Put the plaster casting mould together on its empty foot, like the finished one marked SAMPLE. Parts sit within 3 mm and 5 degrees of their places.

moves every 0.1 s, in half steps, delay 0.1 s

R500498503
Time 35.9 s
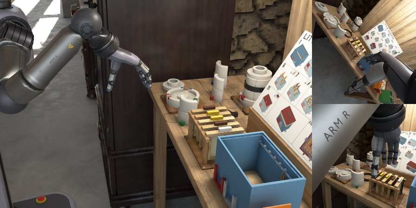C528 R482605476500600500593500536081t513490603i518589604m503590605r489590602e406611471

B502499505
B507495516
B513490532
B520485547
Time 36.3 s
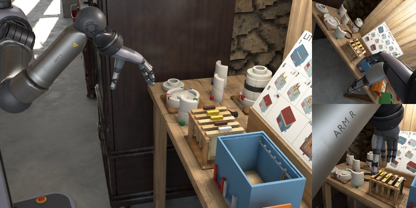C528 R486605479500600500592500538081t513490603i518589604m503590605r489590602e410611472

B525482560
B529480568
B531479572
B531479571
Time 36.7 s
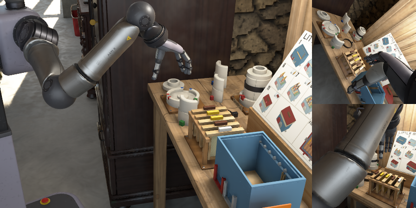C528 R513605500500600500584500554081t513490603i518589604m503590605r489590602e437611478

B529481567
B525483559
B520486548
B513490533
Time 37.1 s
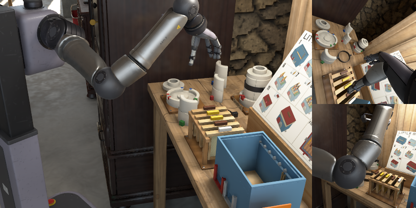C528 R538605528500600500572500569081t513490603i518589604m503590605r489590602e467611492

B507495517
hold
hold
hold
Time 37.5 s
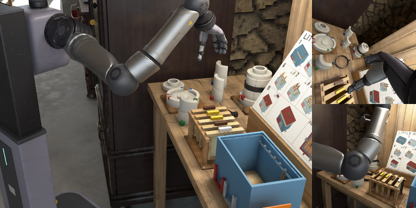C528 R542605535500600500569500572081t513490603i518589604m503590605r489590602e476611498

hold
hold
hold
hold
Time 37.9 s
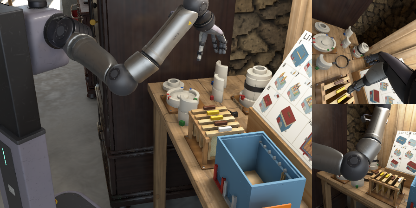C528 R542605535500600500569500572081t513490603i518589604m503590605r489590602e476611498

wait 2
Ri501500500r500489501
Rm501500500r500467495
Ri502500500m502500500r501448474
Rr502455458
Rr502476458
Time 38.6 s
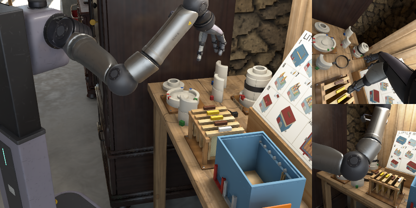C528 R542605535500600500569500572081t513490603i519589604m504590605r490558597e476611498

Rr501494475
Rr501501491
Rt500501501i500497501m500498500r500500497
R503488516t500510501i500487501m500490500r500500499
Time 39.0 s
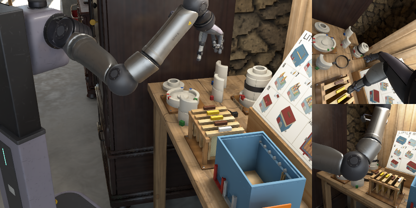C528 R542605535500600500569500572081t513489603i520589604m505590605r492534556e476611498

R509474537500502500500t500512501i500486501m500488500
R519468572500508500500t500512501i500488500m500488500
R525472603500514500500i500490500m500488500
R531480625500520500500i500489500m500488500
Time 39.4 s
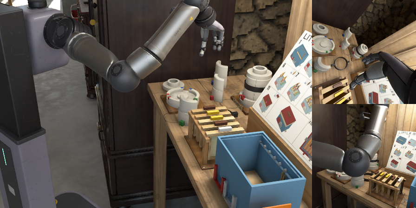C528 R543602540500600500570500571065t513499605i520575606m505578605r492534556e478607499

R535488635500524500500t500503498i500489500m500488500
R537494638500526500500t500508499i500494500m500489500
R537496638501528499500t500511500i500495500m500495500
R537500638501528499500t500512500m500496500
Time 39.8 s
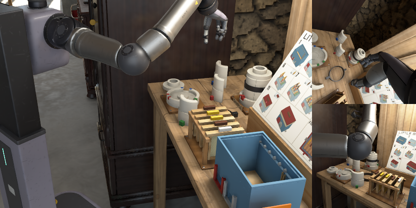C528 R549600560499600500578501562045t513506604i520563606m505564605r492534556e485596504

R536502639501528499500t500504500i500496499m500497499
R536512637501528499500t500499500i500499500m500499500
R535524635500528497500t500501500i500498500m500499500
R534548625500528497500t501513498i500494499m500495499r500500498
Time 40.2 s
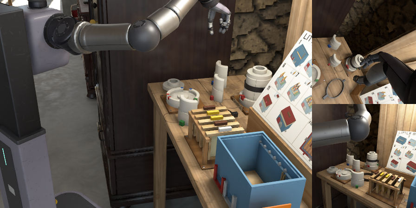C528 R556600583499600500587501549033t513514605i520560605m505560605r492534556e492583516

R529570614501526499500t500505500i501500500m500499500r500499500
R525596591501526499500i500502500m500501500r500500501
R517614568501528499500r500500501e522514564
R509628543500528500500
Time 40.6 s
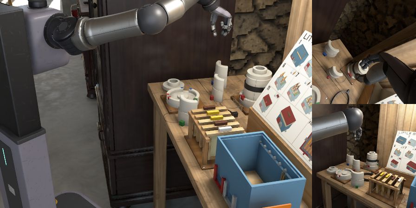C528 R561610602499600500594501535026t513520604i520558605m505559605r492533555e497576532

R504634523500528500500
R499632511501524499500
R498626504501520499500
R497606500
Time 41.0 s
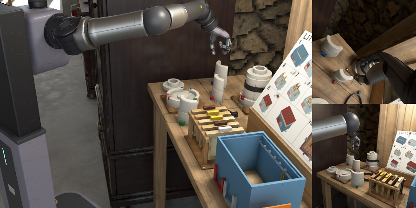C528 R563632608499600500598501519029t513519605i520560605m505560605r492534556e500580539

R497582500500508500500
R497552500
hold
R497508500
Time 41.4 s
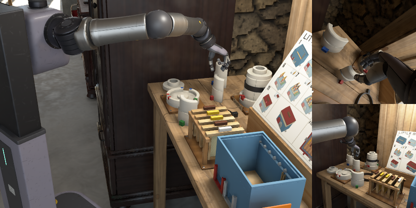C528 R563648608499600500599501513029t513519605i520560605m505560605r492534556e501584542

hold
hold
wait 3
R496496501
R496494501e500508494
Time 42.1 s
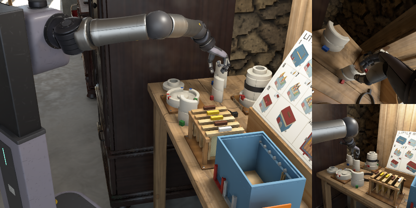C528 R563649608500600500599500513029t513519605i520560605m505560605r492534556e501584542

Re500508494
hold
hold
hold
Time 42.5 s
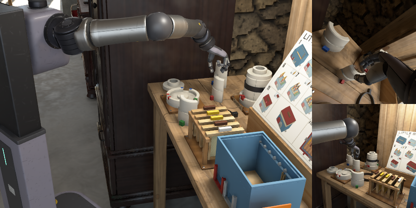C528 R563649608500600500599500513029t513519605i520560605m505560605r492534556e501585542

R499526499t500506500i500495500m500495500
R497550497499498499500
R497562497t500506500i500495500
R497554500t500505500i500495500m500495500
R497534500t500504500i500495500m500495500
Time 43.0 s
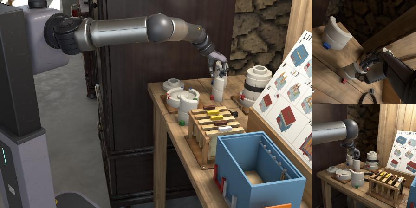C528 R563655608500600500599500514019t513524605i520556605m505556605r492534556e502587543

Rt499500500i500495500
Rt500499500i500495500m500495500
Rt500505498i500498499m500499499
Rt501515496i499495498m500496498r500500498
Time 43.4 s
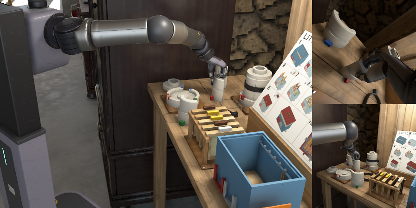C528 R563659608500600500599500514014t513524605i520551606m505552605r492534556e502588544

Rt502523492i499493497m500493496
Rt503523491i498491496m500491496r500500497
Rt503522492m499491496
Rt503521492i498490496r500500498
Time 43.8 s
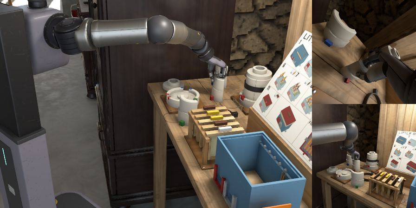C528 R562659607500600500599500514011t513527604i520551605m506551605r492534554e502588544

Ri499490497r500500498
Rr500500498
hold
R499492501t502521492r500500498
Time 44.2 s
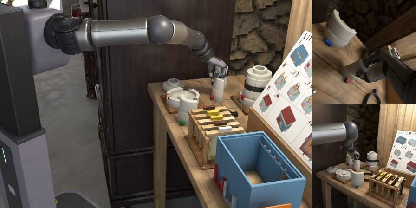C528 R563659608500600500599500514011t513527604i520551605m505551605r492534551e502588544

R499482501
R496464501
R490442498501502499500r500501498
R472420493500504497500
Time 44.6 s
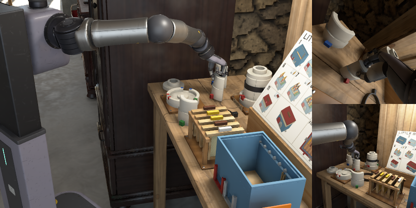C528 R562657608500600499599500514011t513528604i520551605m505552605r492534549e502588543

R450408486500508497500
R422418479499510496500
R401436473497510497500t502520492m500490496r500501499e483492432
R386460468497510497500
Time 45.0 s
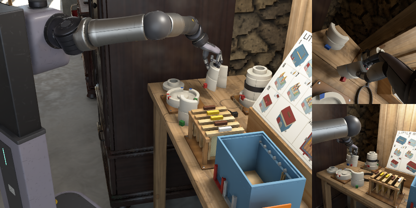C528 R554643605502600500600498510011t513528604i520551605m505552605r492535548e500583536

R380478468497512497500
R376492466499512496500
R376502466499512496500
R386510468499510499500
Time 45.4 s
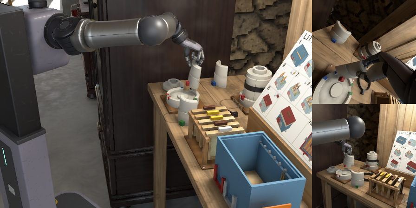C528 R535640600504600499600496504010t513528604i520551605m506552605r492536547e497584526

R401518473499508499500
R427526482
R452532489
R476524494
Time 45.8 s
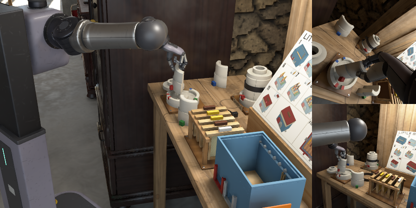C528 R520643596505600498600495499010t513528604i520551605m506552605r492536547e496586522

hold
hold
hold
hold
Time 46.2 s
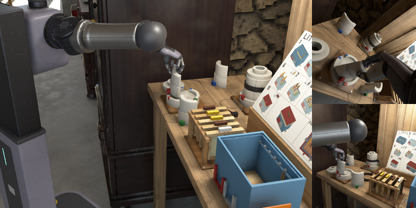C528 R518646595505600498600495499010t513528604i520551605m506552605r492536547e496587522

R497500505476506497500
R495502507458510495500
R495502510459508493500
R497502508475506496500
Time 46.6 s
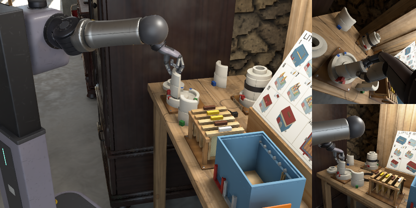C528 R518646595506599484600493497010t513528604i520551605m506552605r492536547e498583528

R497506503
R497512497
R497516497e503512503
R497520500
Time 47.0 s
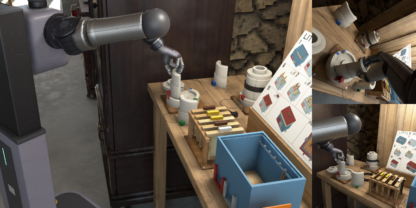C528 R518647595507597477600491496010t513529604i520551605m506552605r492536547e499581535

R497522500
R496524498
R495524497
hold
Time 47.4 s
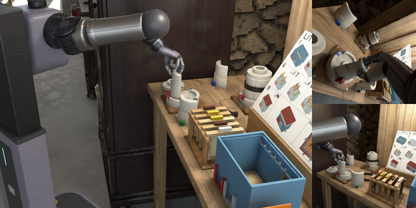C528 R518648596508597478599490496010t512530603i520552605m506553605r492536547e499582535

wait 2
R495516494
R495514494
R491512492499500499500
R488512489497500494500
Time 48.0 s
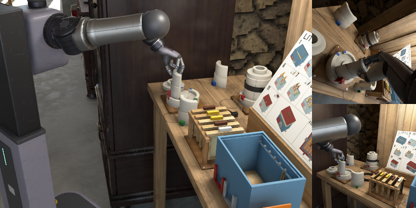C528 R518648596508597478599490496010t512531603i520553606m506554605r492536547e499582535

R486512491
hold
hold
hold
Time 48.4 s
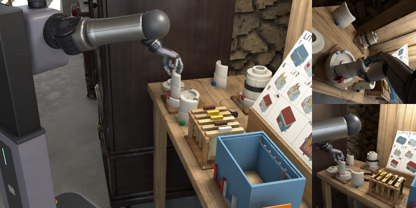C528 R517647595512597477599487496010t512531603i520553606m506554605r492536547e499582535

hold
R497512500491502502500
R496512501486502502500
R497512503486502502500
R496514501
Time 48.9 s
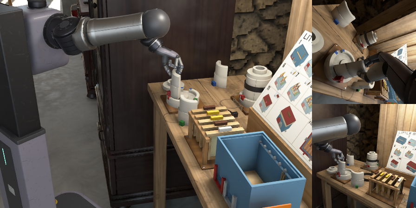C528 R517647595512596474599486495010t512531603i520553606m506554606r492536547e500581537

R496520498
R496526496
R496532496
R496536496
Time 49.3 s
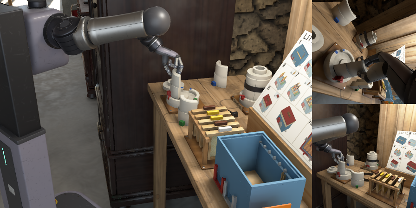C528 R517648595512595471599486495010t512531603i520553606m506554606r492536547e500581540

R496538496
R495536497
R493532495
hold
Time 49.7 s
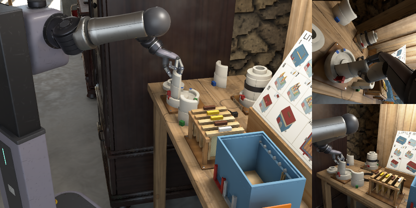C528 R518650595513595471599485495010t510532602i520554606m506556606r492536547e500581540

hold
hold
R493522495
R493518495498500504500
R489516497494502500500
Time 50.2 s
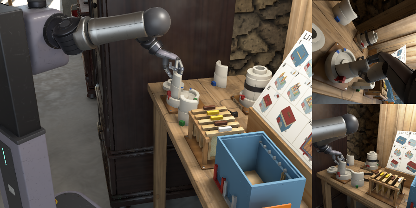C528 R518650595513595471599485495010t510533602i520555606m506556606r492536547e500581541

R486516496489504494500
hold
hold
hold
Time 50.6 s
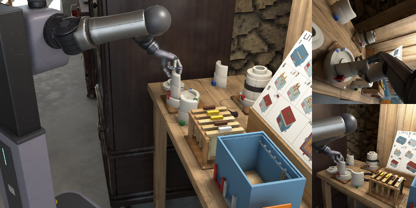C528 R517650595516593467598481494010t510533602i520555606m506556606r492536547e501581544

hold
R495514497491500502500
R496514498487500504500
R496514498487500504500e498490528
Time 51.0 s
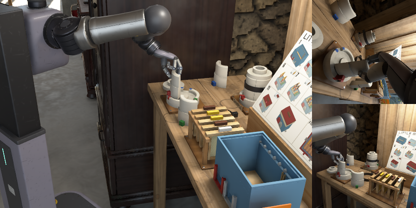C528 R517650595516592465598480494010t510533602i520555606m506556606r492536547e501580545

R496516498
R495522497
R496528496
R496534496
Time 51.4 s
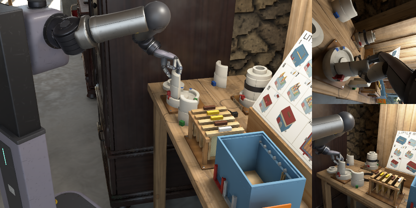C528 R517650595516591461598480495010t510533602i520555606m506556606r492536547e500579548

R496538496
R496538496498500504500
R496536496
R493534495
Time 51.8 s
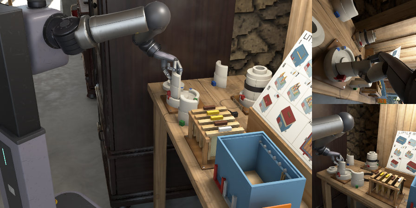C528 R517652595516590461598480495011t508532602i520555606m506557606r492536547e501579549

hold
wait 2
R495522494
R495518494498500504500
R495518497491502502500
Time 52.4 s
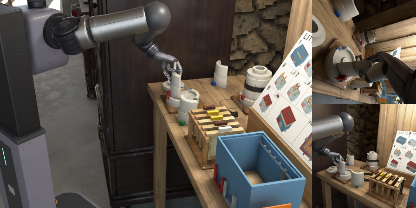C528 R517653595517590460598480495011t508533602i520555606m506557606r492536547e501579550

R494518500484506501500e499500538
R494518500484506501500e498498542
hold
hold
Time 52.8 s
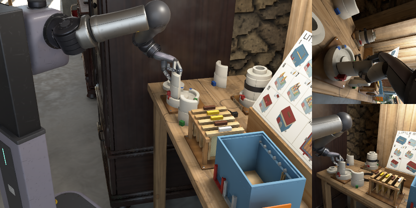C528 R517653595517588455597478493011t508532602i520555606m506557606r492536547e500579554

hold
hold
hold
R496514498491500502500e497496521
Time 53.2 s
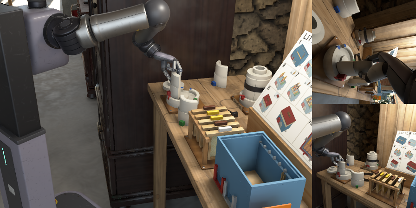C528 R517653595516587453597478493011t508532602i520555606m506557606r492536547e500578555

R496514498484502503500e492488539
R496514498486502502500e491484541
R496516498e491488532
R496522496e494494524
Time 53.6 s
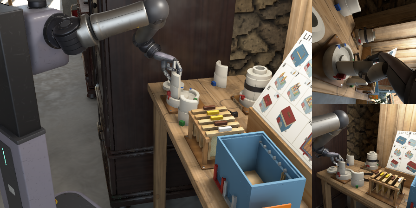C528 R517653595516584448597477494011t508532602i520555606m506557606r492536547e499576560

R496528496e496498520
R495532494
R495536494498500504500
R496540493
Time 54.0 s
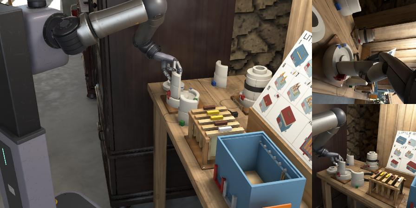C528 R517653596517583447597476493011t507533602i520555606m506557606r492536547e498574563

R495544491
R501500501500500500500
R504502502
hold
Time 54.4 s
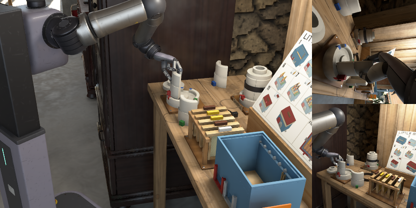C528 R517653596517583447597476493011t507533602i520555606m506557606r492536547e498574564

hold
hold
R497500500
R497498500499502499500e497492505
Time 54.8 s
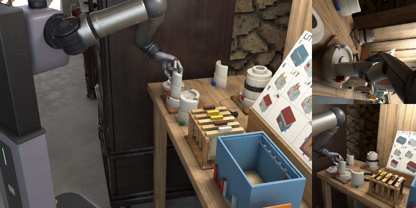C528 R518653596517583447597475493011t506531602i520553606m506556606r492536547e498573564

R493496498496508493500e490488528
R492494497494514484500e483486547
R490496498495514486500i498490496m498487494e485490543
hold
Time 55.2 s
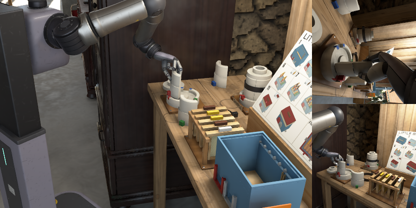C528 R517652596518581445596472490011t507530603i520552606m506556606r492536547e496572568

R497498500
hold
hold
hold
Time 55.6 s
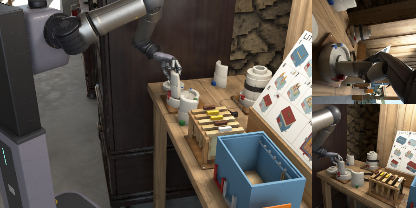C528 R517652596519580443594469487011t508530603i520553605m505555606r492536547e495571571

hold
Rt506518493i499490497m499488495
R499502499
hold
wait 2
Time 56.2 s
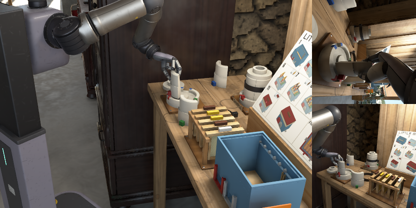C528 R517652596519580443594469487011t507530603i520553606m505556606r492536547e495571571

R500496500
R500492500499500501500e493486507
R500492500494496505500e488478511
R501492501491494511500t505519492e488480511
R500494503492494509500
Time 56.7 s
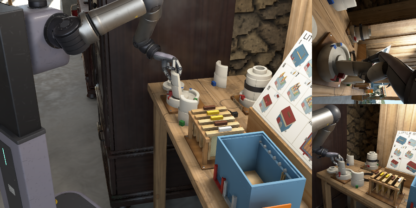C528 R518652595518580442594470488012t508530603i520553606m505555606r492536547e494569571

hold
hold
hold
hold
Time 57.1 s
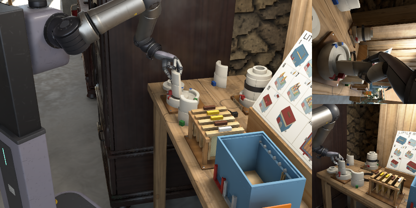C528 R518651596516579440596473491011t508530603i520553606m505555606r492536547e494568572

hold
hold
R496496501
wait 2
R493498501t503519493m500489496
R490500501
R489500499t504520492
R492500500
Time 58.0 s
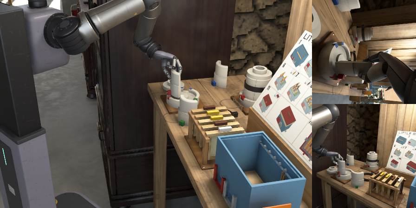C528 R517651596516579440596473491011t506530603i520552606m507556607r492536547e493568572

hold
hold
hold
R503500503499508501500
R508500503499514501500
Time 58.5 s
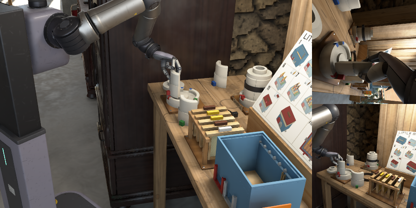C528 R516652596516579440596473491011t506531603i520552606m507556607r492536547e493568572

hold
hold
R499498501
hold
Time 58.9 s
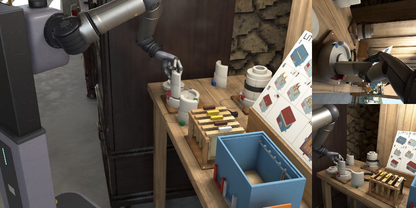C528 R518652596512578439595474485011t506531603i520552606m507556607r492536547e494569573

hold
R499500501
R500502500
R500506500t506520491i498491497
R499510499
R497512500
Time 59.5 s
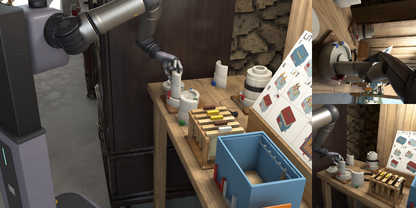C528 R518653596512578439595474485011t506531603i520552606m507556607r492536547e494569574

R497514500
R497512500
R499510501
R499506501
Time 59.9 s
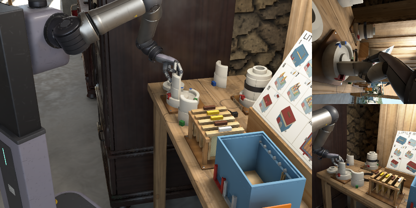C528 R518655596512578439595474486011t506531602i520553606m507556607r492536547e494571575

hold
hold
R497500500t505515495i499493498m498491497
Rt502505498i500498499m499497499
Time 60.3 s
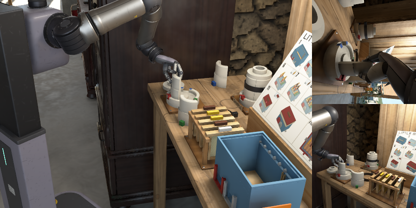C528 R518656596512578439595474485011t506531602i520553606m507556607r492536547e494571575

R497498500t500499500i500501500m500501500
Rt500498500i500502500m501502500
Rt500497500i500503500m501503500
R497494500t500497500i500504500m500504500
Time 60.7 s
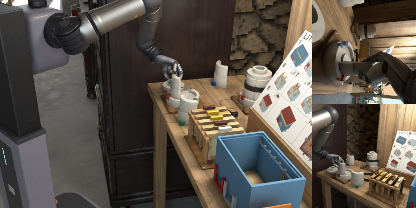C528 R518656596512578439595474486014t506529603i520554606m507557607r492536547e494571575

R497472500t504491501i500506500m499504499r500499504
R500446503t505492502m499502499r500498505e496470477
R511420512503498500500t505494502m499500499r500498507e493458466
R527410524508494503500t504497501r500499505
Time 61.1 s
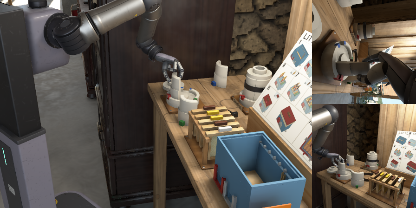C528 R518653596512578439595474485026t508522604i520559606m506561606r492535550e493569574

R553424547519482507500
R574448565532472512500r500500502
R590470577542464514500e512500447
R597482582546460518500e519516449
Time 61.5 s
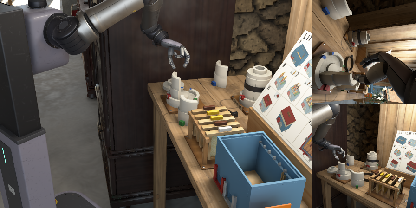C528 R525641602514584447597479491029t512519605i520561606m506561606r492534555e493563567

R601490584547458520500e521526454
R601494587546458521500e522536467
R601498587544458525500
R601500587541458525500
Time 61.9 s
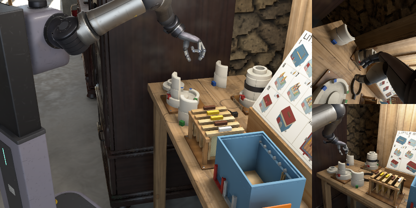C528 R542639617512596474599490509029t512519605i520561606m506561606r492534555e495566560

R603506585536464522500
R601512584529472517500
R593526580
R577538571
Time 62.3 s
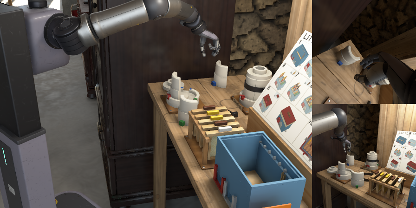C528 R559640631501600495596500528029t512519605i520561606m506561606r492534555e498575564

R551548551
R528548531
R509534513
R501518504501500499500
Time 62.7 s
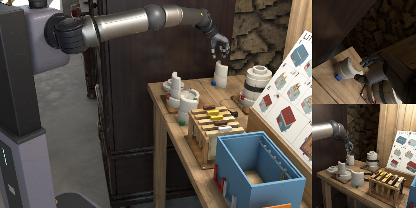C528 R569647641499600499595501531029t512519605i520561606m506561606r492534555e496589579

hold
hold
hold
R499524501t500504500i500494500m499495500
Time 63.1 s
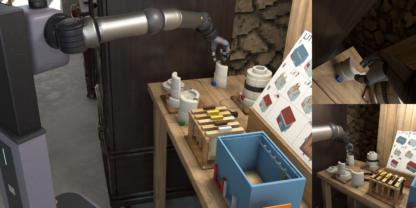C528 R570649642500600499595500531029t512519605i520561606m506561606r492534555e496591581

R499546501503500500500t500505500i500493500m499494500
R497558500t500505500i500493500m500494500
R497550500t500505500i500493500m500494500
R497532500t500504500i500493500m500494500
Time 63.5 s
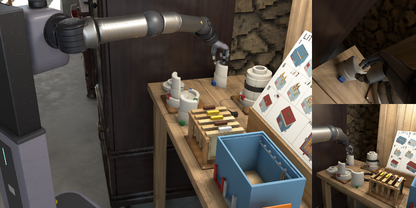C528 R570655642500600500595500531019t512523605i520555606m505556606r492534555e495595582

R497516500t500504500i500493499m500494499
Rt500500499i500498499
Rt501511497i499493498m500495498r500500499
Rt503522492i498489496m499491496r500500498
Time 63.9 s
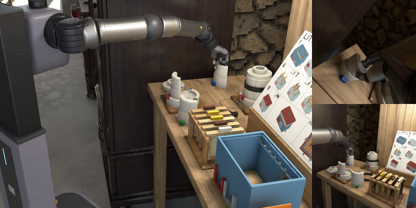C528 R570659642500600501595500531013t512524605i521550606m505551606r492534555e495598583

Rt504529487i497485494m499488493
Rm499488494r500500497
Rt504529487
Rt504528488m499488494r500500498
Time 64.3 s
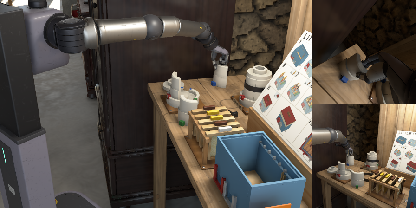C528 R570659642500600501595500531010t512526604i521549606m505550605r492534553e495598583

Rr500500498
R497498500
R497490500r500500498
R494472500
R493444498t504529487r500501498
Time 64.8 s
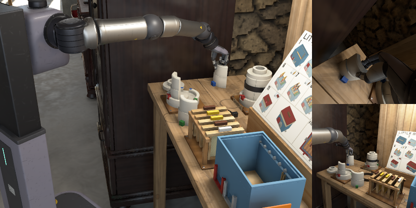C528 R570659642500600501595500531010t512526604i521549606m505550605r492534550e495597583

R482418486500504500500e517432456
R464402468500514500500e518408427
R450410456500532500500
R447432453499552499500r500501499
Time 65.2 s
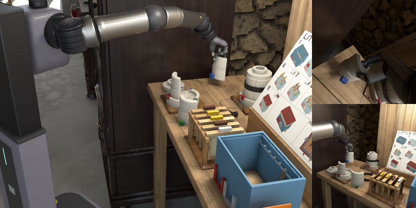C528 R567647639500600500596500527010t512526604i521549606m505550605r492535548e497588577

R449458457499570499500
R454476463499580499500
R455482465500582497500e488474519
R455486462497584497500e487486522
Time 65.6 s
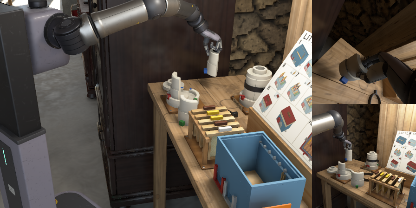C528 R559640632500600500599500490010t512526604i521549606m505550605r492536547e497576571

R457488461497584497500
R455492462499584499500
R455494462499584499500
R454496463499582499500
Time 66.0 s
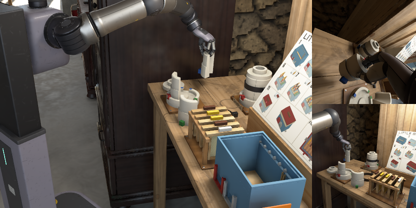C528 R553639626501600500584499445010t512526604i521549606m505550605r492536547e495574575

R455496462497582500500
R455498462497582500500e497518521
R455500462497582500500
R455502462497584500500
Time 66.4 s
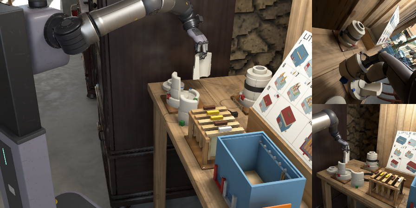C528 R546639620501600498550498413010t512526604i521549606m505550605r492536547e493575579

R455500462497584500500
R454502463497582500500e497506511
R454504463497580500500e494496508
R457506464497574500500e496490504
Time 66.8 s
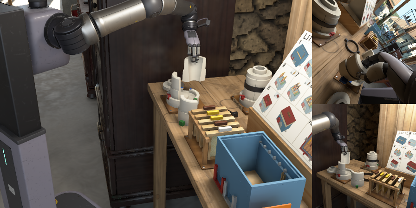C528 R539640613500600497504497400010t512526604i521549606m505550605r492536547e494577580

R464512468497562500500e496490501
R470524473499544501500e497492500
R478524482500528500500e499494501
R485516489
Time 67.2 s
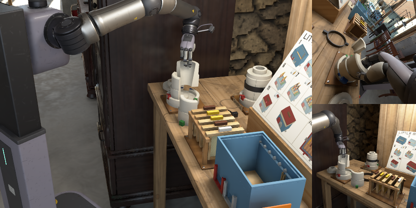C528 R533643608498600496471495404010t512526604i521549606m505550605r492536547e493576581

hold
Rt505529487i496485494r500501499
hold
hold
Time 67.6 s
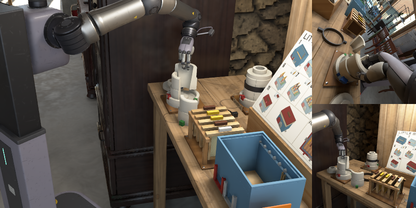C528 R532645607498600496467496406010t512527604i519549606m505550605r492536547e493575581

R496500493499502499500
R492504485497504497500e497490497
R492508483e496488498
R492508485t503527488i499483493e496488501
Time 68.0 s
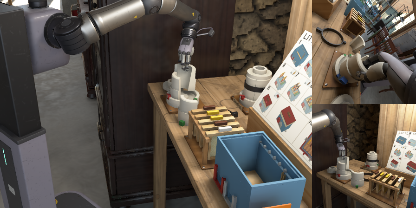C528 R532645606499600495466495406010t513528604i517550606m504550605r492536547e493575580

hold
R496500496
hold
hold
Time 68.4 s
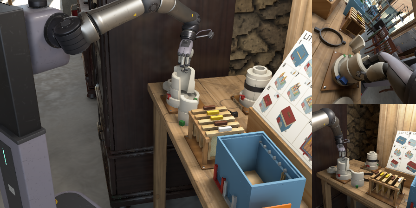C528 R531647604499600495465495406009t513528604i516550606m504550605r492536547e492573580

hold
hold
R497496503495484497500t502526488e485488513
R496496504492470494500
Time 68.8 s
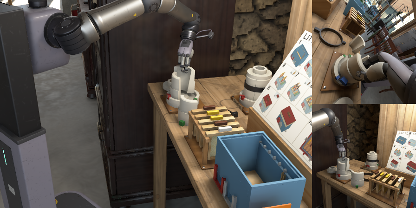C528 R531647604499600495465495406009t513528604i516550606m504550605r492536547e492573580

R496496504492472494500
R496496501
Rt501526488
hold
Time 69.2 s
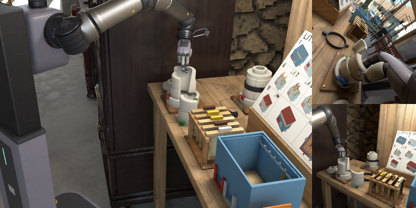C528 R531647605503600491478492403009t513528604i516550606m504550605r492536547e490571583

R497498500
hold
hold
R496498501499502499500
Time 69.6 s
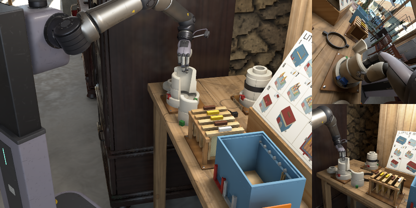C528 R531647605503600491478492403009t512528604i516550606m504550605r492536547e490571583

R496502501499504499500
R496506501t500526488i501482492m500488494
R497512500
R497514500i499484493
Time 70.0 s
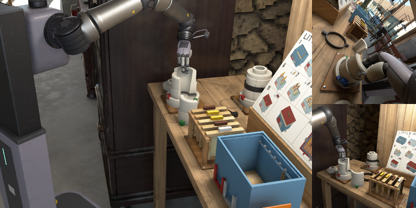C528 R531648605503599491477492403010t511527604i521549606m505551605r492536547e490571584

R496516498t503527488i495490496m499486494
R496520498
R497522500i497488495m499486493
hold
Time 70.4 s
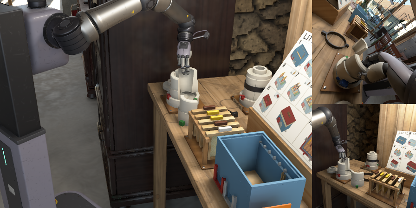C528 R531648604504599491476492403009t508528603i521549606m505552606r492536547e490572584

Rt507525489i496485494m500484492
hold
R500520503
hold
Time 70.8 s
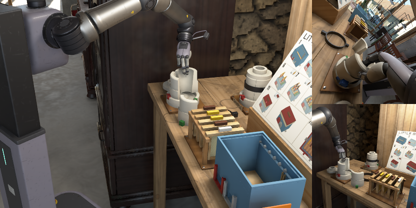C528 R531649604504599491476492403009t510529603i519550606m509552606r492536547e490572584

hold
R500514500
R500508503
R500504503
R501502504
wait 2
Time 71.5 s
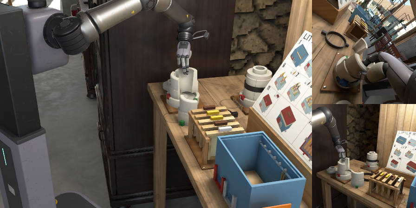C528 R531648605504599491476492403009t510529603i519550606m509552606r492536547e490572584

hold
R496500501t505523491m496486494
R496496501t505521492i498486494m496487494
R496490501t505520493i499487495m496488495
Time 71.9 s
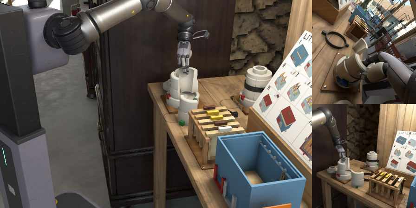C528 R531648605504599490476492403009t510529603i519549606m508552606r492536547e490572584

R496486501499502501500t505519493
R497484503497516503500t504519493i499488496m498489495e493508517
R500486503494530505500i498489496m499490495e494530532
R503490506493542507500t503519493m499491496e495552539
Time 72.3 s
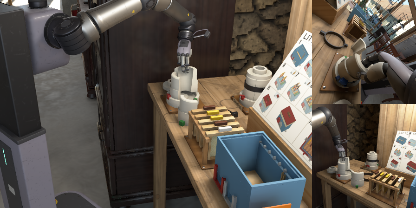C528 R531647605502599489472490404010t511527604i520549606m506551606r492536547e489572585

R503496506491542508500e498566537
R500498506494530505500
R498498504497516503500t502518494
hold
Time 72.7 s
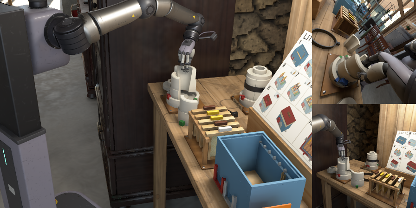C528 R532646606495599485453485413010t511527604i520549606m506551606r492536547e489580590

hold
Rt503519493i498490496m499491496
hold
R497498497503498497500
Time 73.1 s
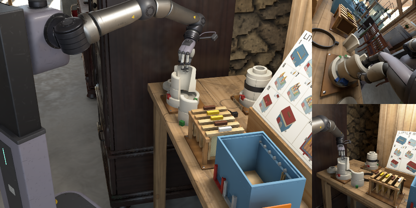C528 R532646606495599485452485414010t510527604i520549606m506551606r492536547e489582591

R495498491509494495500e492460497
R495498488510492494500e488450495
R494498490
R495498494
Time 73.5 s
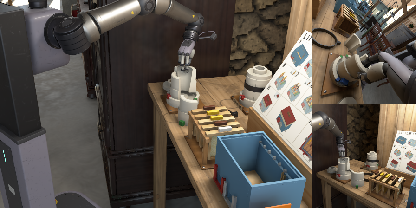C528 R531647605498599489454489412010t509527604i520549606m506551606r492536547e488577590

hold
hold
hold
R497496500
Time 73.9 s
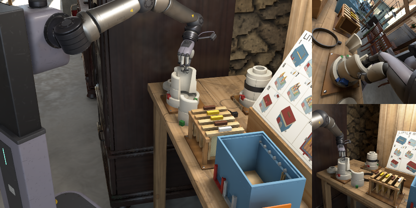C528 R531647604498599490455490411010t509527604i520549606m506551606r492536547e487575590

hold
hold
R497498500501500501500
R497500500
R497504500503500500500
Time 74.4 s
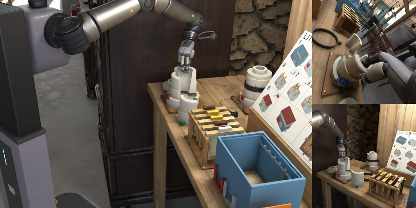C528 R531647604498599490455490411010t509527604i520549606m506551606r492536547e487575590

R497508500
Rt502519493
hold
hold
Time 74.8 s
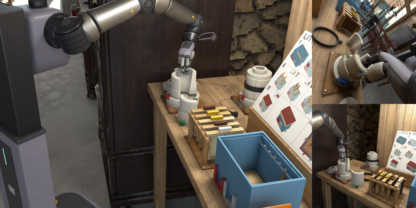C528 R532649604498600491455491411010t509527604i520549606m506551606r492536547e488576590

hold
R496502498500502500500
R496508498
R496514498
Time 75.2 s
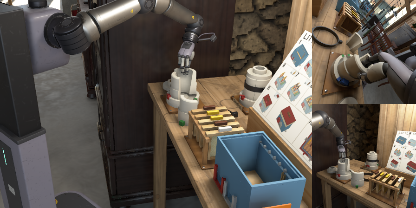C528 R531649604498600491455491411010t508527604i520548606m506551606r492536547e488576590

R496514498499502499500
hold
hold
R496498501500500500500
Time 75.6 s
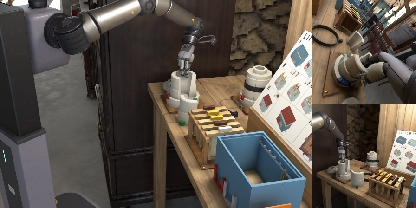C528 R531651604498600491454491412010t508527604i520548606m506551606r492536547e488578590

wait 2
R497498500
Rt502510497i499495498m500495498
Rt499500500i500500501m500499500
R497496500t500498500i500502500m500501500
Rt500497500i500503500m499503500
R497484500t500497499i500504499m500504499
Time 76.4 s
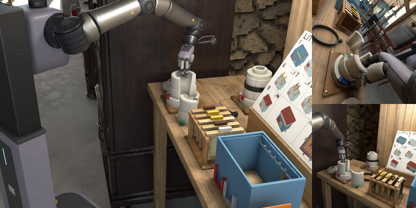C528 R531651604498600491454491412013t508526604i520550606m506552607r492536547e488578590

R497460500t501493500i500510499m500508499r500499502
R495440483500502500500t503494500m500507499r500499504
R493432453501506499500t503496501r500499504e487428474
R491442417504512499500t503498501m499501500r500499505e487414455
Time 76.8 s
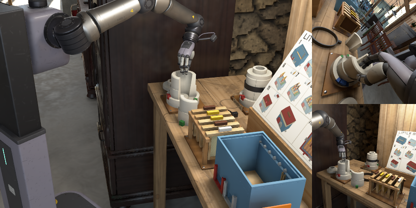C528 R531647604498600491454491412026t509520604i520558605m506559605r492536548e487574589

R489460389504518499500r500499504e491416439
R489478373507520499500r500499504e497426425
R488490366507522499500r500499503e502438418
R486500367506522497500
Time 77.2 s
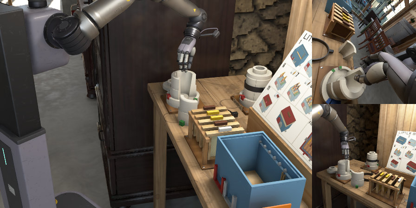C528 R530639588498600494446494416030t512518605i520560605m505560605r492534553e486561581

R485508369506522497500e497460436
R487518377506522497500e500474446
R489530392506520497500e507490454
R492540419503514497500e515504463
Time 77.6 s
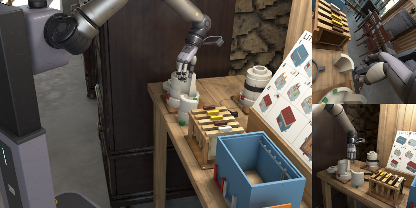C528 R528640566499600498436498423030t512518605i520560605m505560605r492534555e486553569

R493546447501508499500
R496538474
R496524490500502500500
hold
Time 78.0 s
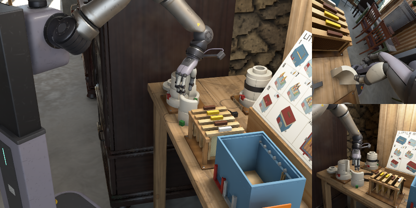C528 R527647555499600500431500427030t512518605i520560605m505560605r492534555e488554564

hold
hold
R499524501t501506500i500497500m500495500
R500546503499502499500i500496500
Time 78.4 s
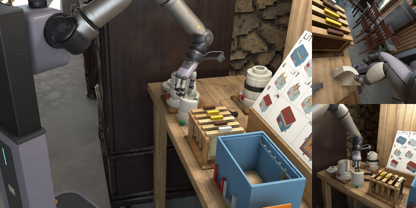C528 R527649555499600500431500428030t512518605i520560605m505560605r492534555e488555564

R500560503t501506500m500495500
R500552503t500505500i500496501m500495500
R499534501t500505500i500496500m500495500
Rt500505500i500495500m500495500
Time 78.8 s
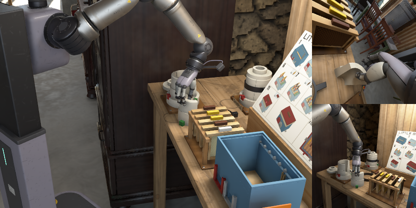C528 R528658555500600500430500428017t513525605i520556606m505554606r492534555e491560566

Rt500505500i500494500m500500499
Rt500501500i500495500
Rt500504499i500499500m500497499
Rt501512496i499496498m500493498r500500499
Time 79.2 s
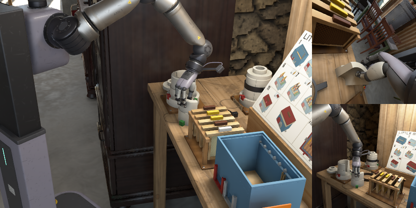C528 R528659555500600500430500428013t513527605i520552606m505553605r492534555e492562566

Rt502519493i498493497m500490497r500500497
Rt502520492i498491496m500490496
hold
Rr500500498
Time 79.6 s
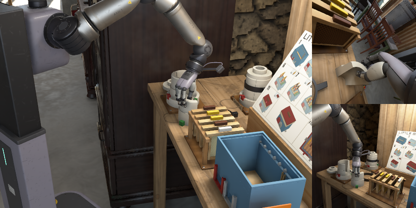C528 R528659555500600500430500428010t513529605i519551605m506551605r492534553e492562566

R497494500i499491497r500500498
R497488500r500500498
R497472500500494500500
R497452503500486500500r500500498e481468493
R498436507500470500500e470454497
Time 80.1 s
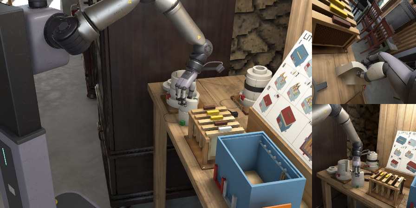C528 R528658555500600500431500428010t513529604i520552605m506551605r492534550e492561566

R501428513500452500500e462446502
R503430521500436500500m499490496r500501498e456444510
R507436534500426500500e451448514
R509446546500424500500e454456517
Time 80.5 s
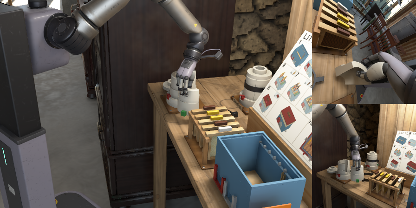C528 R528647557500600500449500414010t513529604i520552605m506551605r492534549e486553566

R511458554500424500500e459466518
R512472562501424499500r500501499e466474519
R513482566501422499500e472482520
R516492569501422499500e476486518
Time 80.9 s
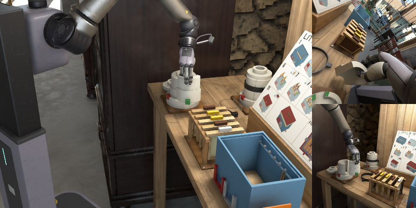C528 R530640565500600500490500400010t513529604i520552605m506551605r492535547e479546569

R516496569500424500500e481492517
R515504567500426500500e488496516
R513508563500432500500
R510516553500444500500
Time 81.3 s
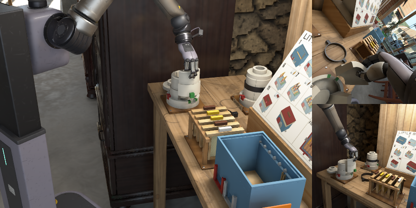C528 R533640576500600500534501406010t513529604i520552605m506551605r492536547e475545573

R506526540500462500500
R504526526501478499500
R501518513
hold
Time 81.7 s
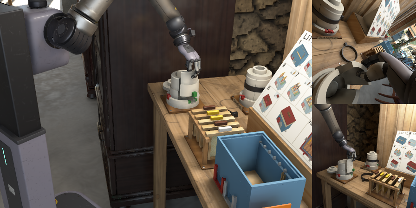C528 R535644584499600500557500418010t513529604i520552605m506551605r492536547e475546576

Ri499492497m499489495r500501500
R497496500500500500500
hold
hold
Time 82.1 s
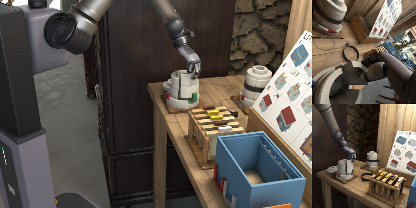C528 R535645584500600501558501419010t513529604i520552605m505551605r492536547e476546577

R494500508500498503500
R491504514497496505500
R489508515
R492510512
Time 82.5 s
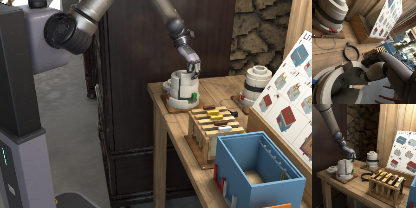C528 R535645585498600500559501419010t513529604i520552605m505551605r492537547e476547577

hold
R496502504500498500500
hold
R497498500
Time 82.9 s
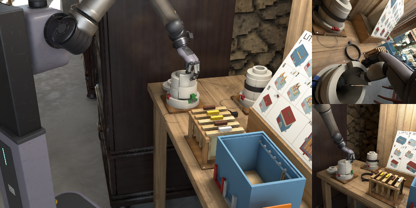C528 R534647587497600499560501420010t513529604i520552605m505551605r492537547e476548578

hold
hold
hold
R497498500
R497502500
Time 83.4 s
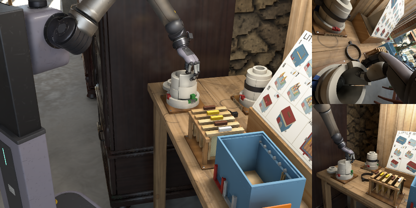C528 R534647587497600499561501420010t513529604i520552605m505551605r492537547e476548578

R497506500
R497508500
hold
hold
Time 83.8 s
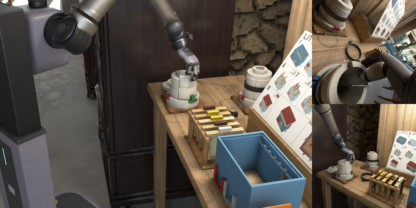C528 R534648587497600499561501420010t513529604i520552605m505551605r492537547e477549579

R497498500
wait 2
R496504501
R496510501499498501500
R496514501
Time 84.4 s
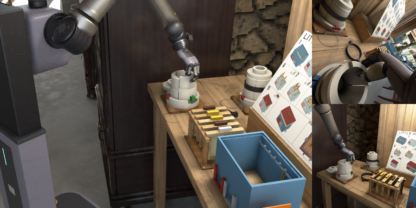C528 R534649587497600499560501420010t513529604i520552605m505551605r492537547e477549579

R497512503t501518494i499492498m499488494
hold
hold
hold
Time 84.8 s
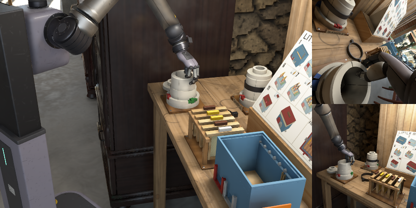C528 R534651587496600498561501421010t513528605i520551605m505550605r492537547e478550580

Rt501514495i499494498m500492496
Rt500505499i500498500m500497499
Rt500499500i500501500m500501500
R497494500t500498500i500502500m500502500
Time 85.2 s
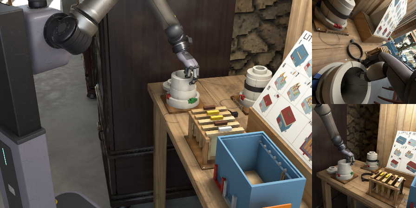C528 R534651587496600498561501421011t513527605i521552606m505551605r492537547e478550580

R497470500t500497500i500504500m500503500e494484484
R503444497500502497500t500496500i500504500m500504500e487472471
R527430479500512497500t500492500i500507500m500508500r500499504e498476459
R556434455500524497500m500506500r500497505e515492454
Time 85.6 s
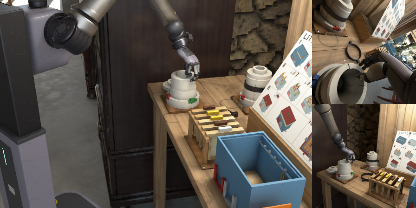C528 R534646587497600498561501421019t513524605i521556606m505555605r492537547e477548578

R585454433499536499500i499503500r500498506e541518458
R601480421499544499500i499501500r500499505e559544467
R601518421499550496500r500500504e571572480
R593550427499552496500
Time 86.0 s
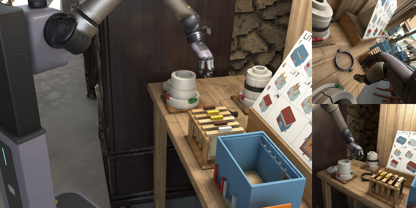C528 R548640576497600499544500410029t513518605i520560606m505560605r492534553e481550571

R574584442499552496500
R553608458499552496500
R533618474497548494500
R516614485497542494500
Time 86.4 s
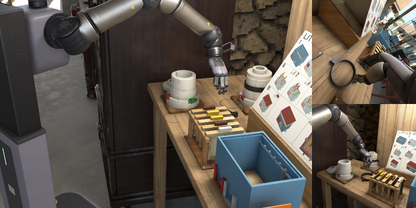C528 R560654567499600499515499401029t513518605i520560606m505560605r492534555e493567571

R506594492499530496500
R502572496
R499544499
R499520499500502500500
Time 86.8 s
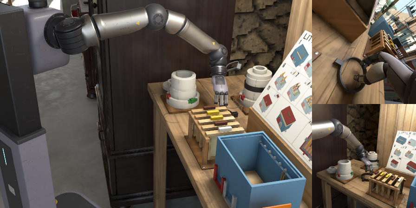C528 R562669565500600498498498400029t513518605i520560606m505560605r492534555e498586573

hold
hold
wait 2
Rt499499500i500503500m501501500
Rt499488501i500516499m501509500r500499505
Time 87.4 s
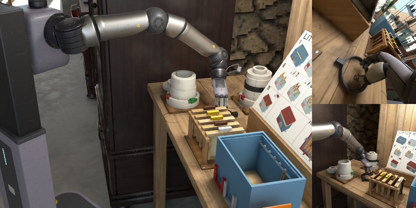C528 R562671565500600498498498400029t513518605i520560606m505560605r492534555e499589573

Rt498471498i500534494m500526498r498507525
Rt500458488i498541488m499541491r497540541
Rt500464486i498535485m498538488r494569531
Rt499476486i498521488r499571509
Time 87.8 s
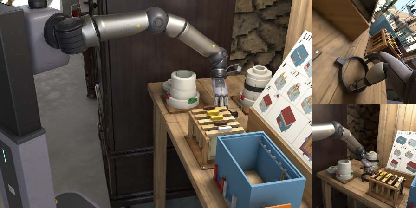C528 R562671565500600498498498400081t512486602i519596599m505590602r488550590e499589573

Rt501489492m499512493r501542495
Rt501495495m499507495r503518492
Rr501506496
R497506500t500504503i500495504m500496504r501496504
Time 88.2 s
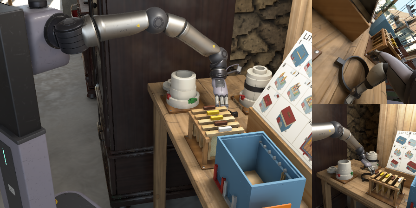C528 R562671565500600498498498400081t513470590i518610590m503609592r489608590e499589573

R497522503m500495504r500495504
R497534503i500495504m500495504
R499536501t500503503i500495504m500495504r500494504
R497528500i500495504m500495504r500494504
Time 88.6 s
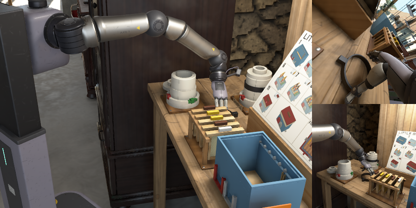C528 R562675565500600498498498400081t512473593i518605594m503605596r489604594e499592574

Ri500495504m500495504
Rt500503501i500494503m500494503r500494503
Rt500503502i500496503m500494504r500495503
Rt500504503i500499500m500499500r500495503
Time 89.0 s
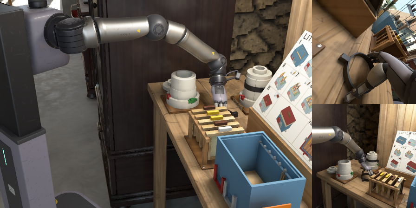C528 R562678565500600498498498400081t513477596i518599598m503599600r489597598e499595574

Rt500505503r500496503
Rt500505503m500502498r500495503
Rt500505502r501500500
Rt500502501i500499501m500499501r500500499
Rt500508503i500495503m500496502
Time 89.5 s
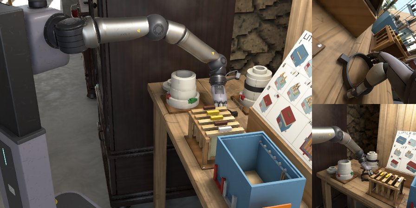C528 R562678565500600498498498400081t513481599i518599598m503599599r489595600e499595574

Rt500515505i500492504m500494502r500498500
Rt500516504i500492503r500497501
Rt500516504i500491503m500493502
hold
Rr501497501
hold
R497494500i499492503r501497501
R497488500
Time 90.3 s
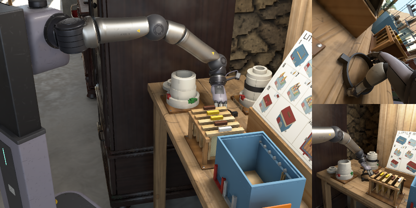C528 R562678565500600497498497400081t513485600i518597599m503597601r489594600e499595574

R499470499501498499500
R499446499501494499500e499444490
R497418500500480500500e494412490
R494394503500458500500e482378486
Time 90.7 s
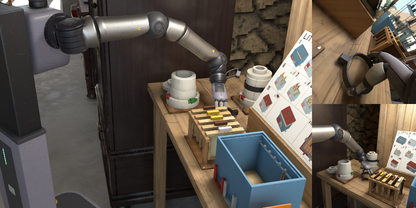C528 R562674565500600498499498400081t514485600i518597599m503597601r489594600e499591574

R491380505500438500500t498515504r501496501e468358485
R485376510500428500500e454354479
R475380517500424500500e443362476
R463388528500422500500e434372474
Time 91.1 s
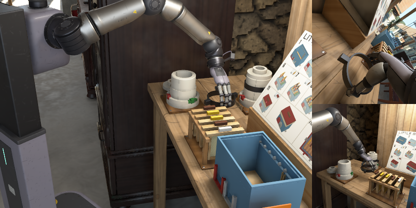C528 R561657566501600498527498404081t513485600i518597599m503597601r489594600e494570571

R450400540500422500500e425384476
R435416553500422500500e420398480
R423438564500422500500e421414487
R415460570500422500500e424430496
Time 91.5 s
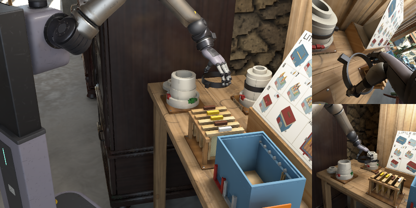C528 R555640572502600499567498425081t513484600i518597599m503597601r489594600e483549568

R411480574500422500500e430446506
R409492578500422500500e432458517
R411502577500426500500e436470530
R415510573500434500500e438480547
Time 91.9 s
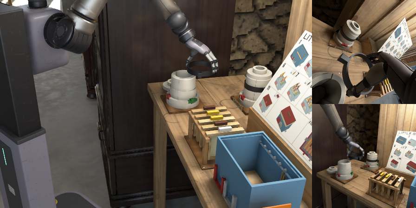C528 R541636584503600500593497462081t513484600i518597599m503597601r489594600e470539569

R427520560500450503500e449494557
R447530542500470503500e473506548
R467530524500486503500e494510529
R482520510e505508512
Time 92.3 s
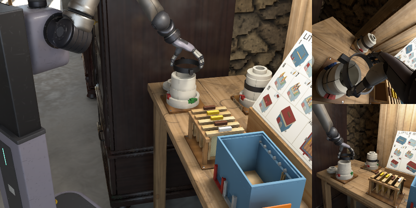C528 R529638594502600500600498493081t513484600i518597599m503597601r489594600e461537577

R493508504500498500500e504504504
Re501502501
hold
hold
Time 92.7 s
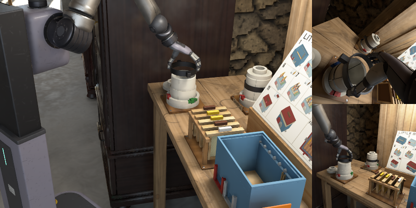C528 R527642596502600500600498496081t513484600i518597599m503597601r489594600e462538579

R499506499501500499500
R500514500502498496500
R500522500e534510481
R501524501e532514485
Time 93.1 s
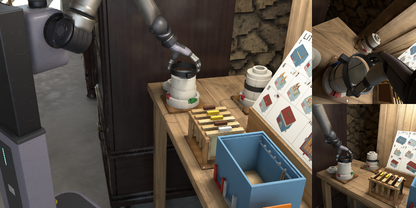C528 R528643596503600501600497496081t513484600i518597599m503597601r489594600e464538577

R499528501e533516489
R496532501e536520489
R497534500e537522491
R497534500t498515504i500493503m501495501r500496502e536522492
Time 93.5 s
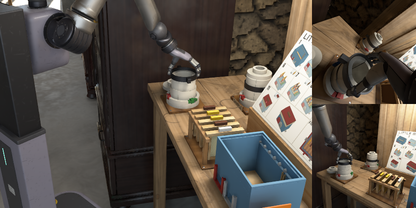C528 R528648596503600501600497497081t513484600i518597599m503597601r489594600e469541575

R499526501e527518494
R496518501e519514497
R497508500r501494502e510508499
Re504504499
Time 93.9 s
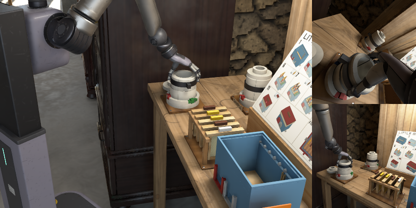C528 R528653596503600501600497497081t512484600i518597599m504597601r489594600e474544574

hold
hold
Rt499507502i499497501m500497500r500497501
Rt500501500i499500500m499500500r499500500
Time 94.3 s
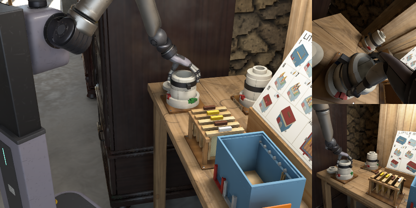C528 R528653596503600501600497497081t512484600i518597599m504597601r489594600e475545574

Rt499498499i500502499m500502499r500502499
R499496501t500497498i500503498m500503498r500503498
R499486501t501496498i500504497m501504497r501504497
R499474501t501496498i500503498m500504497r500504497
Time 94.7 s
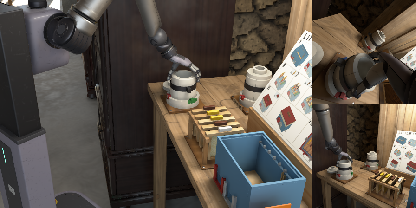C528 R528653596503600501600497497081t512482599i518599598m503599600r489596599e475545574

R497458500t498496498i500501499r500507495
R497446500t499497498e450470513
R496448501i500501500e448472517
R497458503t501498499i500501500e457480517
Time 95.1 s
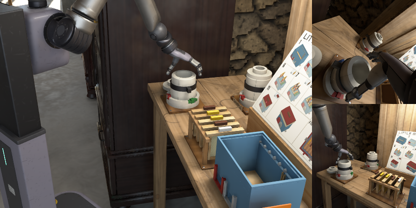C528 R528647596503600501600497497081t512477596i518601596m503603597r489603594e470541574

R499476501e472490511
Re487496506
hold
hold
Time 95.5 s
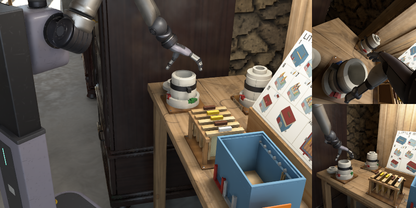C528 R528643596503600501600497497081t513476596i518602596m503603597r489604594e464539577

hold
R497498503
R495500512500496500500
R492502539500486500500e515504490
R489504577497474500500e532510479
R482498612497464500500e547516469
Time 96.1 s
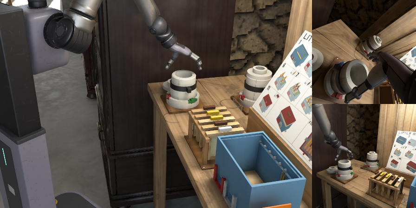C528 R527643599503600501600497501081t513476596i518602596m503603597r489604594e465539577

R474486636497458503500e556522464
R468470641498458504500e558526457
R466456627498460504500e553526458
R470452599501468504500e545524463
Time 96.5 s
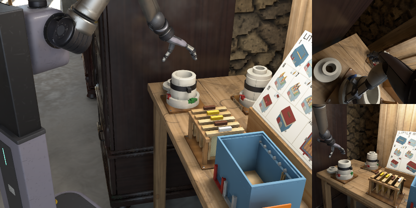C528 R524641621502600500597498523081t513476596i518602596m503603597r489604594e473542571

R479458567501478504500e531516472
R487474536501488501500e519510483
Re509506492
hold
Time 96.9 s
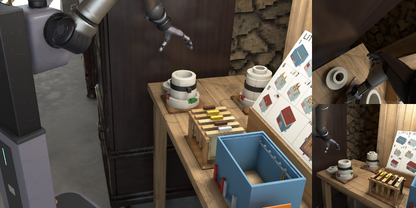C528 R520635631500600500594500535081t513476596i518602596m503603597r489604594e479545566

hold
hold
R497520500t500504503i500492505m500493505r500494504
R499544501t500512507i500487508m500488508r500488508
R497582503i500487507m500488507
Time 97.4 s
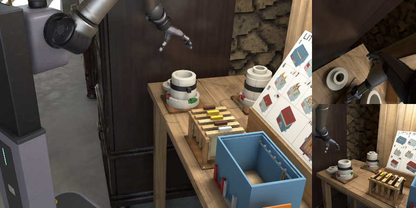C528 R520636632500600500594500535081t513477597i518599599m503600599r489601595e479546566

R497608503i500486505m500487504r500488505
R497618503501498501500t500509503m500488501r500487502
R497612500i500493501m500496500
R497592500m500496500
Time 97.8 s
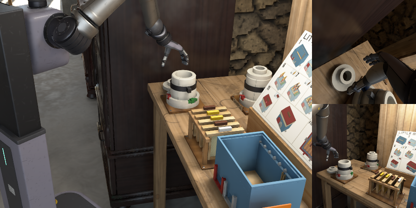C528 R520653632500600500593500536081t513490603i518584605m504584605r489585602e482552574

R497568500500500500500
R497540500
Rt500502500
Rt500507501i500497500m500498500
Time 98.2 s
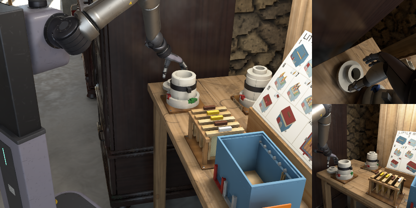C528 R520665632499600500593500536076t513493604i518581605m504582605r489582602e487561579

Rt500504500i500500501m500499500
Rt500502500i500501500
hold
R497506500t500505500i500497500m500495500r500495500
R499522501t500505500i500496500
R500534500i500495500m500495500r500495500
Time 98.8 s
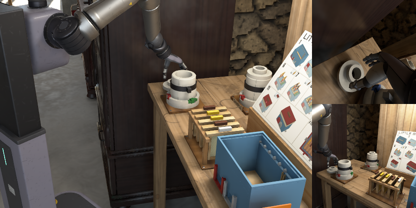C528 R520665632500600500593500536070t513498605i518581605m504580605r489581602e487561579

R500536500t500504500i500496500m500495500r500495500
R497526500t500504500i500496500m500495500r500495500
R497514500t500505500i500495500m500495500r500495500
Rt500504500m500495500r500495500
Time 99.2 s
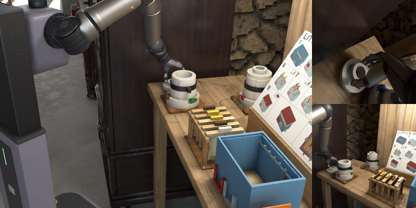C528 R520671632499600500593500536058t513504605i518575605m504574605r489574602e489566580

Rt500501500i500496500m500495500r500495500
Rt500499500i500495500m500495500r500495500
Rm500501500r500495500
Ri500495500m500501500r500495500
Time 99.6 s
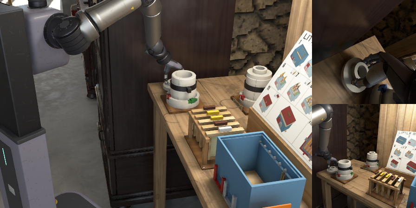C528 R520672632500600500593500536052t513506605i518570605m504569605r489568602e489566580

Ri500495500r500495500
Rt500501500i500499500r500498500
Rt500509500i500497500m500498500
Rt500517499i500494499m500495499
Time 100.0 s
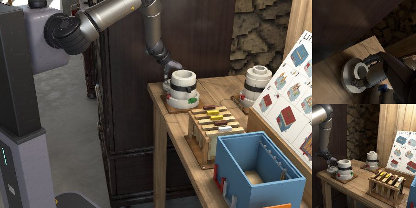C528 R520672632500600500593500536051t513504605i518567606m504570605r489563602e489566580

Rt501521498i500490498m500494499
Rt501518498r501497500
R499490501t501519497i499488498m500493499
R497480500r501496499
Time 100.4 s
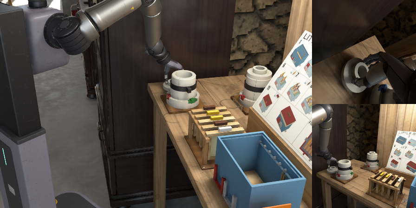C528 R520672632500600500593500536047t513508605i518566605m504569605r489564602e489566580

R497456500r500496499
R497430500
R499396499499502499500
R499372493499506499500e458416459
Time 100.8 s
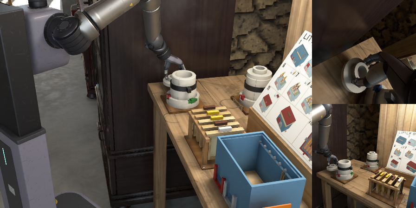C528 R520664632500600500593500536047t514508604i518566605m503568605r489563602e488562579

R501360483499518499500e455416446
R502360469500530500500
R509372444500538500500
R516392419499544501500
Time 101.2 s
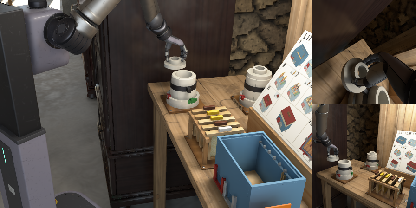C528 R521642629500600500597500525047t514508604i518566605m503568605r489563602e481549571

R523426391499546501500t499520497
R527460374500546500500e485472423
R529490373500542500500e493484432
R527510383500538500500e497494446
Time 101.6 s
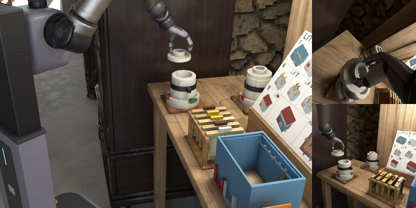C528 R525631611500600500600500500047t513508604i518566605m503568605r489563602e475541559

R519526410500528500500e503502470
R510532443e508506488
R504526472e508506500
R501514489497502500500e505506503
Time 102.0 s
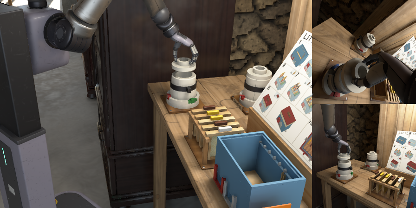C528 R529635597500600501599500485047t513508604i518566605m503568605r489563602e475540552

R499504499
hold
hold
hold
R497506503
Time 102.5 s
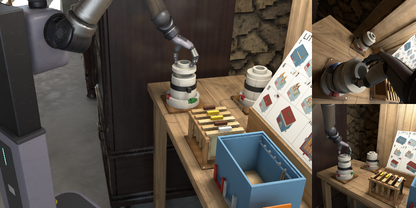C528 R529636596500600500599500485047t513508604i518566605m503568605r489563602e476541552

R497512503
R497516503
R497512503
R499510501
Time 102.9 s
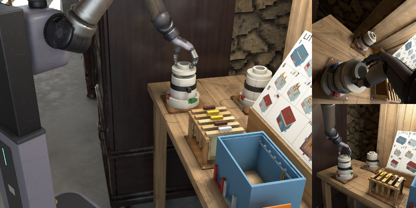C528 R529638596500600500599500485047t513508604i518566605m503568605r489563602e477541553

R499512501
R499512501
R499512501
Rt498520497
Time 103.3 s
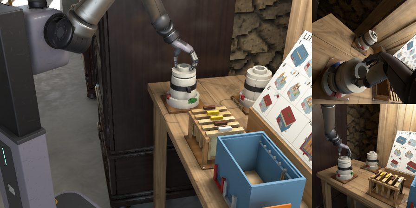C528 R529640596500600500599500485047t513508604i518566605m503568605r489563602e478542555

R497502500
R497500500
hold
hold
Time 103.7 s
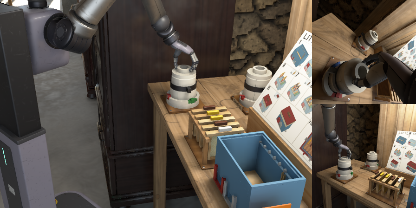C528 R529641596500600500599500485047t512507604i518566605m503568605r489563602e478543555

Rt500515499i500492499m500495499r501497500
R497498500t500505500i500497500m500498500r500499500
Rt500499500i500501500m500501500r500501500
R497496500t500498500i500502500m500502500r500502500
R499486501t500497500i500503500m500504500r500504500
R499472501t500496500i500504500m500504500r500505500
R499446501t500490500i500514500m500511500r500515500
R497422500t500484498i500517500m500518500r500523500e473476457
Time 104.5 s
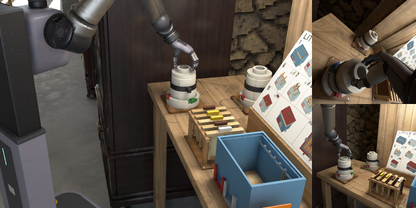C528 R529640596500600500599500485054t512504604i518569605m503572605r489567602e477542555

R497404500i500518498m500517499r500522499e468474449
R497398500i500511498e468478449
R499408501r501505499e470482457
R499426501t501499500
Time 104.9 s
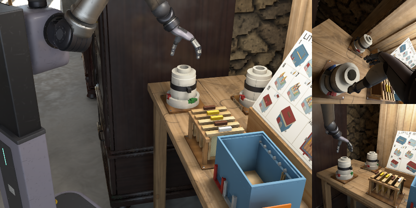C528 R529626596500600500599500485081t512489603i518589604m503590605r489590602e472538547

R497452503
hold
hold
hold
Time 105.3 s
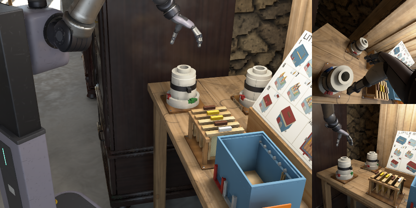C528 R529616596500600500599500485081t513488603i518591604m503591604r490592602e469536543

hold
hold
hold
R500500500
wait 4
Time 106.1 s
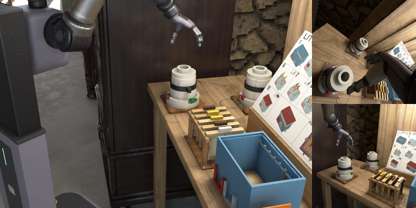C528 R529616596500600500599500485081t513488603i518591604m503591604r490592602e469536544

hold
hold
hold
hold
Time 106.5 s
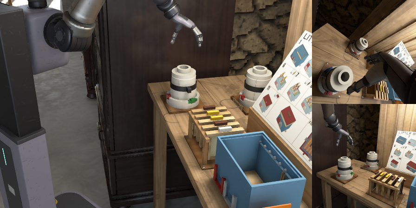C528 R529616596500600500599500485081t513488603i518591604m503591604r490592602e469536544

hold
hold
hold
hold
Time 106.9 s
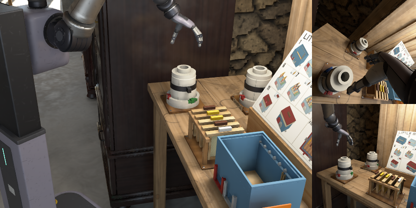C528 R529616596500600500599500485081t513488603i518591604m503591604r490592602e469536544

done
